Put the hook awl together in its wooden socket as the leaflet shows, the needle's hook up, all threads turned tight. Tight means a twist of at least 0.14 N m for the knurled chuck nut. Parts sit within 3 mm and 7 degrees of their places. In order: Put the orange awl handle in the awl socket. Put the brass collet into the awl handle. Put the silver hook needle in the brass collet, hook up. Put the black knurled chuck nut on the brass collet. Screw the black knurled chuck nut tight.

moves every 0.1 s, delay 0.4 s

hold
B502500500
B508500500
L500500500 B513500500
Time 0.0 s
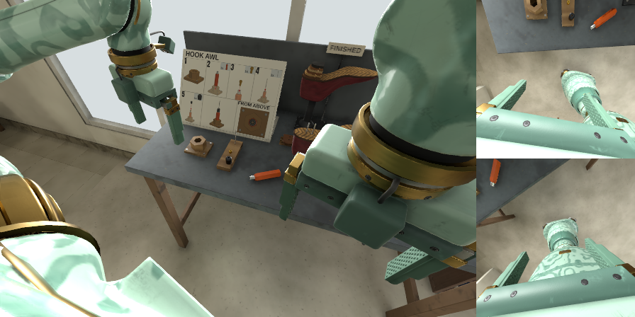C546 R529559272500600499582499442110e596506246 L460568334500600500582500442110e394532314

B515500500
B513500500
R499499498 B508500500
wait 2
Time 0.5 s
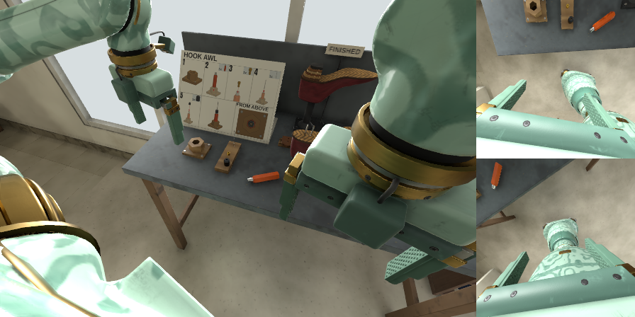C546 R529559272500600499582499442110e595506245 L460568334500600500582500442110e393532313

hold
hold
L507506503502503498460
L515514505504506495460
L527527510506510491460
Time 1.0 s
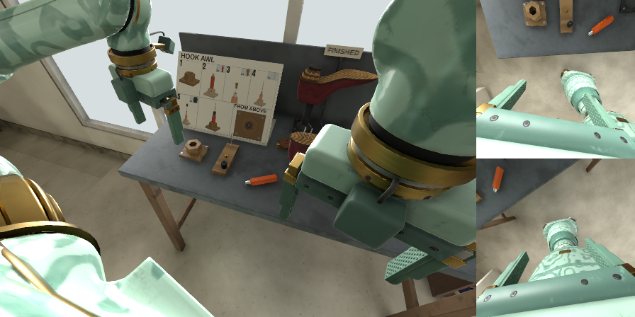C546 R529559272500600499582499442110e596506246 L460568334500600500581500442110e394532314

Re500500501 L538537514508514488470e506505507
L545542517510517486500e509504511
L547543517511518484500e510506512
Re500500500 L548543517512518483500e513506513
L548543516511518484500e518506515
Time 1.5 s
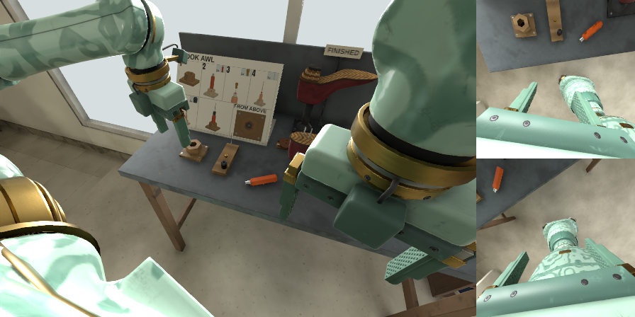C546 R529559272500600499582499442110e596506246 L469576338509599505575496434055e394532315

L548543515511518484500
L547544515511518484500
L545544515511517484500
L542544513509515486500
L534542510506511490500
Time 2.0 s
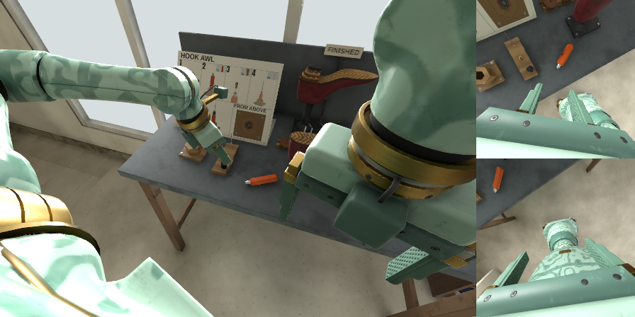C546 R529559272500600499582499442110e596506246 L494599346538591515548494413050e403533322

L525536507504507494500
L515524504503503496500
L506512502
L501505501
L500501500
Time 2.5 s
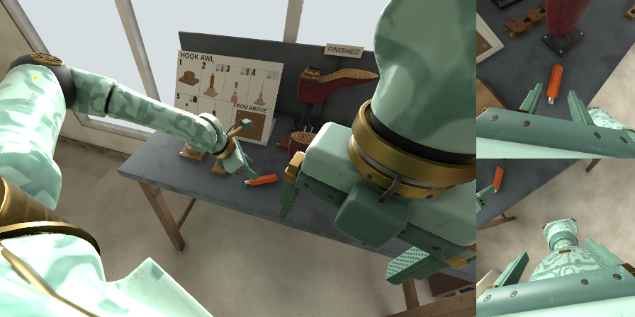C546 R529559272500600499582499442110e596506245 L515622353560579514524499403050e419541333

hold
hold
hold
L500503499
L501507499
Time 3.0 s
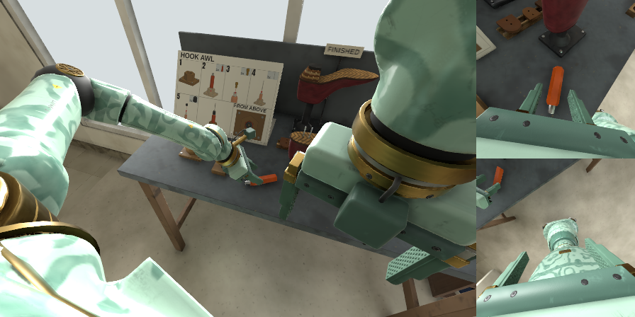C546 R529559272500600499582499442110e596506246 L518627354563577515523500403050e424546335

L501510499
L500512499
L500512499
L500510500
L500508500
L500505499
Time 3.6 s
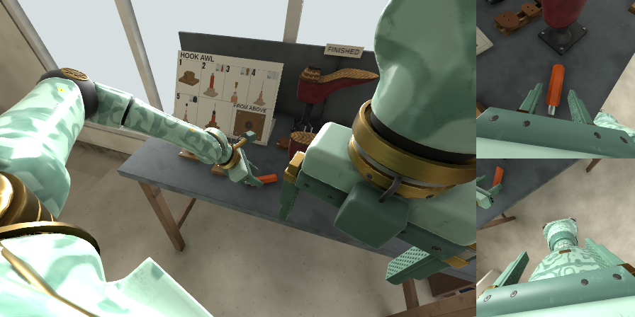C546 R529559272500600499582499442110e596506245 L518631354562577515523500403050e425547335

L500502500
hold
hold
hold
hold
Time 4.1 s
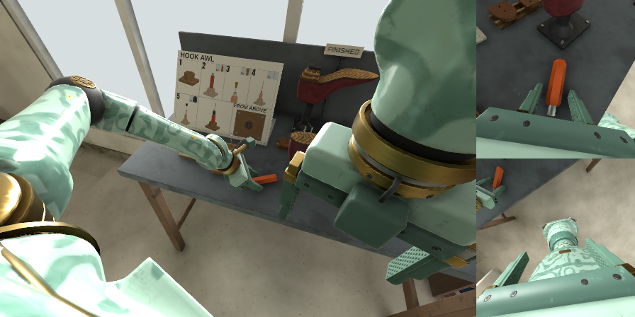C546 R529559272500600499582499442110e596506246 L519635353563577515523500403050e426551335

hold
L499499499
hold
L500499499
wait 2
L500499500500500500460
L500499500500500500460
L500500500500500500460
L500500499500500500490
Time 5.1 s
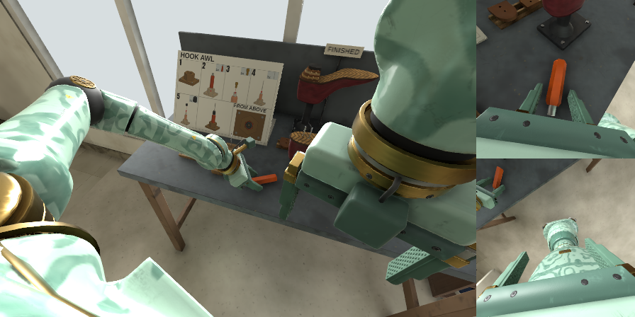C546 R529559272500600499582499442110e596506246 L518635353563577515523500403050e426551335

L500500499500500500490
L500500500500500500490
hold
hold
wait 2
L500496499
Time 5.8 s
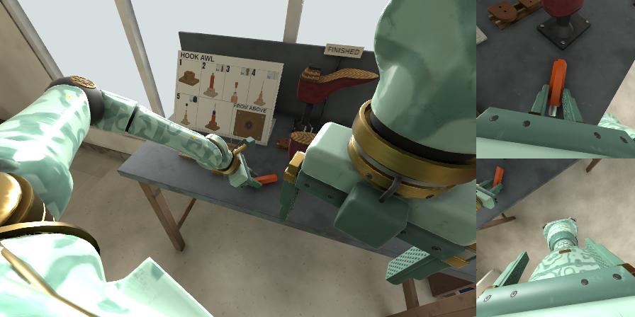C546 R529559272500600499582499442110e596506246 L519635354563577515523500403026e426551335

L499490500500500501500
L497479502500500503500
L493470504500501507500
L486461509501503513500e496466500
L479456513501505520500e497470499
L473457515500507525500e499473499
L468462518500508528500e507473501
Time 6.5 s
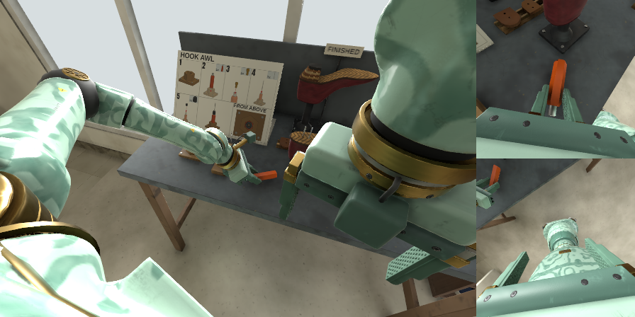C546 R529559272500600499582499442110e596506245 L517629354560578515523501403026e425547335

L462470523501509530500e515474503
L458481526501508531500e518483504
L455489528501508532500e520491505
L453492530501508532500e523495506
L453492531502508532500e523500506
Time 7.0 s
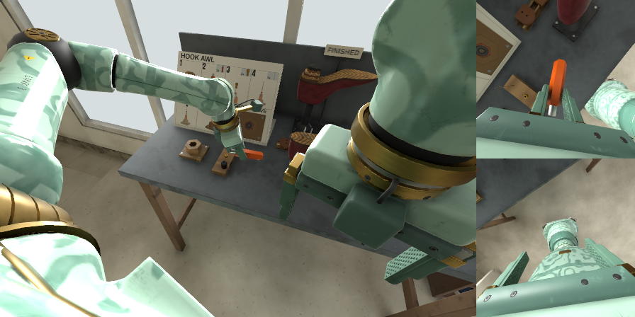C546 R529559272500600499582499442110e596506246 L504609362527596511509509401026e424533335

L453490531502509532500e521502505
L454490529502509532500e520507505
L455491529502508532500e519509504
L462496525502508529500e519515505
L472503519501507526500e518518503
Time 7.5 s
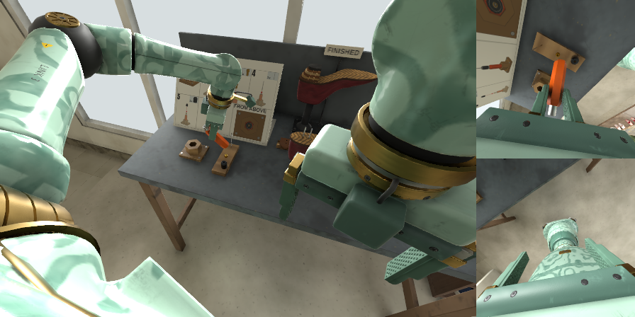C546 R529559272500600499582499442110e596506246 L480604378473595513488510401026e434528337

L483511511501505520500e519520503
L492515505501504514500e516519502
L497512501501503507500e507515501
L499507500e500510500
hold
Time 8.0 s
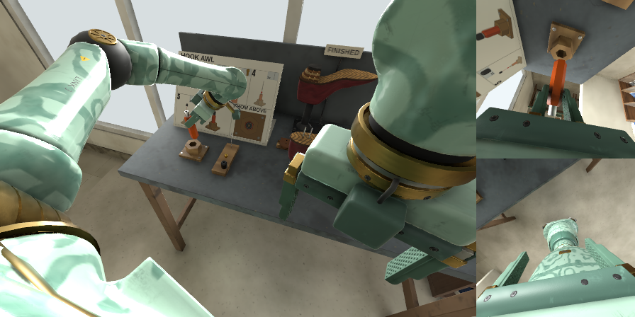C546 R529559272500600499582499442110e596506246 L461603391433571521471501404026e443534339

L500501499500500501500
hold
hold
hold
hold
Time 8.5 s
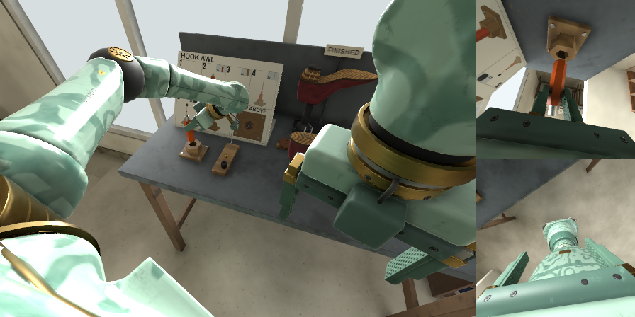C546 R529559272500600499582499442110e596506246 L460608392428565524468500405026e447540340

L500501500
L501503500
L501505499500501500500
L501505499
L500504499
L500504499500501500500
L500505499
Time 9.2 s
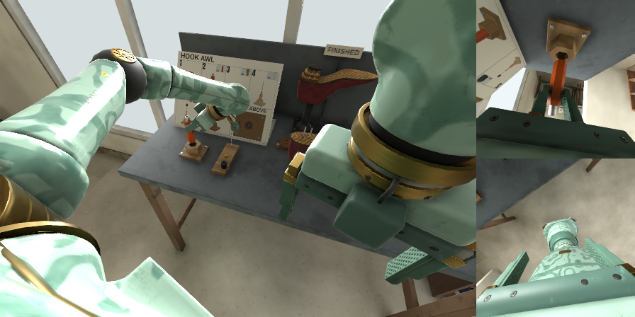C546 R529559272500600499582499442110e596506246 L460609392427564524468499405026e448541340

L500505500
L500504500
L500504499500500500490
L500505499500500500490
L500505499500500500490
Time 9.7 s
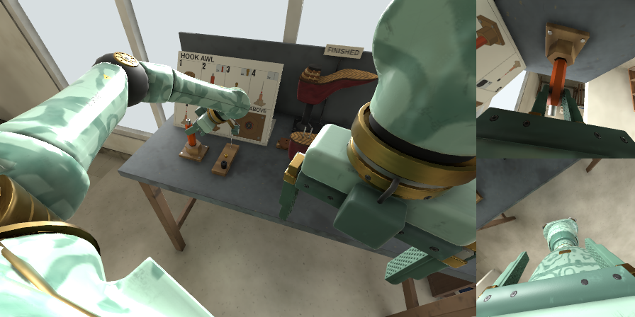C546 R529559272500600499582499442110e596506246 L460612391427564525466499406026e448543340

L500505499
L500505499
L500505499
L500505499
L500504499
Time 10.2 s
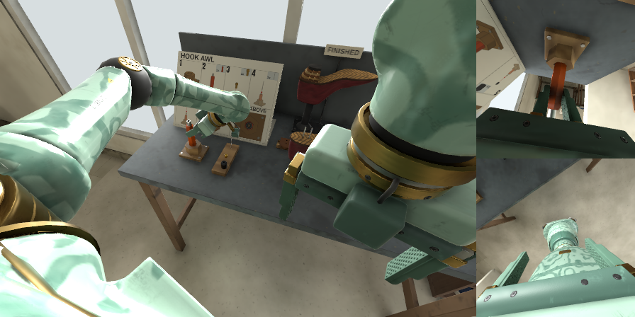C546 R529559272500600499582499442110e596506246 L460615391427564525466499406023e449545340

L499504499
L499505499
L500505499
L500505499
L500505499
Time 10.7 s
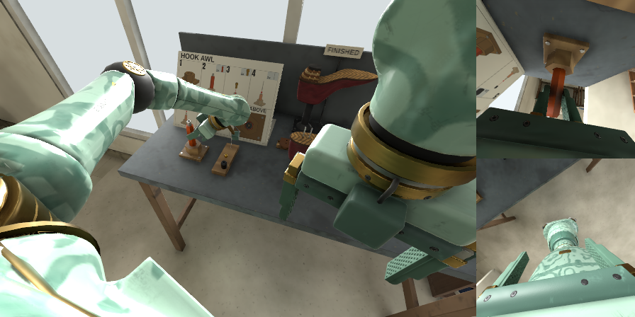C546 R529559272500600499582499442110e596506246 L460618391427564525466499406023e450546339

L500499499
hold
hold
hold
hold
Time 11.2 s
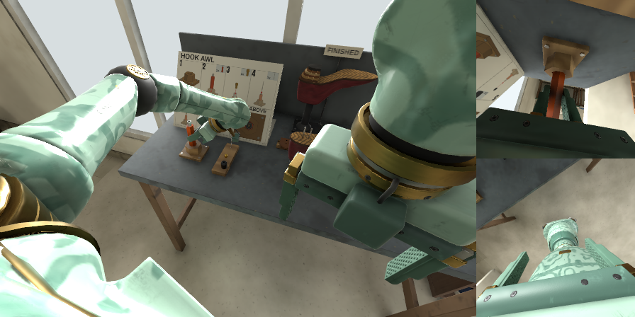C546 R529559272500600499582499442110e596506246 L460619392427563526466499406023e451548340

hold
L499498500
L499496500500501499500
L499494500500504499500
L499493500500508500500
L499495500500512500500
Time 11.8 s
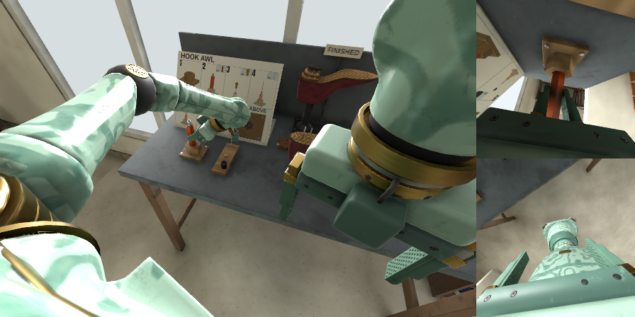C546 R529559272500600499582499442110e596506246 L461619391427564525466499406023e450547339

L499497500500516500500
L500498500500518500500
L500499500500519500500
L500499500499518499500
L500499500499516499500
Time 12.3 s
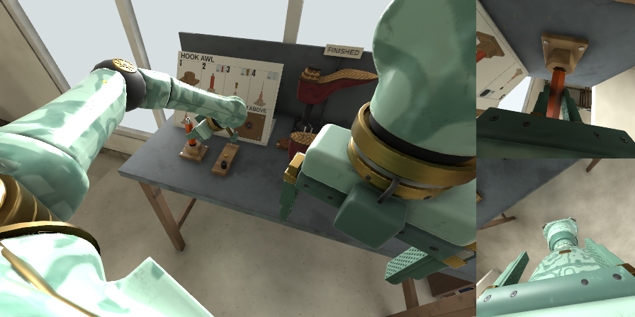C546 R529559272500600499582499442110e596506246 L460617391431565533456499410023e445545339

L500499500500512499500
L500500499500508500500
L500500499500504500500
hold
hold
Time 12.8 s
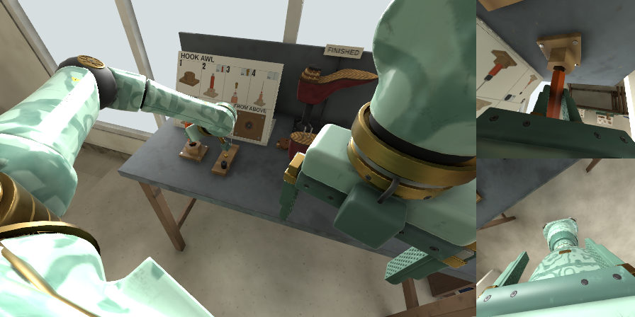C546 R529559272500600499582499442110e596506246 L460616392446566553429500429023e433543337

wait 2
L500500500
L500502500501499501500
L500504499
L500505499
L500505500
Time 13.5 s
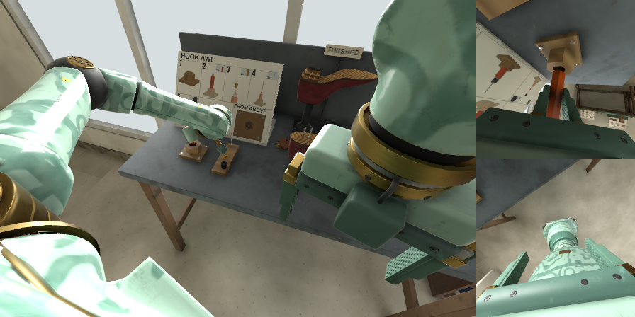C546 R529559272500600499582499442110e596506246 L460616392451566557424500435023e430543337

L500505500
L500505499
L500499500
hold
hold
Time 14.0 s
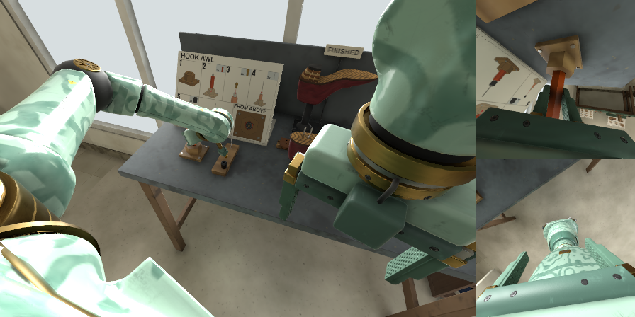C546 R529559272500600499582499442110e596506246 L460619392450565557425500434023e431544337

hold
L500500499
hold
hold
L500499499
L500499498
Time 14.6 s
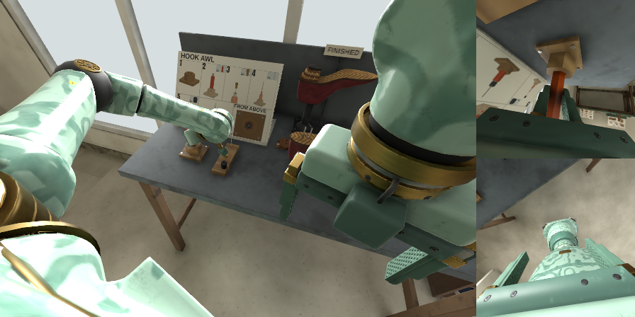C546 R529559272500600499582499442110e596506246 L460619392450565557425500434023e431545337

L500500498
L500502499
L500503499
L500504499
L500505499
L500505499
L500504499
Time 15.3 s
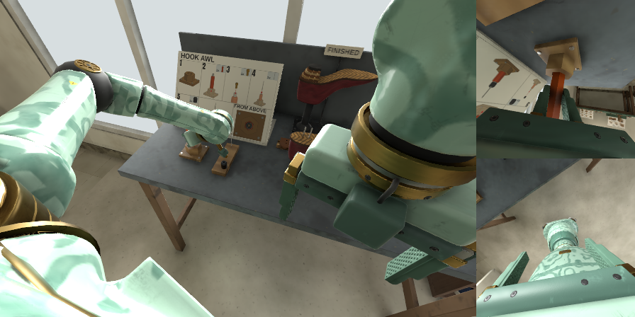C546 R529559272500600499582499442110e596506246 L460620391450565557425500434023e431545337

L500504499
L500505499
L500505499
L500505499
L500504499
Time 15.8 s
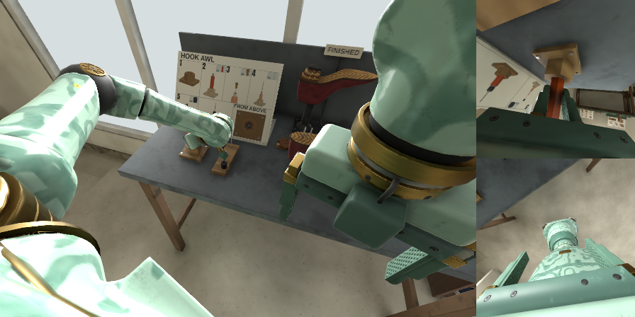C546 R529559272500600499582499442110e596506246 L460622391450565557425500434023e432546337

L500503499
hold
hold
hold
L500499499500500500519
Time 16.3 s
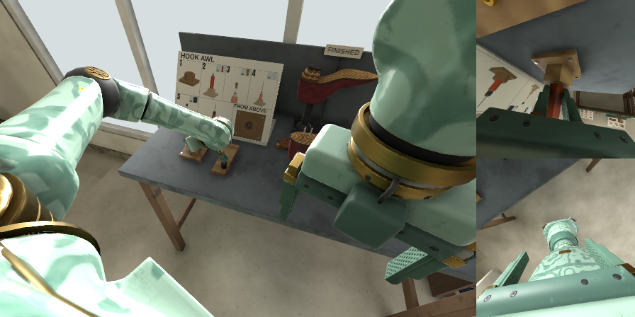C546 R529559272500600499582499442110e596506246 L460625391450565557425500434023e433548337

hold
hold
hold
hold
hold
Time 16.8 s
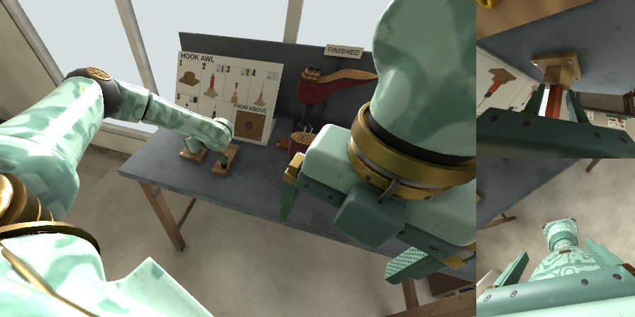C546 R529559272500600499582499442110e596506246 L460626391450565557425500434042e434548337

L503495497
L506491492
L511485487501496498500
L514481485501490495500
L516479485502483491500
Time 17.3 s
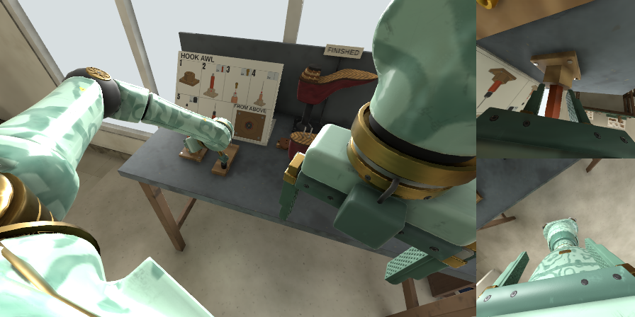C546 R529559272500600499582499442110e596506246 L461626391450565557425500434042e434548337

L514480486503477487500
L514481488503473485500e512485503
L514482489503471485500
L514482489503471485500
L514484489502471485500
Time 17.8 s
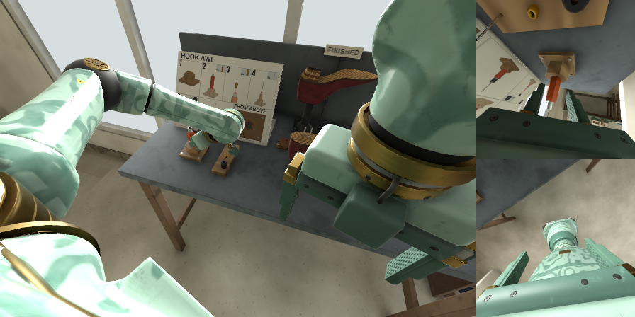C546 R529559272500600499582499442110e596506246 L467617384447568550438508422042e435545338

L514490491502471485500
L514495494503471484488
L513502498503472485500
L512507500503472485500
L513510501503472485500
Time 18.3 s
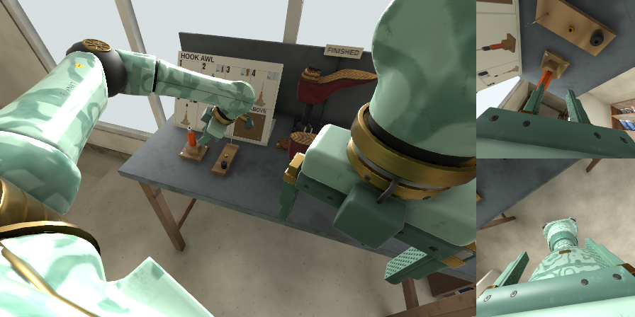C546 R529559272500600499582499442110e596506246 L474608379448582525490523403042e440538339

L513509502504472485500
L513509502504472484500
L513509502504472484500
L513509502503472485500
L514509503503473485500
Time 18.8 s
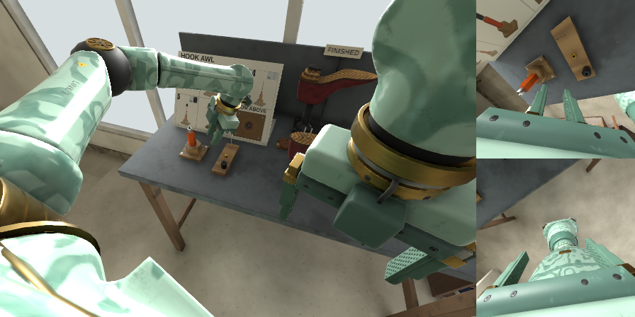C546 R529559272500600499582499442110e596506246 L482611378464593505546523414030e442537339

L513511503503476486500
L510515502503479488500
L506520502502486492500e496507499
L503522500501494496500
L502516500501498498500
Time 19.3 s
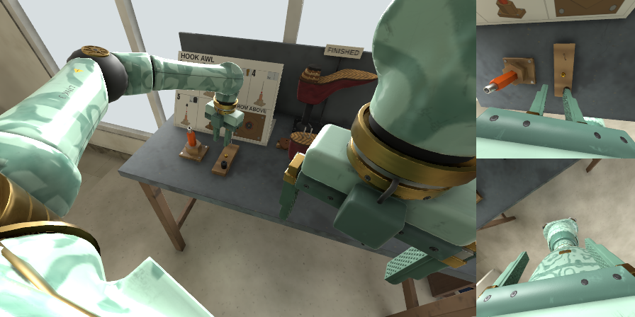C546 R529559272500600499582499442110e596506246 L489616380490599499587508451030e439540339

L500509500
hold
L500500499
hold
hold
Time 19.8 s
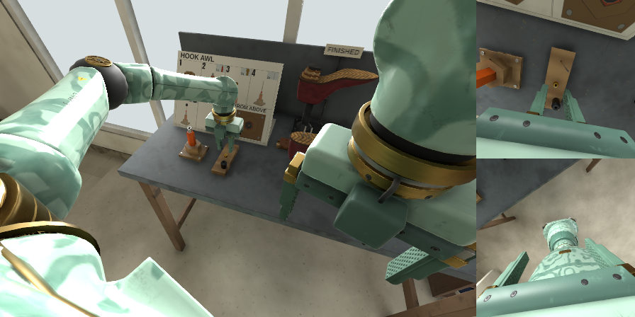C546 R529559272500600499582499442110e596506245 L491625380500600500595500467030e438544338

hold
L500504500
L500508500
L501513500
L501514500
L500511500
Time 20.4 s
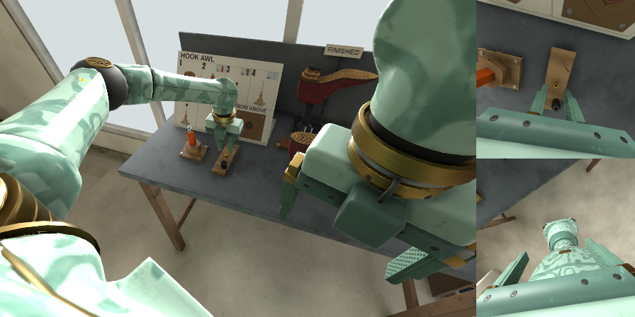C546 R529559272500600499582499442110e596506246 L492626380500600500594500467030e438544338

L500507499
L500503499
hold
hold
L500500500500500500470
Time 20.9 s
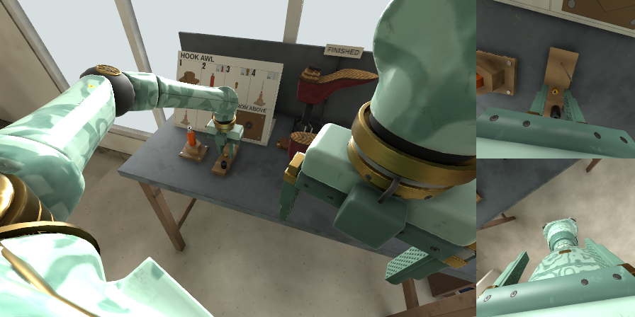C546 R529559272500600499582499442110e596506246 L492632380500600500595500467030e440548338

hold
hold
hold
hold
hold
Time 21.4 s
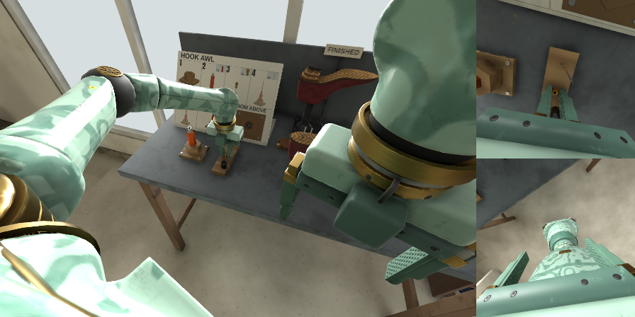C546 R529559272500600499582499442110e596506246 L492633380500600500594500467011e440548338

L500494499
L499488499
L498476500
L496466501
L490455503
L484449505
L477450507e482477496
L469457510
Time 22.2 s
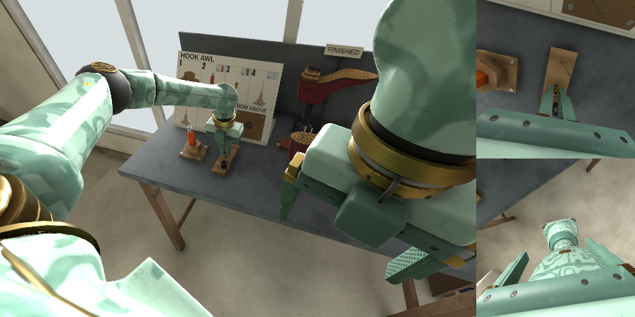C546 R529559272500600499582499442110e596506246 L492627380500600500594500467011e438546338

L457473514
L448488517
L451498516
L462503512
L480504506
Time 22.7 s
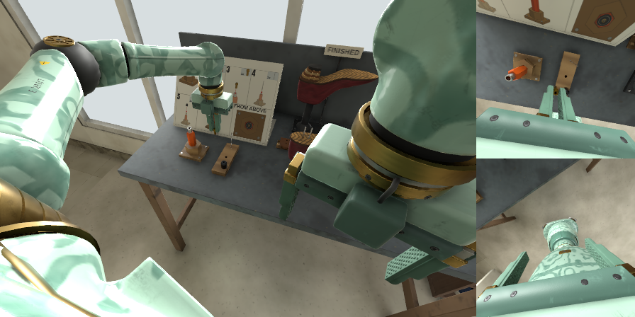C546 R529559272500600499582499442110e596506246 L482603384500600501594500467011e428535336

L492503502
L498502500
hold
hold
hold
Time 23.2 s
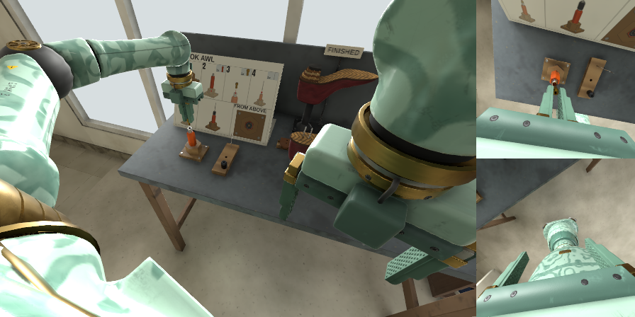C546 R529559272500600499582499442110e596506246 L461601391500600500594500467011e419536333

hold
L500501500
L501503500
L501504499
L500504499
L500504500
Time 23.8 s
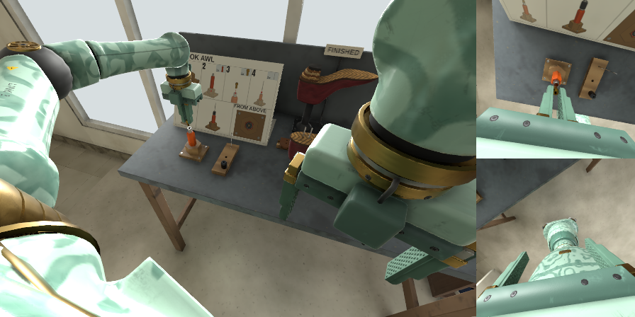C546 R529559272500600499582499442110e596506246 L461602391500600501594500467011e419536333

L500504500
L500505499
L500505499
L500505500
L500504500
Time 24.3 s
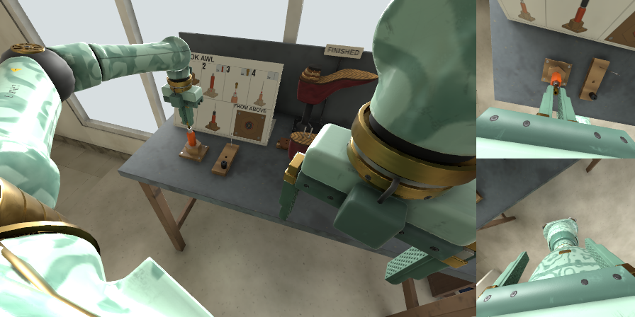C546 R529559272500600499582499442110e596506246 L461605391500600501594500467011e419537333

L500504499
L500505499
L499505499
L500505500
L500499500
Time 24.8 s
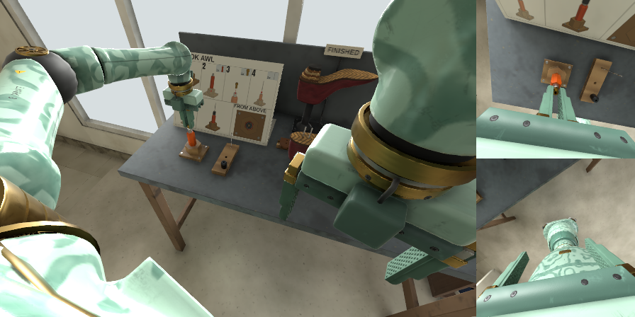C546 R529559272500600499582499442110e596506246 L461607391500600501594500467011e420538333

hold
hold
hold
hold
L500500499
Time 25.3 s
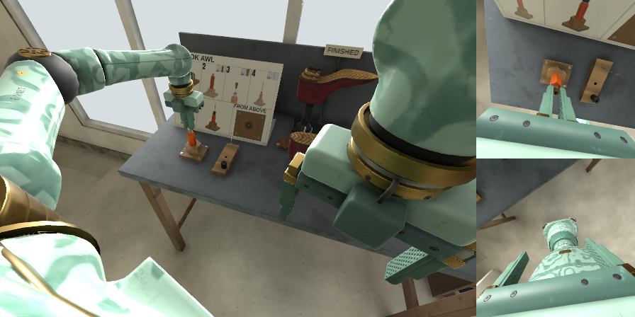C546 R529559272500600499582499442110e596506246 L461608391500600501594500467011e420539333

L499500499500500500517
hold
hold
hold
hold
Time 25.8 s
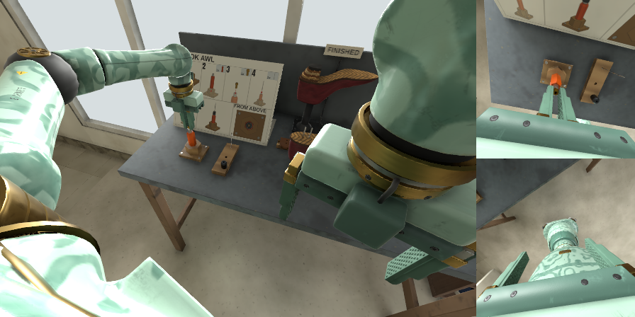C546 R529559272500600499582499442110e596506246 L461608391500600501594500467012e420539333

hold
L501495500
L504490500
L515487500
L528488501
L544493502
L557499503499499500500
L559506502
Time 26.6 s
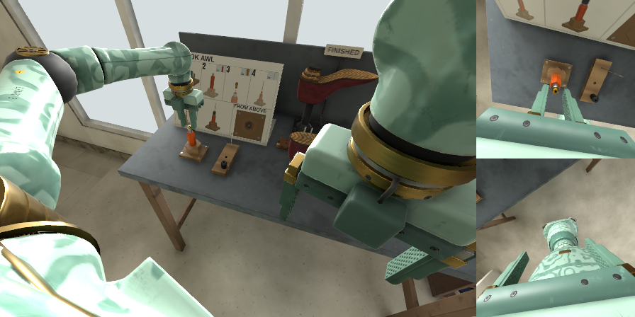C546 R529559272500600499582499442110e596506246 L462607391500600501594500467028e420538333

L554513502
L537528501
L521541501
L508547500
L501543500e511520498
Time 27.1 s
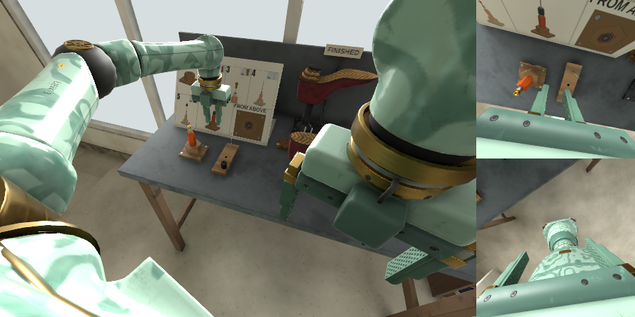C546 R529559272500600499582499442110e596506246 L485605392500600499595500468028e438538339

L499529500
L499514500
L499505500
L499501500501500500500
hold
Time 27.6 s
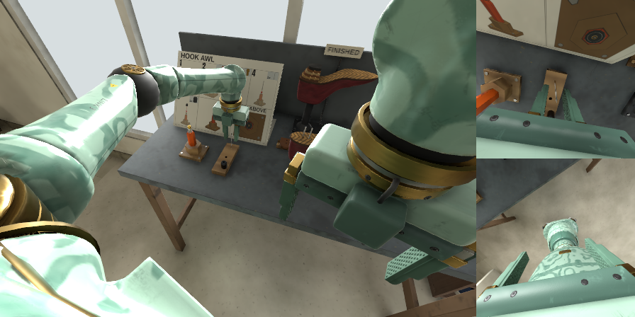C546 R529559272500600499582499442110e596506246 L496625392500600498595500468028e453549339

hold
hold
hold
L499500500
hold
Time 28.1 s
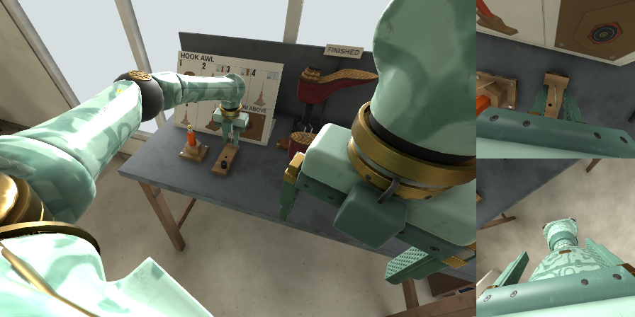C546 R529559272500600499582499442110e596506246 L496629392500600500595500468028e453550339

L499500500
hold
hold
L500500500500500500472
hold
hold
L500499499
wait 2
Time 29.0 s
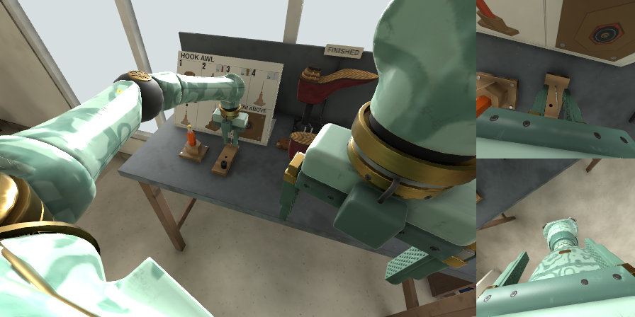C546 R529559272500600499582499442110e596506246 L496629393500600500595500468028e453551339

hold
hold
hold
hold
L500495500
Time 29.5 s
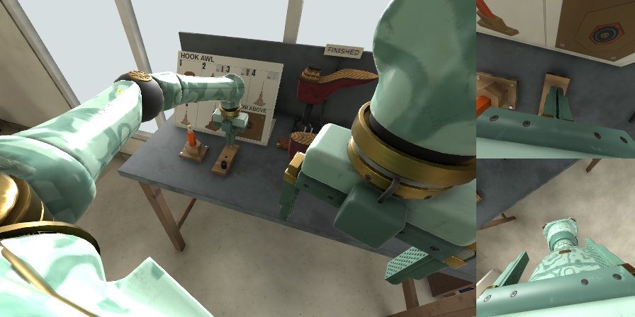C546 R529559272500600499582499442110e596506246 L496629393500600500595500468001e453551339

L499490500
L498480499
L497471499
L493461499
L488454499499500500500
L483449498
L479450498498500500500e479473497
L470460498
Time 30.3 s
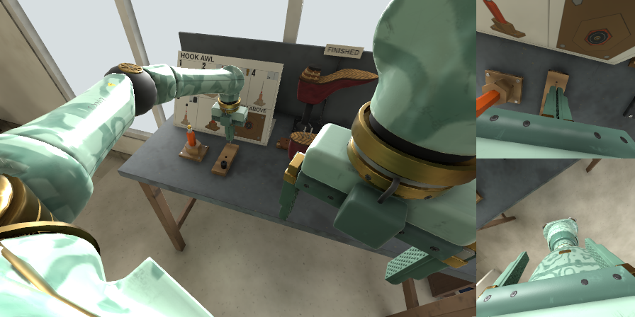C546 R529559272500600499582499442110e596506246 L495621393500600500595500468001e450546339

L460472498
L451487497
L448496497
L455502497
L467503498
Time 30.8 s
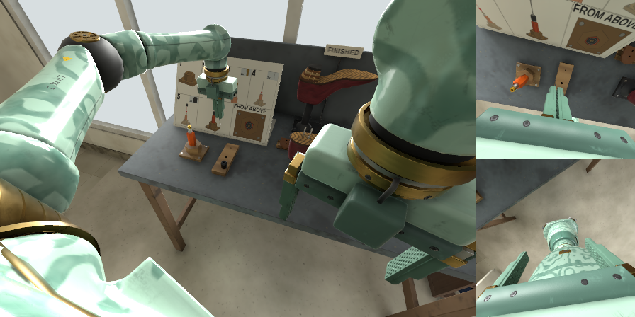C546 R529559272500600499582499442110e596506246 L485597392500600499595499468001e438534339

L483504499
L494503500
L499502500
hold
hold
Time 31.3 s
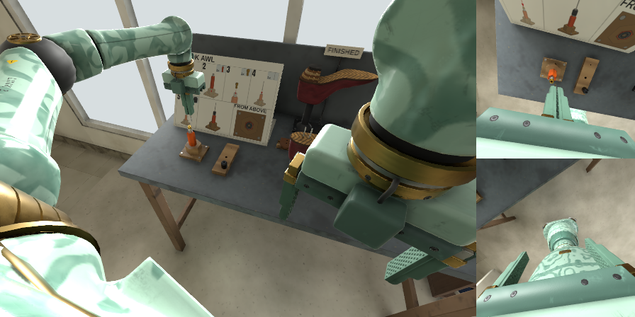C546 R529559272500600499582499442110e596506246 L462594391500600499595499468001e420534333

L500499499
hold
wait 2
L500501499
L501503498
L501505497
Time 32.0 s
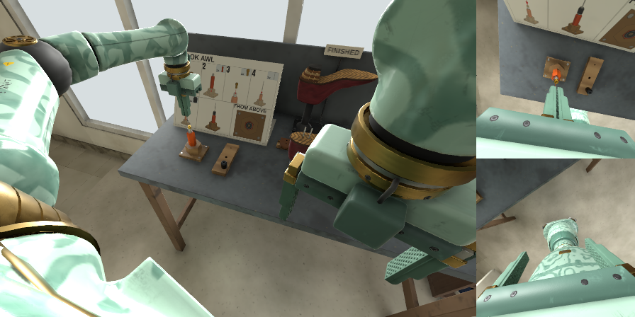C546 R529559272500600499582499442110e596506246 L461595391500600499595500468001e419535333

L501505498
L500505499
L500504500
L500504500
L500504499
L500505499
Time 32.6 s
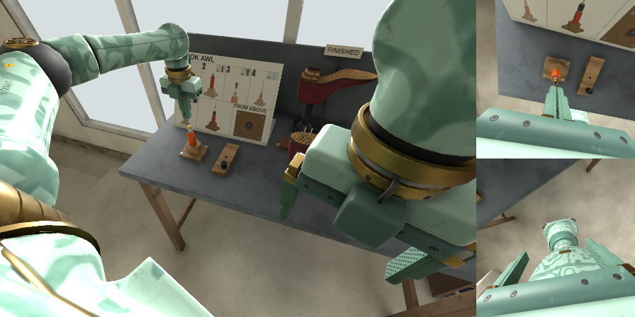C546 R529559272500600499582499442110e596506246 L461598391500600499595499468001e419535333

L500505499
L500505500
L500504500
L500504500
L500504499
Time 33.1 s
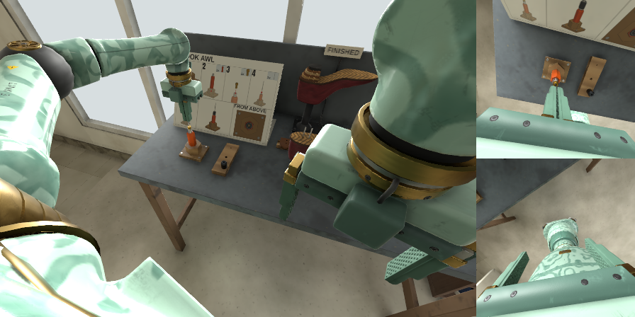C546 R529559272500600499582499442110e596506246 L461600391500600499595500468001e419536333

L500505499
L499505499
L500505500
L500504500
hold
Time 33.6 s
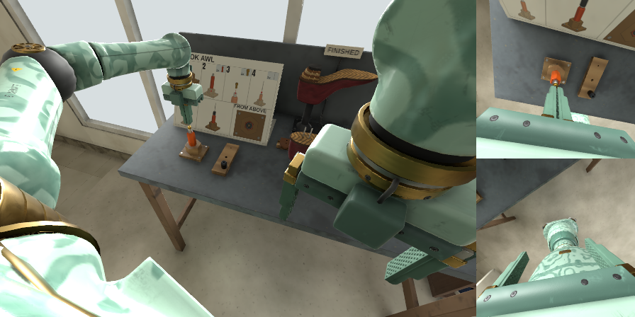C546 R529559272500600499582499442110e596506246 L461603391500600499595499468001e420537333

L500500500
hold
L500500499
hold
hold
hold
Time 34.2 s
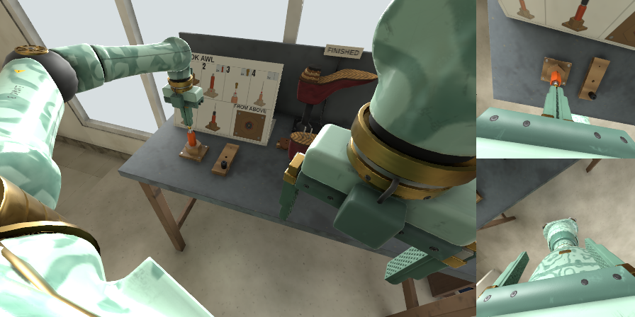C546 R529559272500600499582499442110e596506246 L461605391500600499595500468001e420538333

L500500500500500500536
hold
hold
L499499499
hold
hold
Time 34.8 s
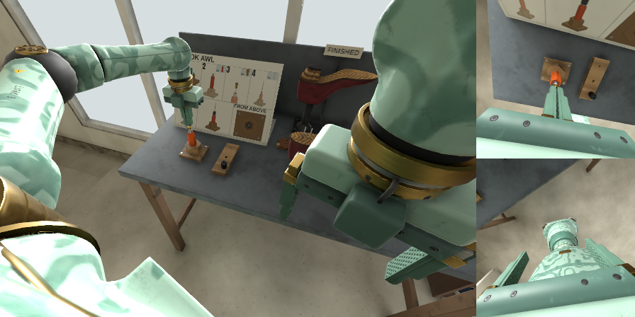C546 R529559272500600499582499442110e596506246 L461605391500600499595500468007e420538333

hold
L499499496
L498498490
L499497482
L503498477500502500500
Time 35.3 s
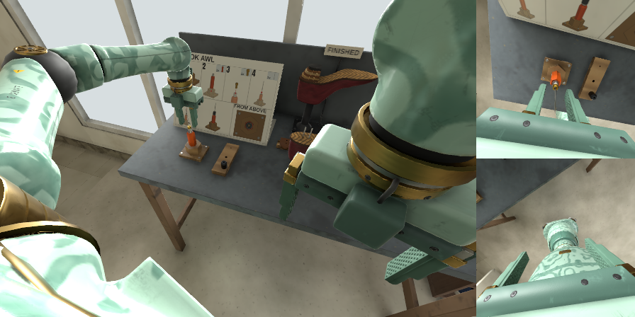C546 R529559272500600499582499442110e596506246 L461605391500600499595500468037e420538333

L518502475500504500500
L533506475500506500500
L545511475500508500500
L550516477500508500500
L547524479500506500500
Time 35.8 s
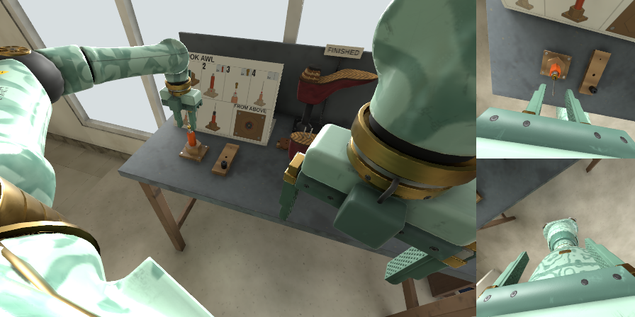C546 R529559272500600499582499442110e596506246 L461604384500600499594500467037e414538331

L539530482500503500500
L526531488e521509507
L515528493501501499500
L506519497
L501509499
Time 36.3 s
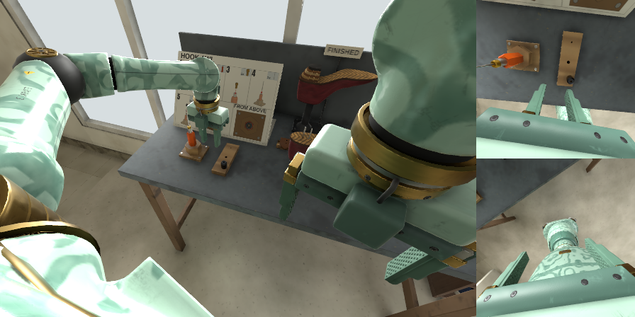C546 R529559272500600499582499442110e596506246 L483612372499600500590501456037e423540335

L500503500
hold
hold
hold
hold
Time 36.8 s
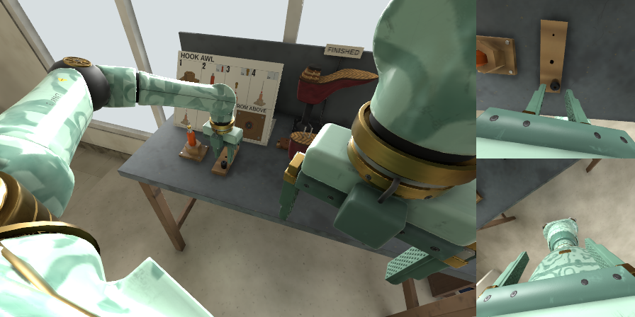C546 R529559272500600499582499442110e596506246 L491624368499600500589501454037e430544337

L499503499
L499507499499501500500
L499511499499502500500
L500512500
L500510500
L500507499
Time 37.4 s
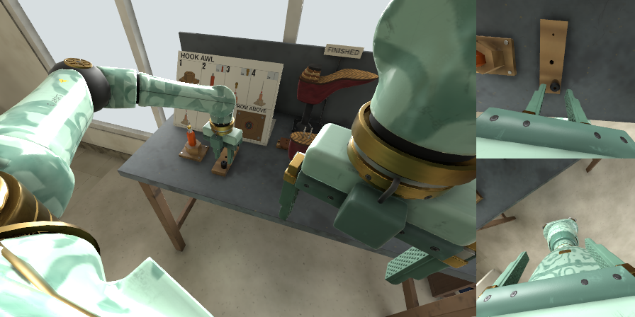C546 R529559272500600499582499442110e596506246 L491625368500600500589500454037e430544337

L499503499
hold
hold
L500500500
L500500500500500500462
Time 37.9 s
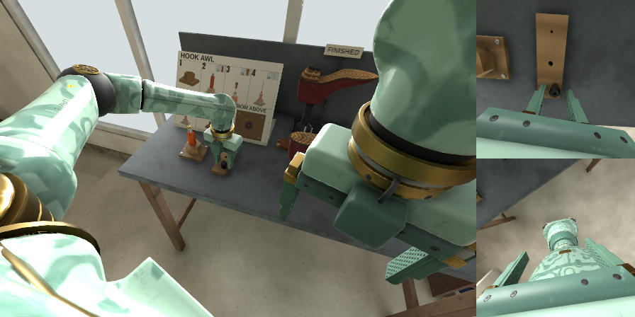C546 R529559272500600499582499442110e596506246 L491630368500600499588500453037e432547337

hold
hold
hold
hold
hold
L500495500
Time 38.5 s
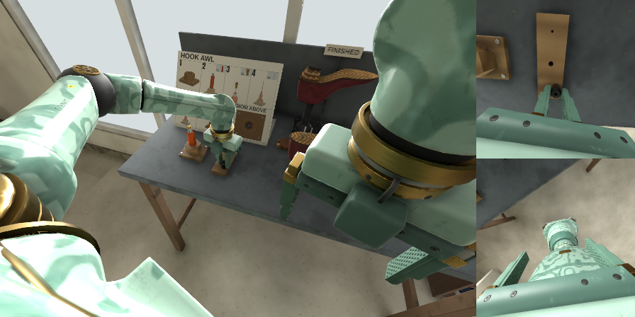C546 R529559272500600499582499442110e596506246 L490631368500600499588500453020e432547337

L500489500
L500480499
L499471500
L497462502
L494454504500500500500
L491448506
L489442508
L488441510e493475496
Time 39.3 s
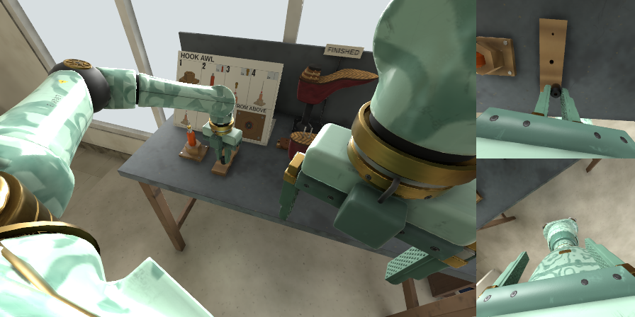C546 R529559272500600499582499442110e596506246 L490623368500600500588500453020e430544337

L486444512
L479457518499499501500
L470471526
L462485533
L458495536
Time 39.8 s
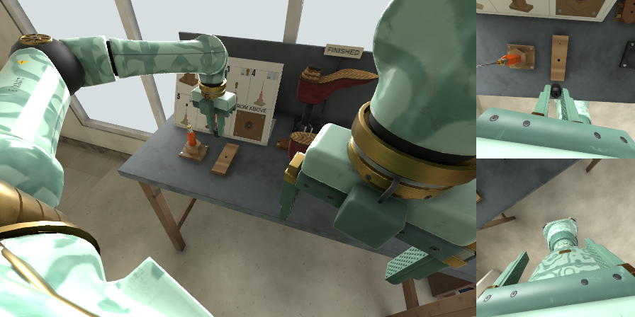C546 R529559272500600499582499442110e596506246 L486595372501600500588500453020e424533334

L463501531
L473504523
L485504513
L494503505
L498502501
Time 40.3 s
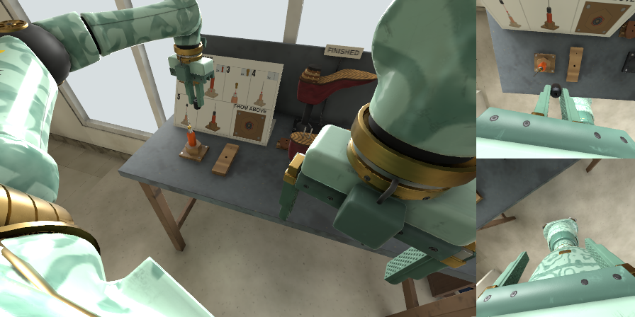C546 R529559272500600499582499442110e596506246 L470582386500600499588499453020e421530333

hold
hold
hold
hold
L499502497
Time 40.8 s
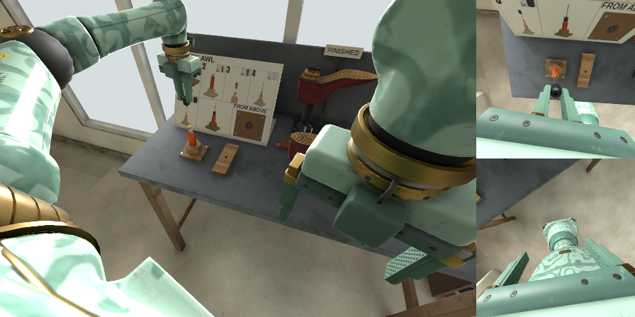C546 R529559272500600499582499442110e596506246 L462584393500600500588500453020e421531334

L498506496
L497511496
L498514496
L499516497
L499515499
L500514500
L500515499
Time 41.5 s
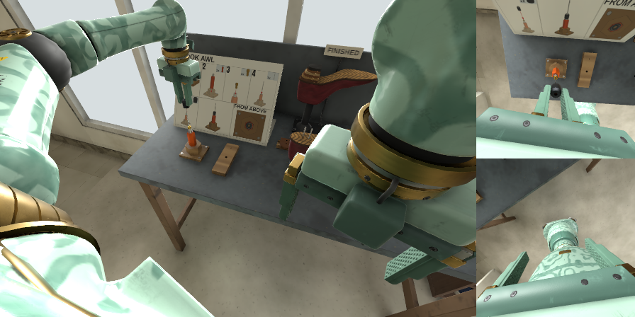C546 R529559272500600499582499442110e596506246 L461587392500600500588500453020e420533333

L500518499
L500520498
L501519499
L500516499
L500511499
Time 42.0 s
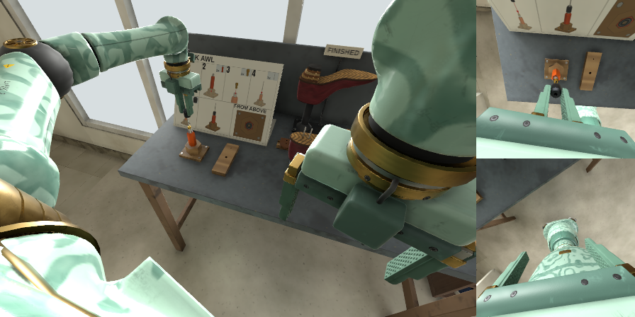C546 R529559272500600499582499442110e596506246 L461595392500600499588500453020e419536333

L500506499
hold
hold
hold
L499500500
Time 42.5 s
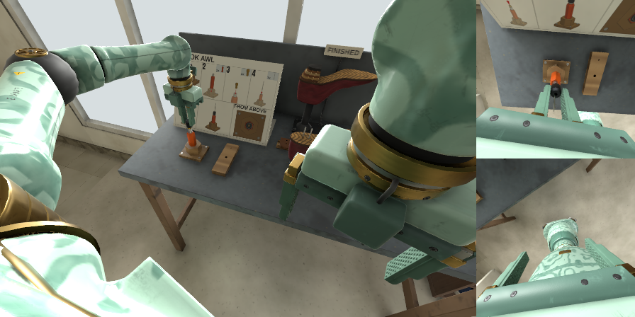C546 R529559272500600499582499442110e596506246 L461604391500600499588500453020e420539333

L499502500
L499504500
L499505500
L500505499
L500505499
L500505499
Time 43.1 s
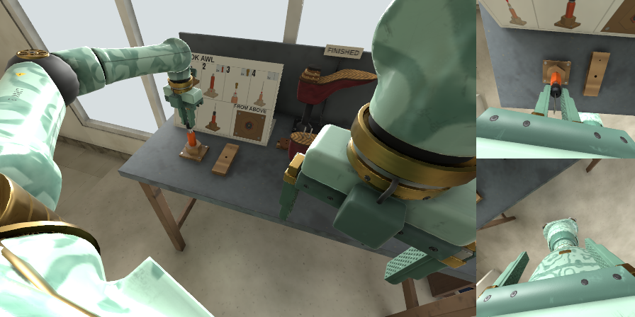C546 R529559272500600499582499442110e596506246 L461606391500600499588500453020e420540333

L500505500
L500499500
hold
hold
hold
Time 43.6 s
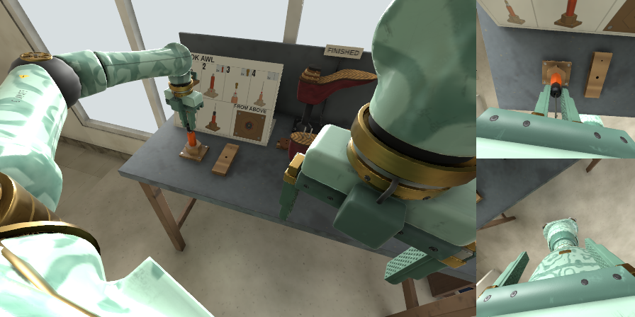C546 R529559272500600499582499442110e596506246 L461608391500600500588500453020e420541333

hold
hold
L500500499500523500500
L500500499500546500500
L500500500500555500500
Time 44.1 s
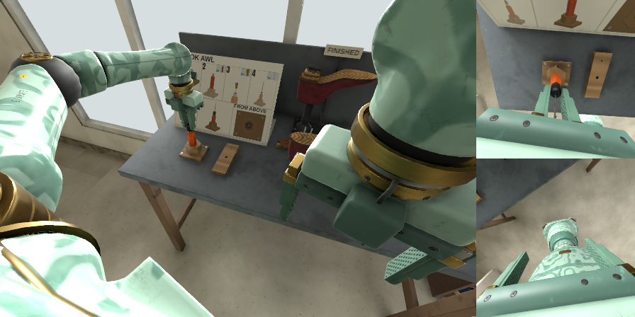C546 R529559272500600499582499442110e596506246 L461608391500600499588500453020e420541333

L500500500499557500500
L500500499499557500500
L500500499499556500500
L500500499499556500500e501501501
L501500499499556500500
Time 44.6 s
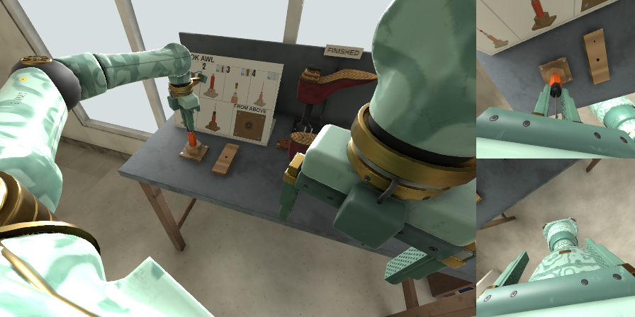C546 R529559272500600499582499442110e596506246 L461608391500600500553500415020e419542333

L501500499499557500500
L500500498499556500500
L500500498499556500500
L500500498499556500500
L500500498499556501500
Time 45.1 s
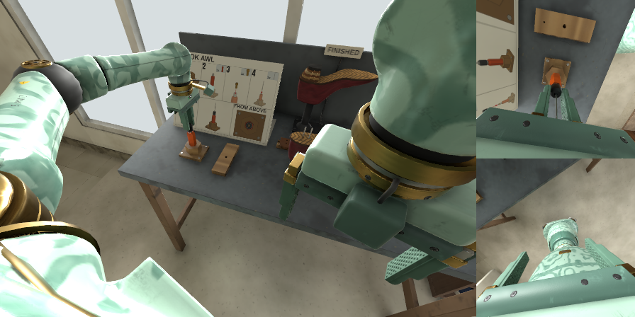C546 R529559272500600499582499442110e596506246 L461608391500600500453500412020e419544333

L500500499499556501500e501502499
L500500499499557500500
L500501499499552500500
L499500499500533500500
L499500499500512500500
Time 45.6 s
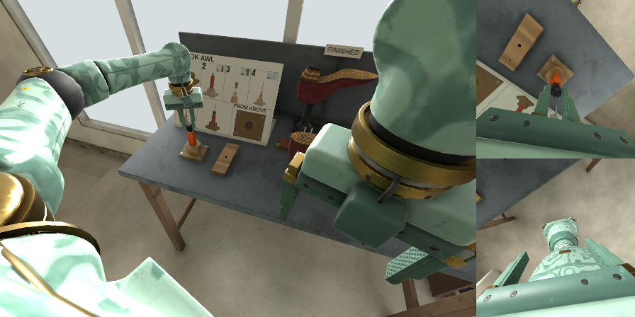C546 R529559272500600499582499442110e596506246 L461608391500600500400500495020e419546332

hold
L500500499
L500501499499496500512
L500501499500477500500
L500500500500456500500e500494500
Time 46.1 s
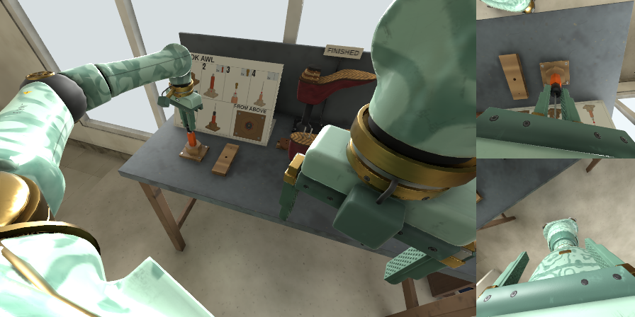C546 R529560272500600499582499442110e596506246 L461608391500600500421500562020e419548332

L500498500500445500500
L500498500500444500500
L500499499501444500500
L500500499501443500500
L499500500500444501500
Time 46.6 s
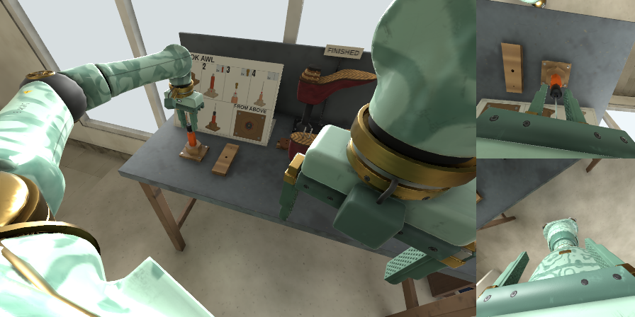C546 R529560272500600499582499442110e596506246 L461609391500600500406500533032e419547332

L500499500500444500500
L500499500500443500500e501493501
L500500499501443500500
L500499500501444501500
L500499499500443501500
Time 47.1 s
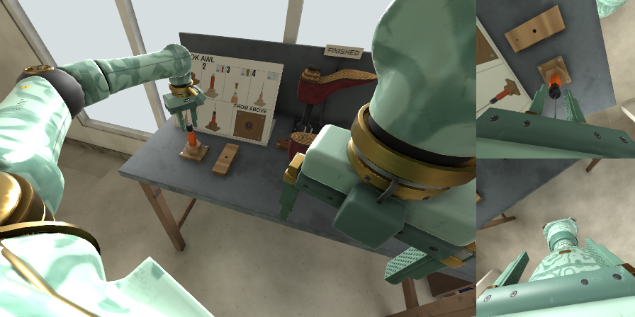C546 R529559272500600499582499442110e596506246 L461609391500600499424499435032e420545333

L500499500500443500500
L500500500501443500500
L499499499501444500500e501495502
L499499499500444500500
L500499500500443500500
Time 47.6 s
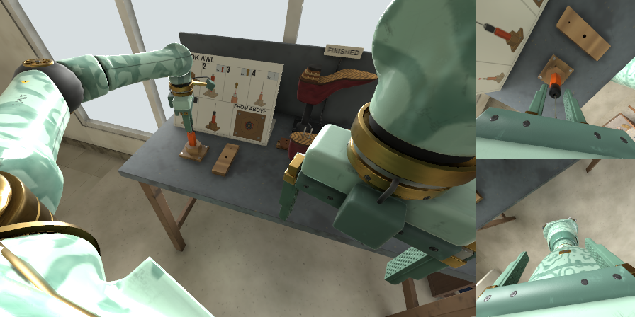C546 R529559272500600499582499442110e596506246 L461608391500600499517499402032e420543333

L500500499500444501500
L500499499501444501500e501494501
L500499499501443500500
L500499500501444500500
L499499500501444500500
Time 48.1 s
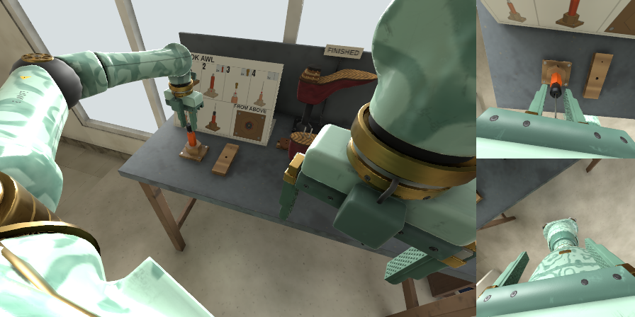C546 R529559272500600499582499442110e596506246 L461608391500600499594499466032e420541333

L500500500501443500500e502494501
L500499499501451500468
L500499499500490500500
L500500499499531500500
L500500500499553500500
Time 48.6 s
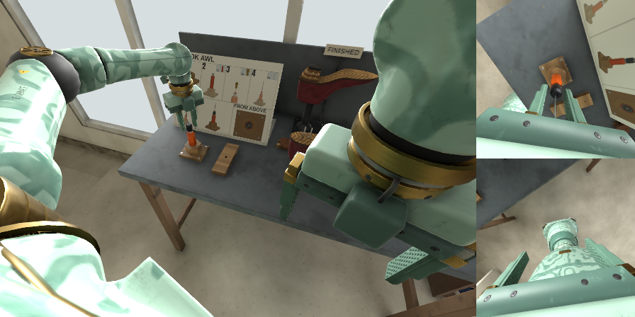C546 R529559272500600499582499442110e596506246 L461608391500600499577501564032e420538333

L500500499499557500500
L500500499499558499500
L500500499499557499500e499501499
L500500499499556500500
L500500499499556500500
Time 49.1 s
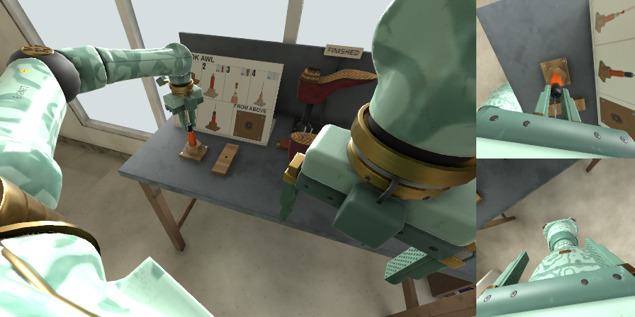C546 R529559272500600499582499442110e596506246 L461608391500600499578501562021e421539334

L500500499499556500500
L500501499499557499500
L500501499499557499500
L500501499499556499500
L500501499499556500500
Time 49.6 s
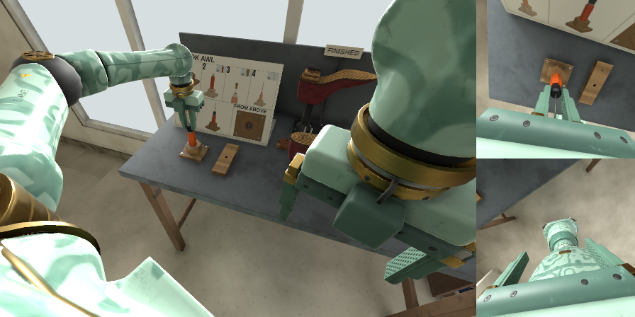C546 R529560272500600499582499442110e596506246 L461609391500600499593500463021e420541333

L500501499499557500500e500502500
L500501499499556500500
L500501499499556499500
L500501498498557499500
L500501498498556500500
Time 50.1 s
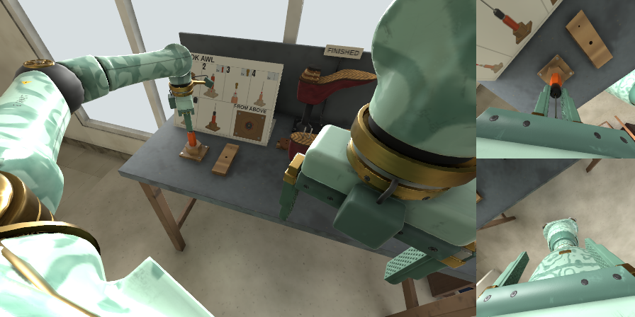C546 R529560272500600499582499442110e596506246 L461609391500600499515499401021e420544333

L500501499499557500500
L500501499499557500500e501502500
L500501498499556500500
L500501498499557500500
L500501499499557500500
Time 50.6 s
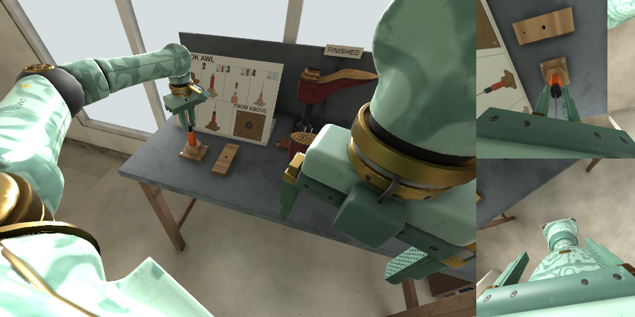C546 R529559272500600499582499442110e596506246 L461608391500600499422500437021e419545333

L500501499499553500500
L500501499499533500500
L500501499499513500500
hold
hold
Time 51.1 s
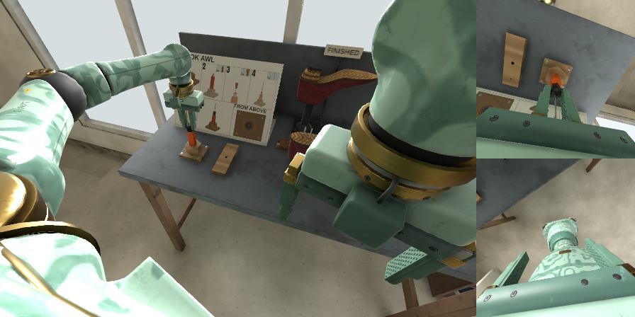C546 R529559272500600499582499442110e596506246 L461608391500600499407500536021e420547333

L500500500500500500500
hold
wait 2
L500500500500500500500
hold
hold
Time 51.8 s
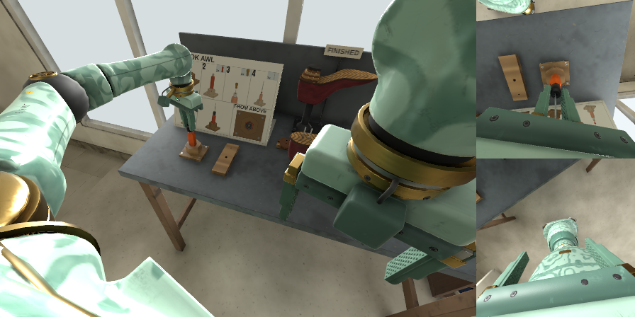C546 R529559272500600499582499442110e596506246 L461609392500600499422500562021e420548333

hold
L500500499500496500511
L500500499500476500500
L500501499501455500500
L500501499501445500500
L500501499501444500500
L500499500501443500500
L499498499501443500500e499493501
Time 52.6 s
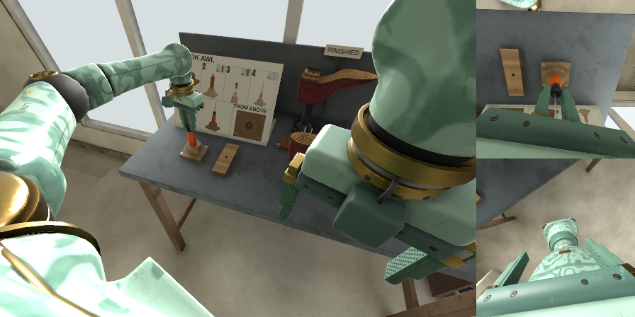C546 R529559272500600499582499442110e596506246 L461609391500600499409500542021e420548333

L499499499500443500500
L500499500500444501500
L501500500500444501500
L500499499501444500500
L499499499501444500500
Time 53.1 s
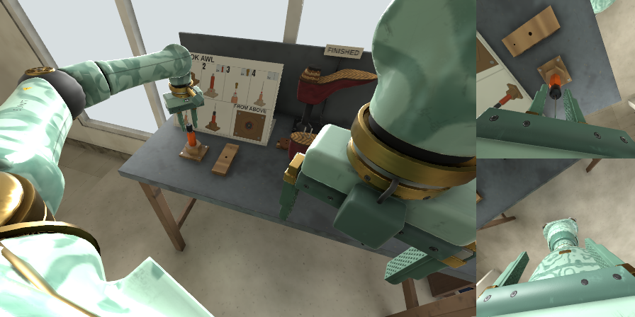C546 R529559272500600499582499442110e596506246 L461609391500600499418500443032e419546333

L499499499500443500500
L500499500500443500500e502493502
L500499500500444501500
L500499500500443501500
L500500499501444500500
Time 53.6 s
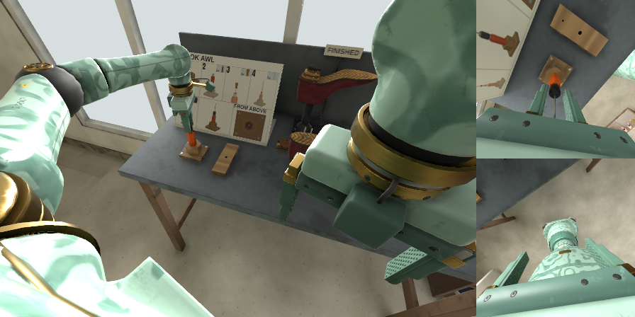C546 R529559272500600499582499442110e596506246 L461609391501600499508499400032e419545333

L500500499501444500500
L500499499500443500500
L500499500500444500500
L500499500501444501500e502493501
L500499499501443501500
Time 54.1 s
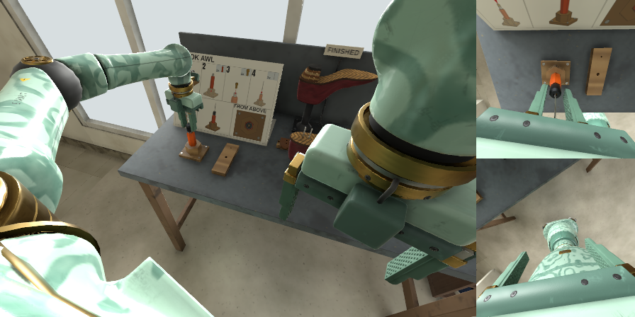C546 R529559272500600499582499442110e596506246 L461609391500600499590499456032e420542333

L500499499500444500500
L499500500500444500500
L500500500501451500468
L501499499501490500500
L500499499500531500500
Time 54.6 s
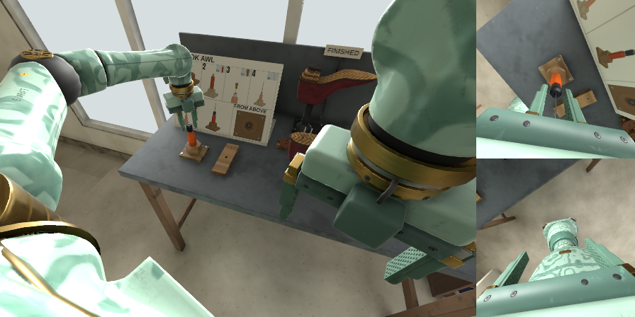C546 R529560272500600499582499442110e596506246 L461609391500600499583501556032e420540333

L499500500499552500500e500500499
L499500499499556499500
L500500499499556499500
L500500499499557500500
L500500499499557500500
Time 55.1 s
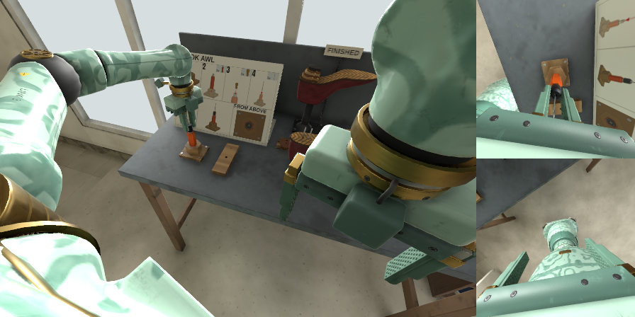C546 R529560272500600499582499442110e596506246 L461609391500600499572501570021e420540333

L500500499499557500500
L500500499499557499500
L500500499499557499500
L500500499499556499500
L501500499499556500500e500501499
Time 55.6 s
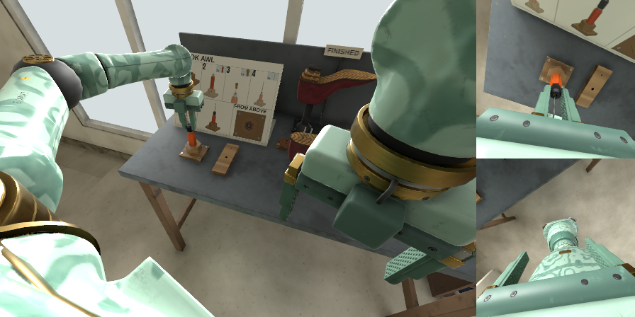C546 R529560272500600499582499442110e596506246 L461609391500600499596500473021e420541333

L501500499499556500500
L501500498499556499500
L500500498499556499500
L500500498499557499500
L500500499499557500500
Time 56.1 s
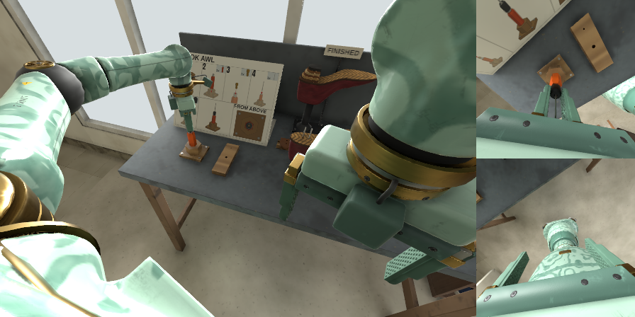C546 R529560272500600499582499442110e596506246 L461609391500600499525499403020e420544333

L500500499499557500500e501502501
L500500499499556500500
L500500498499557500500
L500500498499557500500
L500500499499557499500
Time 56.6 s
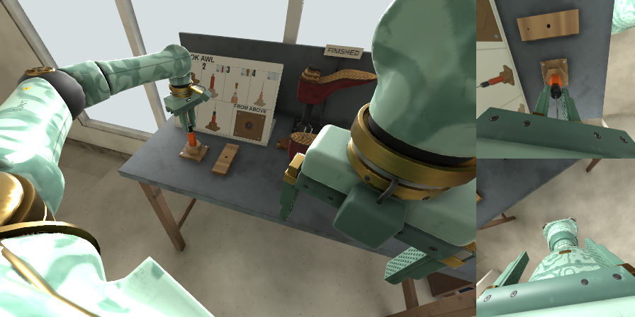C546 R529560272500600499582499442110e596506246 L461609391500600499429500429020e419546333

L500500499499556499500
L500500499499553500500e501501500
L501500499499533500500
hold
L500500499500502499500
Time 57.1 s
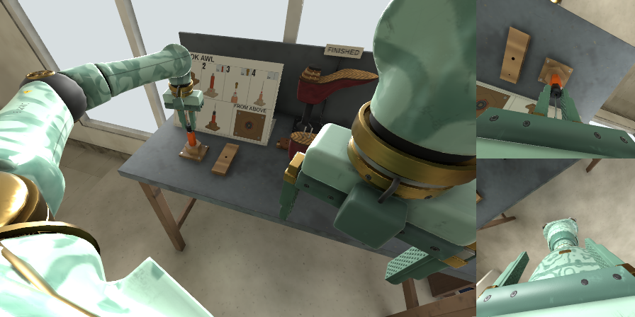C546 R529559272500600499582499442110e596506246 L461609391500600499403501526020e419548332

hold
hold
hold
L501500499500477500512
L501500499500453500500
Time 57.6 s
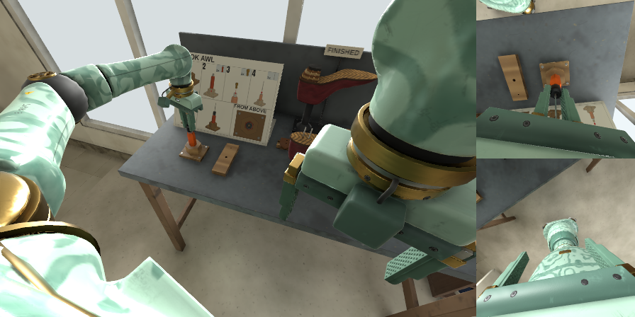C546 R529559272500600499582499442110e596506246 L461609391500600499421500562020e420548332

L500499500500443500500
L499499500500443500500
L500499499501444500500
L500499499501444500500e500493502
L500499500500444501500
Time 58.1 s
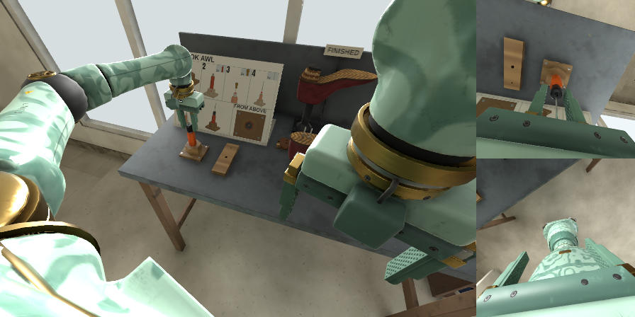C546 R529559272500600499582499442110e596506246 L461609391500600499403500522032e419548332

L500498500500443501500
L500499500500443500500
L499499500501444500500
L499499499501444501500
L500499499500444501500
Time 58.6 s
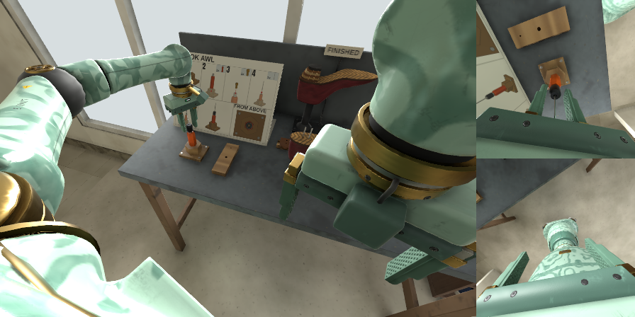C546 R529559272500600499582499442110e596506246 L461609391500600499431499428032e420545333

L501499500500444500500e501494500
L500500500500443500500
L500499500501443500500
L500499499501444500500
L500499499500444500500
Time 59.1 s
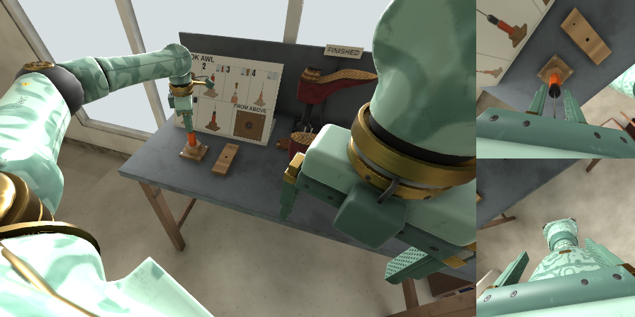C546 R529559272500600499582499442110e596506246 L461609391500600499528499404032e420544333

L500499499500443500500e502495502
L500499500500444501500
L500499500500444501500
L500500499501443500500
L500500499501444500500e500493500
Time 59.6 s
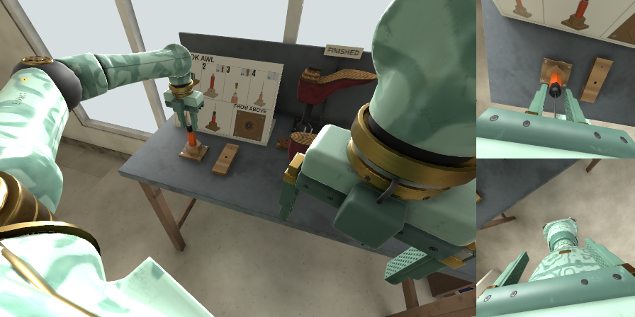C546 R529559272500600499582499442110e596506246 L461609391501600499597499476032e420542333

L499499500501443500500
L500498500501452500468
L500500499500490500500
L500500499499531500500
L499500500499552500500
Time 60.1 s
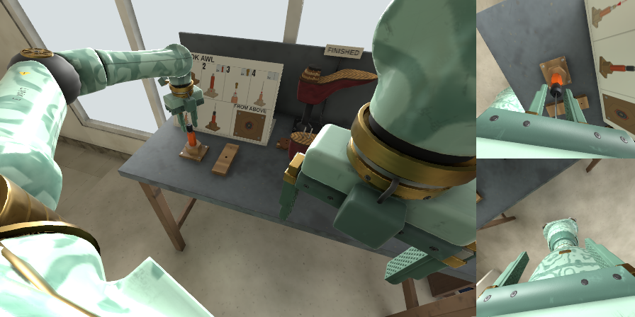C546 R529559272500600499582499442110e596506246 L461609391500600499570501572032e420539333

L500500499500557499500
L500500499500557499500
L500500499499557500500
L500500499499557500500e501503501
L500500499499556499500
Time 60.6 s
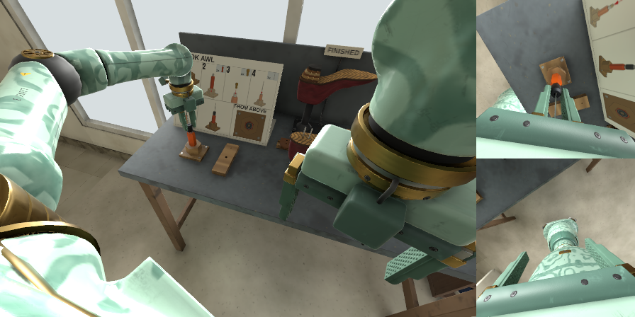C546 R529559272500600499582499442110e596506246 L461609391500600499584501554020e421540334

L500500499499557499500
L501501499499557500500
L501501499499557500500
L501501499499556499500e500502500
L501501499499556499500
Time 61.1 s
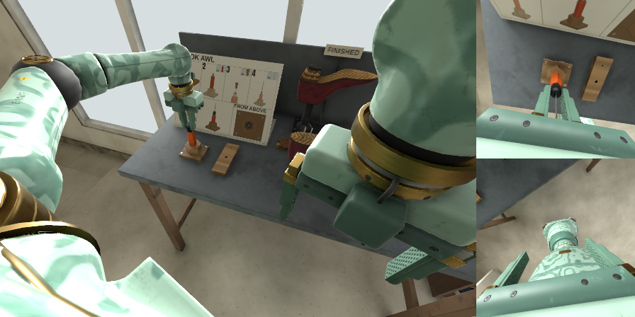C546 R529559272500600499582499442110e596506246 L461608391500600499589499454020e420542333

L501501499499557499500
L501501499499557499500
L501501498499557499500
L501501498499556500500
L501501498499557500500e501501500
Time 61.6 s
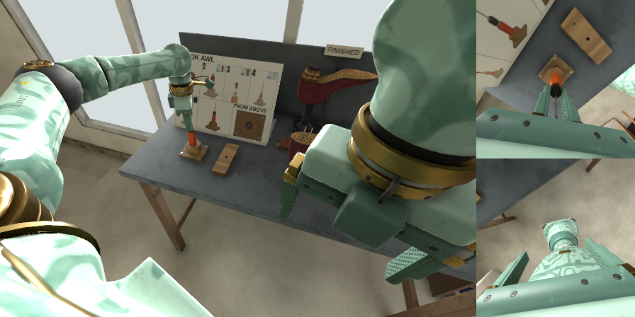C546 R529559272500600499582499442110e596506246 L461608391500600500505500400020e420544333

L501501499499557500500
L500501499499557500500
L500501499499557500500
L500501499499556499500
L500501498499556499500
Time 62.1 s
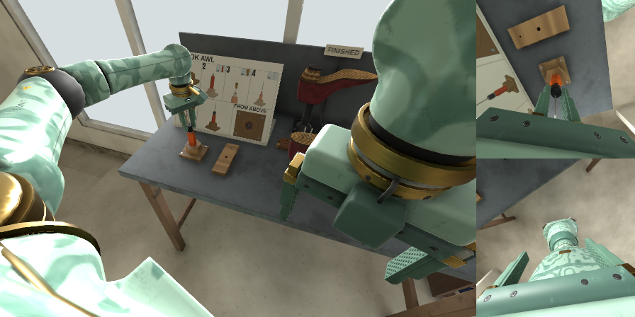C546 R529559272500600499582499442110e596506246 L461609391500600500416500445020e419546333

L501501498499552499500
L501501499499534500500
hold
hold
hold
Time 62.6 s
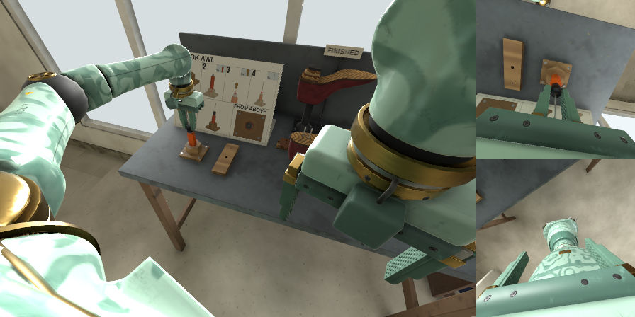C546 R529560272500600499582499442110e596506246 L461609391500600500410500544020e420548332

L500500500500500500500
hold
hold
hold
L500500499500476499512
L500501498500453499500
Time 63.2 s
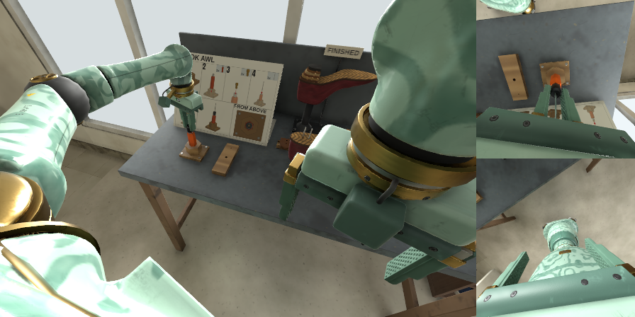C546 R529559272500600499582499442110e596506246 L461609391500600499421500562020e420549333

L500501499500444500500
L500499499501444501500
L500499499501444501500
L499499500501443500500
L499499500500443500500e500493501
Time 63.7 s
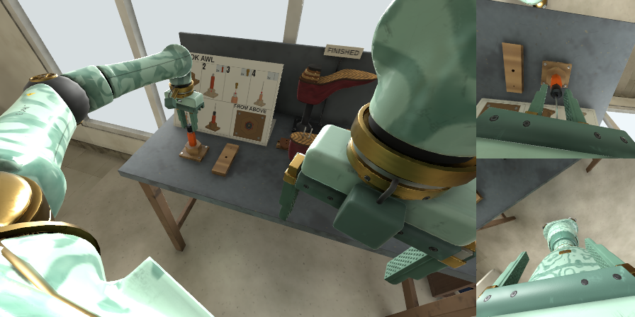C546 R529559272500600499582499442110e596506246 L461609391501600499405501532032e420549332

L500500499500444500500
L500499500500443500500
L500499499500444500500
L500499499500444501500
L500499499500443501500
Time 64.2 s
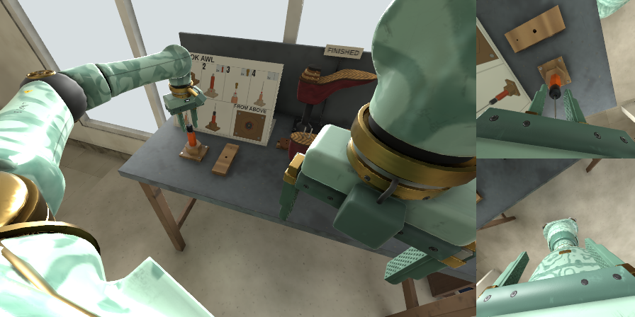C546 R529559272500600499582499442110e596506246 L461609391501600499424500435032e419547333

L500499500500443500500
L500500500501443500500e499494499
L499500500500444501500
L500499499500444500500
L500499499500444500500
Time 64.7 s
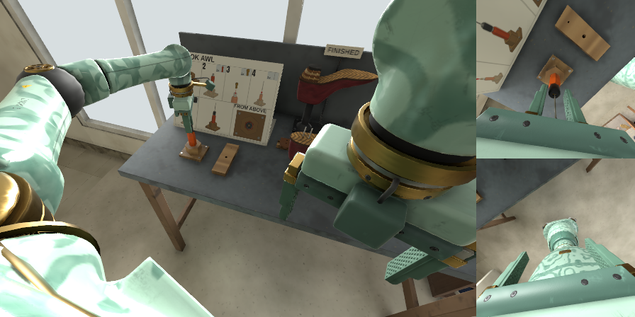C546 R529559272500600499582499442110e596506246 L461609391501600499518499402032e419545333

L500499500500444500500
L500500500500444500500
L500499500500444501500e502493501
L500499499500443501500
L500499499501443500500
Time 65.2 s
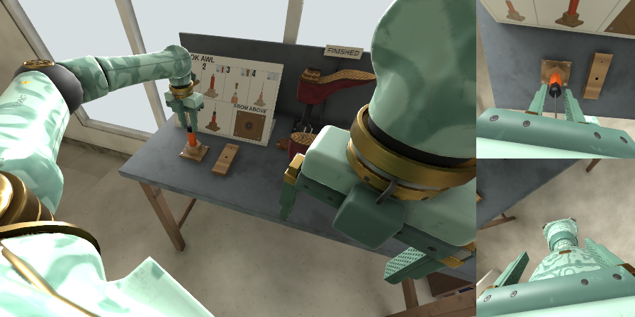C546 R529560272500600499582499442110e596506246 L461609391501600499594499466032e419543333

L499500499501443500500
L499499500500451500468
L500499500500490500500
L501499500500532500500
L500500499500552500500e500501500
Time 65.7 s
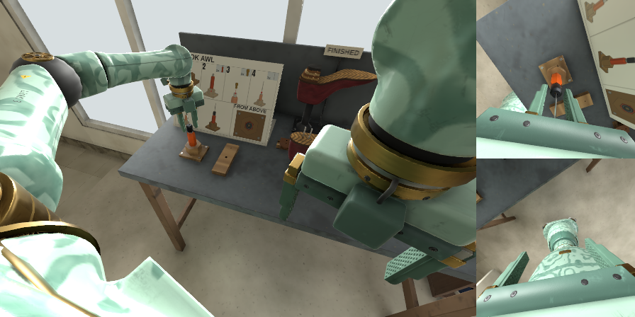C546 R529560272500600499582499442110e596506246 L461609391501600499577500564032e420541333

L500500499500557499500
L500500499500557499500
L500500499499556500500
L500500499499557500500
L500500499499556500500
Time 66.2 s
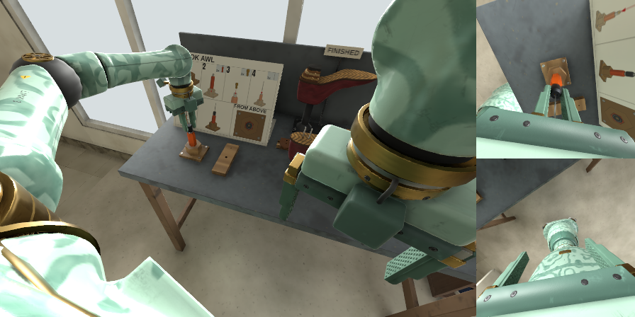C546 R529560272500600499582499442110e596506246 L461609391500600499579500562021e420541333

L500500499500557499500
L501500499500557499500
L501500499499556499500e500501500
L501500499499557499500
L501500499499557499500
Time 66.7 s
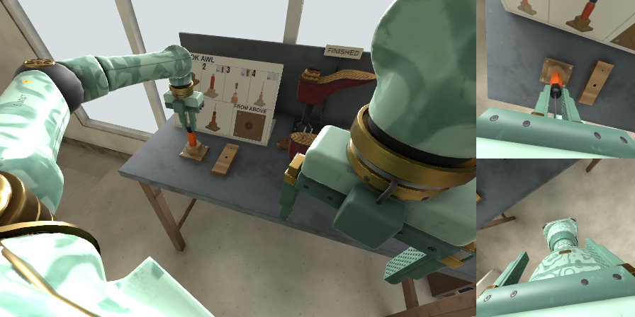C546 R529560272500600499582499442110e596506246 L461609391500600499593499464021e420543333

L501500499499556499500
L501500498499557499500
L500500498499557500500
L500500498499556500500
L500500499499556500500e501501500
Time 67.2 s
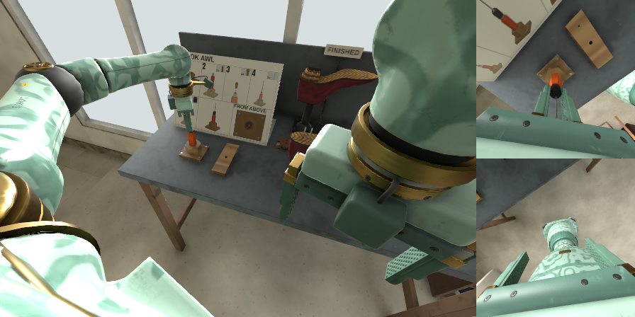C546 R529559272500600499582499442110e596506246 L461609391501600499515499401021e419545333

L500500499499557499500
L500500499499557499500
L500500499500557499500
L500500499500556500500
L501500499500557499500
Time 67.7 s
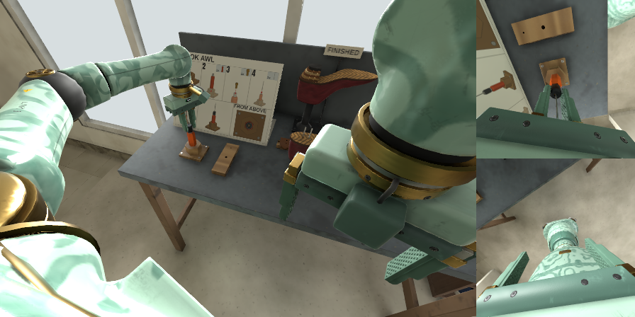C546 R529559272500600499582499442110e596506246 L461609391500600499422500437021e419547332

L501500499499553499500
L500500499500534499500
hold
hold
L501500499
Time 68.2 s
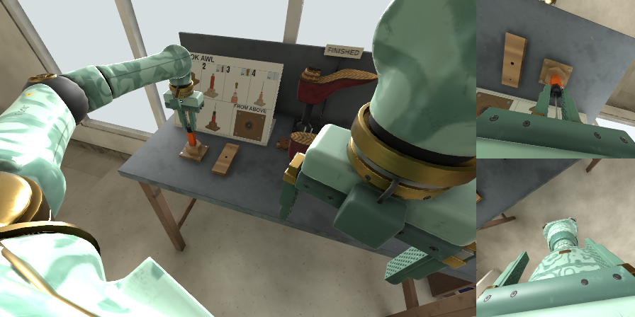C546 R529559272500600499582499442110e596506246 L461609391500600499406501535021e419549332

hold
L501500499499490500511
L501500499499469500500e501496500
L500500500500452500500
L499499500501445500500
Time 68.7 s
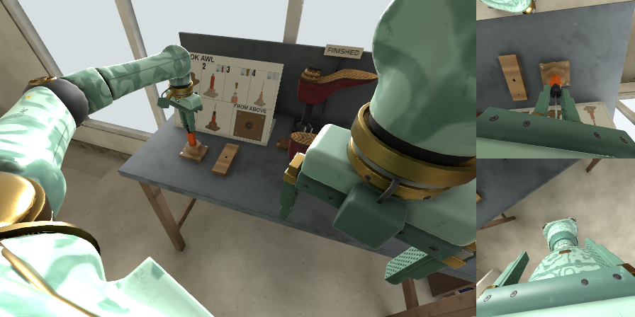C546 R529559272500600499582499442110e596506246 L461609391500600499421501561021e419550332

L499499500501444500500
L500499500500444501500
L500499500500445501500e501493501
L501499500500445500500
L500499499501444500500
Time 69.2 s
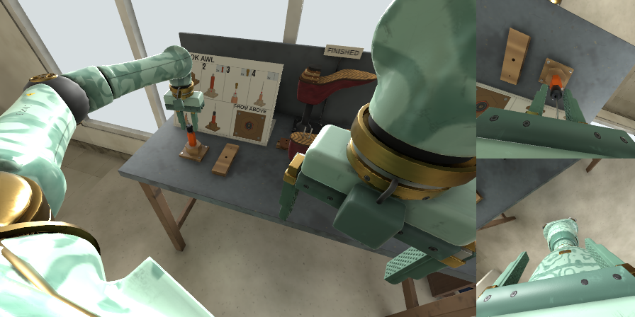C546 R529560272500600499582499442110e596506246 L461610391501600499400501506032e420549332

L500499499500445501500
L500499500500445501500
L500499500500445501500
L500499499501445500500
L500499499501445500500e500493501
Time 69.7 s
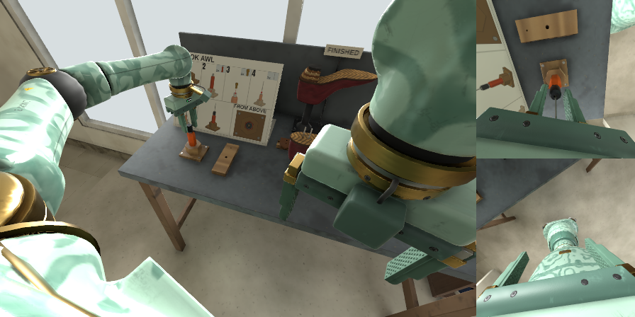C546 R529559272500600499582499442110e596506246 L461609391501600499443500418032e419546333

L500499500500445500500
L500499500500445500500
L500500499500445501500
L499499499501445501500
L499499500501445500500
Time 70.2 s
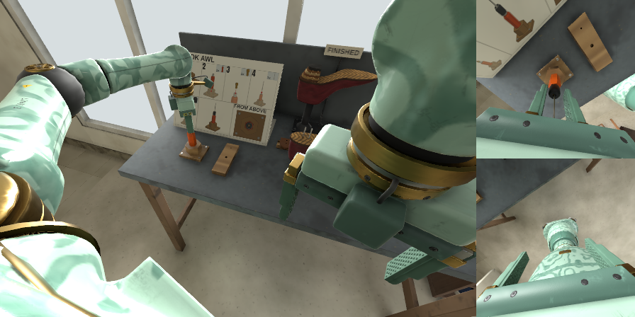C546 R529559272500600499582499442110e596506246 L461609391500600499541499409032e420544333

L500499500501445500500
L500500500500464500468
L500500499500506500500e501497501
L500500499499539500500
L500500499499552500500
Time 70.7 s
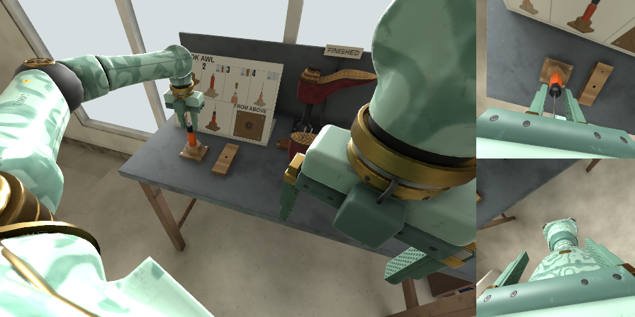C546 R529560272500600499582499442110e596506246 L461609391500600499599500486032e420543333

L500500499499553499500
L500500499499553499500
L501500499499553499500
L501500499499552499500
L501500499499552499500
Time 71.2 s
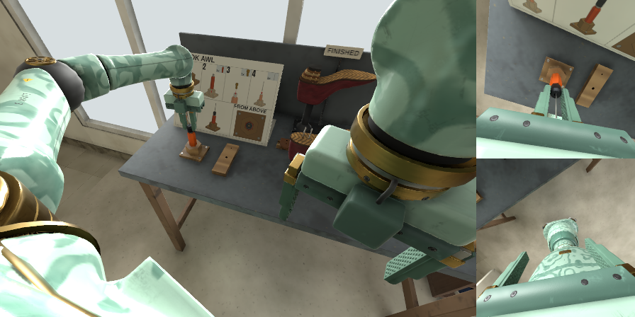C546 R529560272500600499582499442110e596506246 L461609391500600499596500471021e420543333

L501500499499552499500
L501500499499553499500e500501500
L501500498499552499500
L501500498499547500500
L501500499499538500500
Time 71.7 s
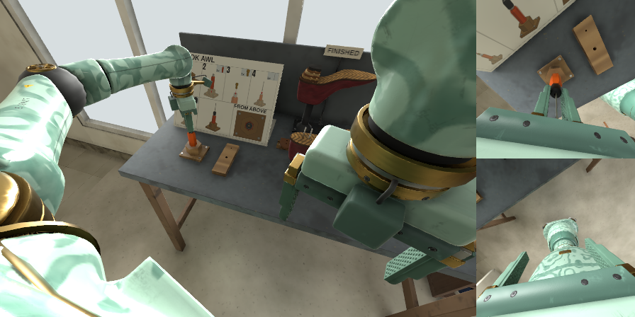C546 R529560272500600499582499442110e596506246 L461609391500600499530499405021e420545333

L501500499499530500500
L501500499500526499500
L500500499500526499500
L500500499499526500500
L500500499499525500500
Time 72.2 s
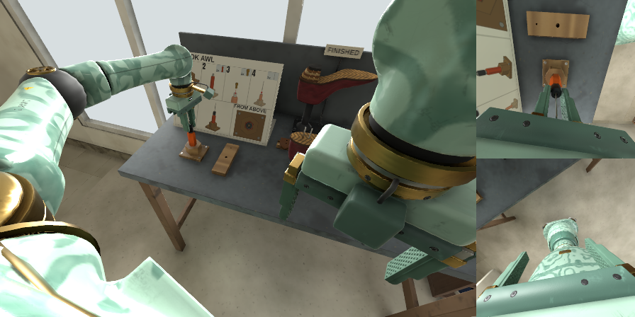C546 R529559272500600499582499442110e596506246 L461609391500600499446499416021e420546333

L500500499499525500500
L500500499500526499500
L500500499500526499500
L501500499500526500500
L501500499499526500500e501498500
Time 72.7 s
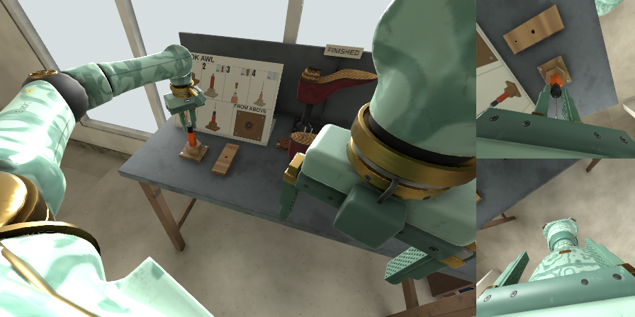C546 R529559272500600499582499442110e596506246 L461609391500600499413499450021e420548333

L501500499499526499500
L501500499499526499500
L501500498500521499500
L501500498500512499500
hold
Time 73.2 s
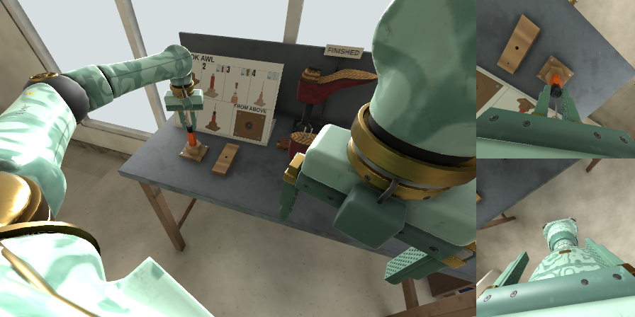C546 R529559272500600499582499442110e596506246 L461609391500600499400500495021e420548333

hold
L501500499500494500500
L501500499500489500500
L501500499500491500500
L500500499499496500519
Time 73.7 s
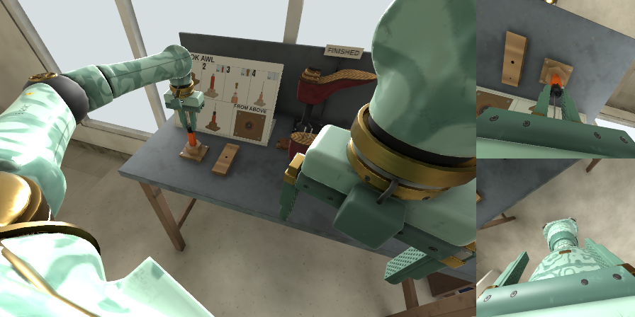C546 R529560272500600499582499442110e596506246 L461609391500600499403501524021e420549332

hold
hold
hold
hold
hold
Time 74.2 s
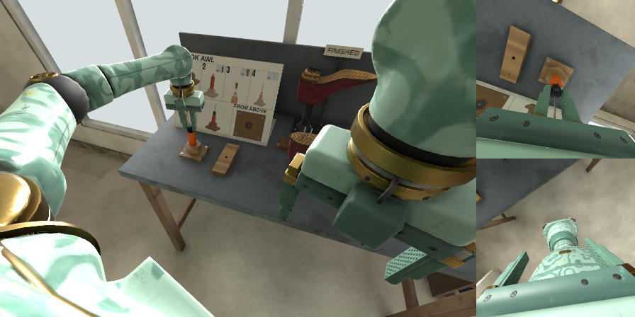C546 R529560272500600499582499442110e596506246 L461609391500600499401500513023e420549333

hold
hold
L500492499
L500482499
L500466500
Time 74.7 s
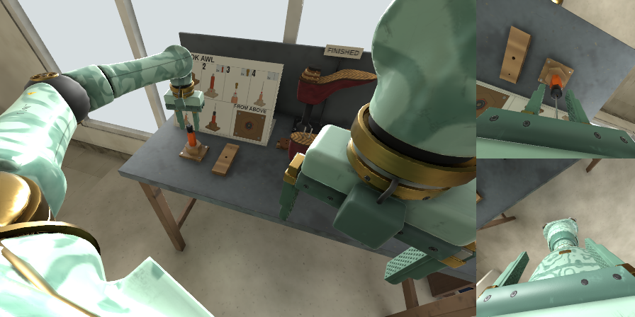C546 R529560272500600499582499442110e596506246 L461609391500600498401500513040e420549333

L499454499
L498450494
L496451487500500500500
L492459476
L489467469
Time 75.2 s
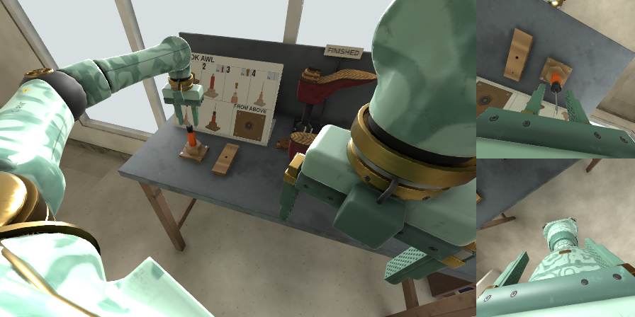C546 R529560272500600499582499442110e596506246 L461602391500600499401500513040e420546333

L490479471
L493488479
L497495489
hold
hold
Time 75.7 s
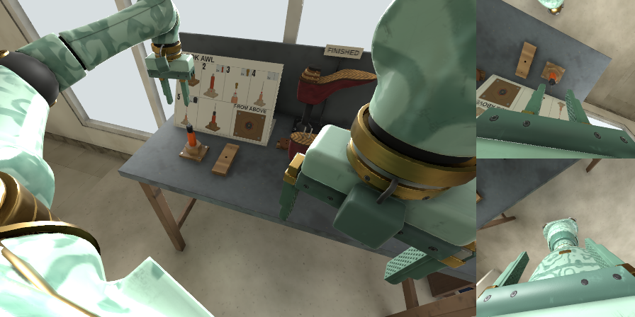C546 R529560272500600499582499442110e596506246 L458579382500600500401500513040e411538329

hold
L500499499
hold
hold
hold
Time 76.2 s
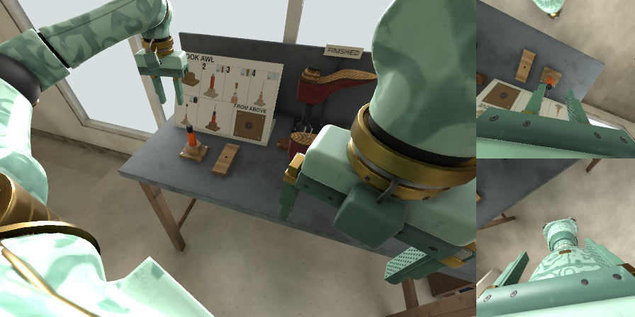C546 R529560272500600499582499442110e596506246 L456576377500600499401500513040e408537326

hold
hold
hold
hold
hold
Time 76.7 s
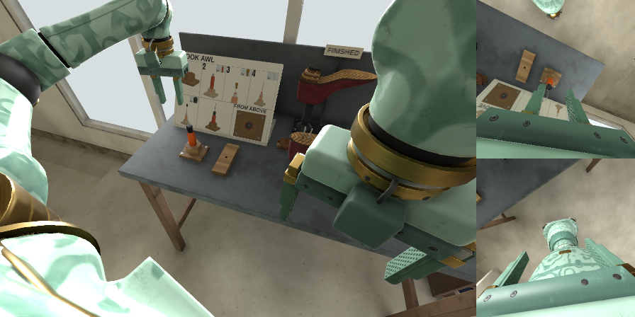C546 R529560272500600499582499442110e596506246 L456576377500600499401500513040e408537327

hold
hold
hold
hold
hold
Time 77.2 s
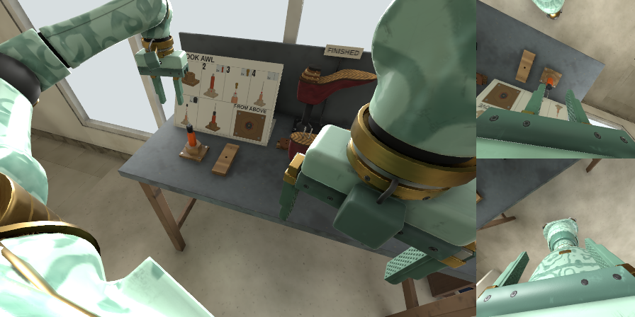C546 R529560272500600499582499442110e596506246 L456576377500600499401500513040e408537327

done
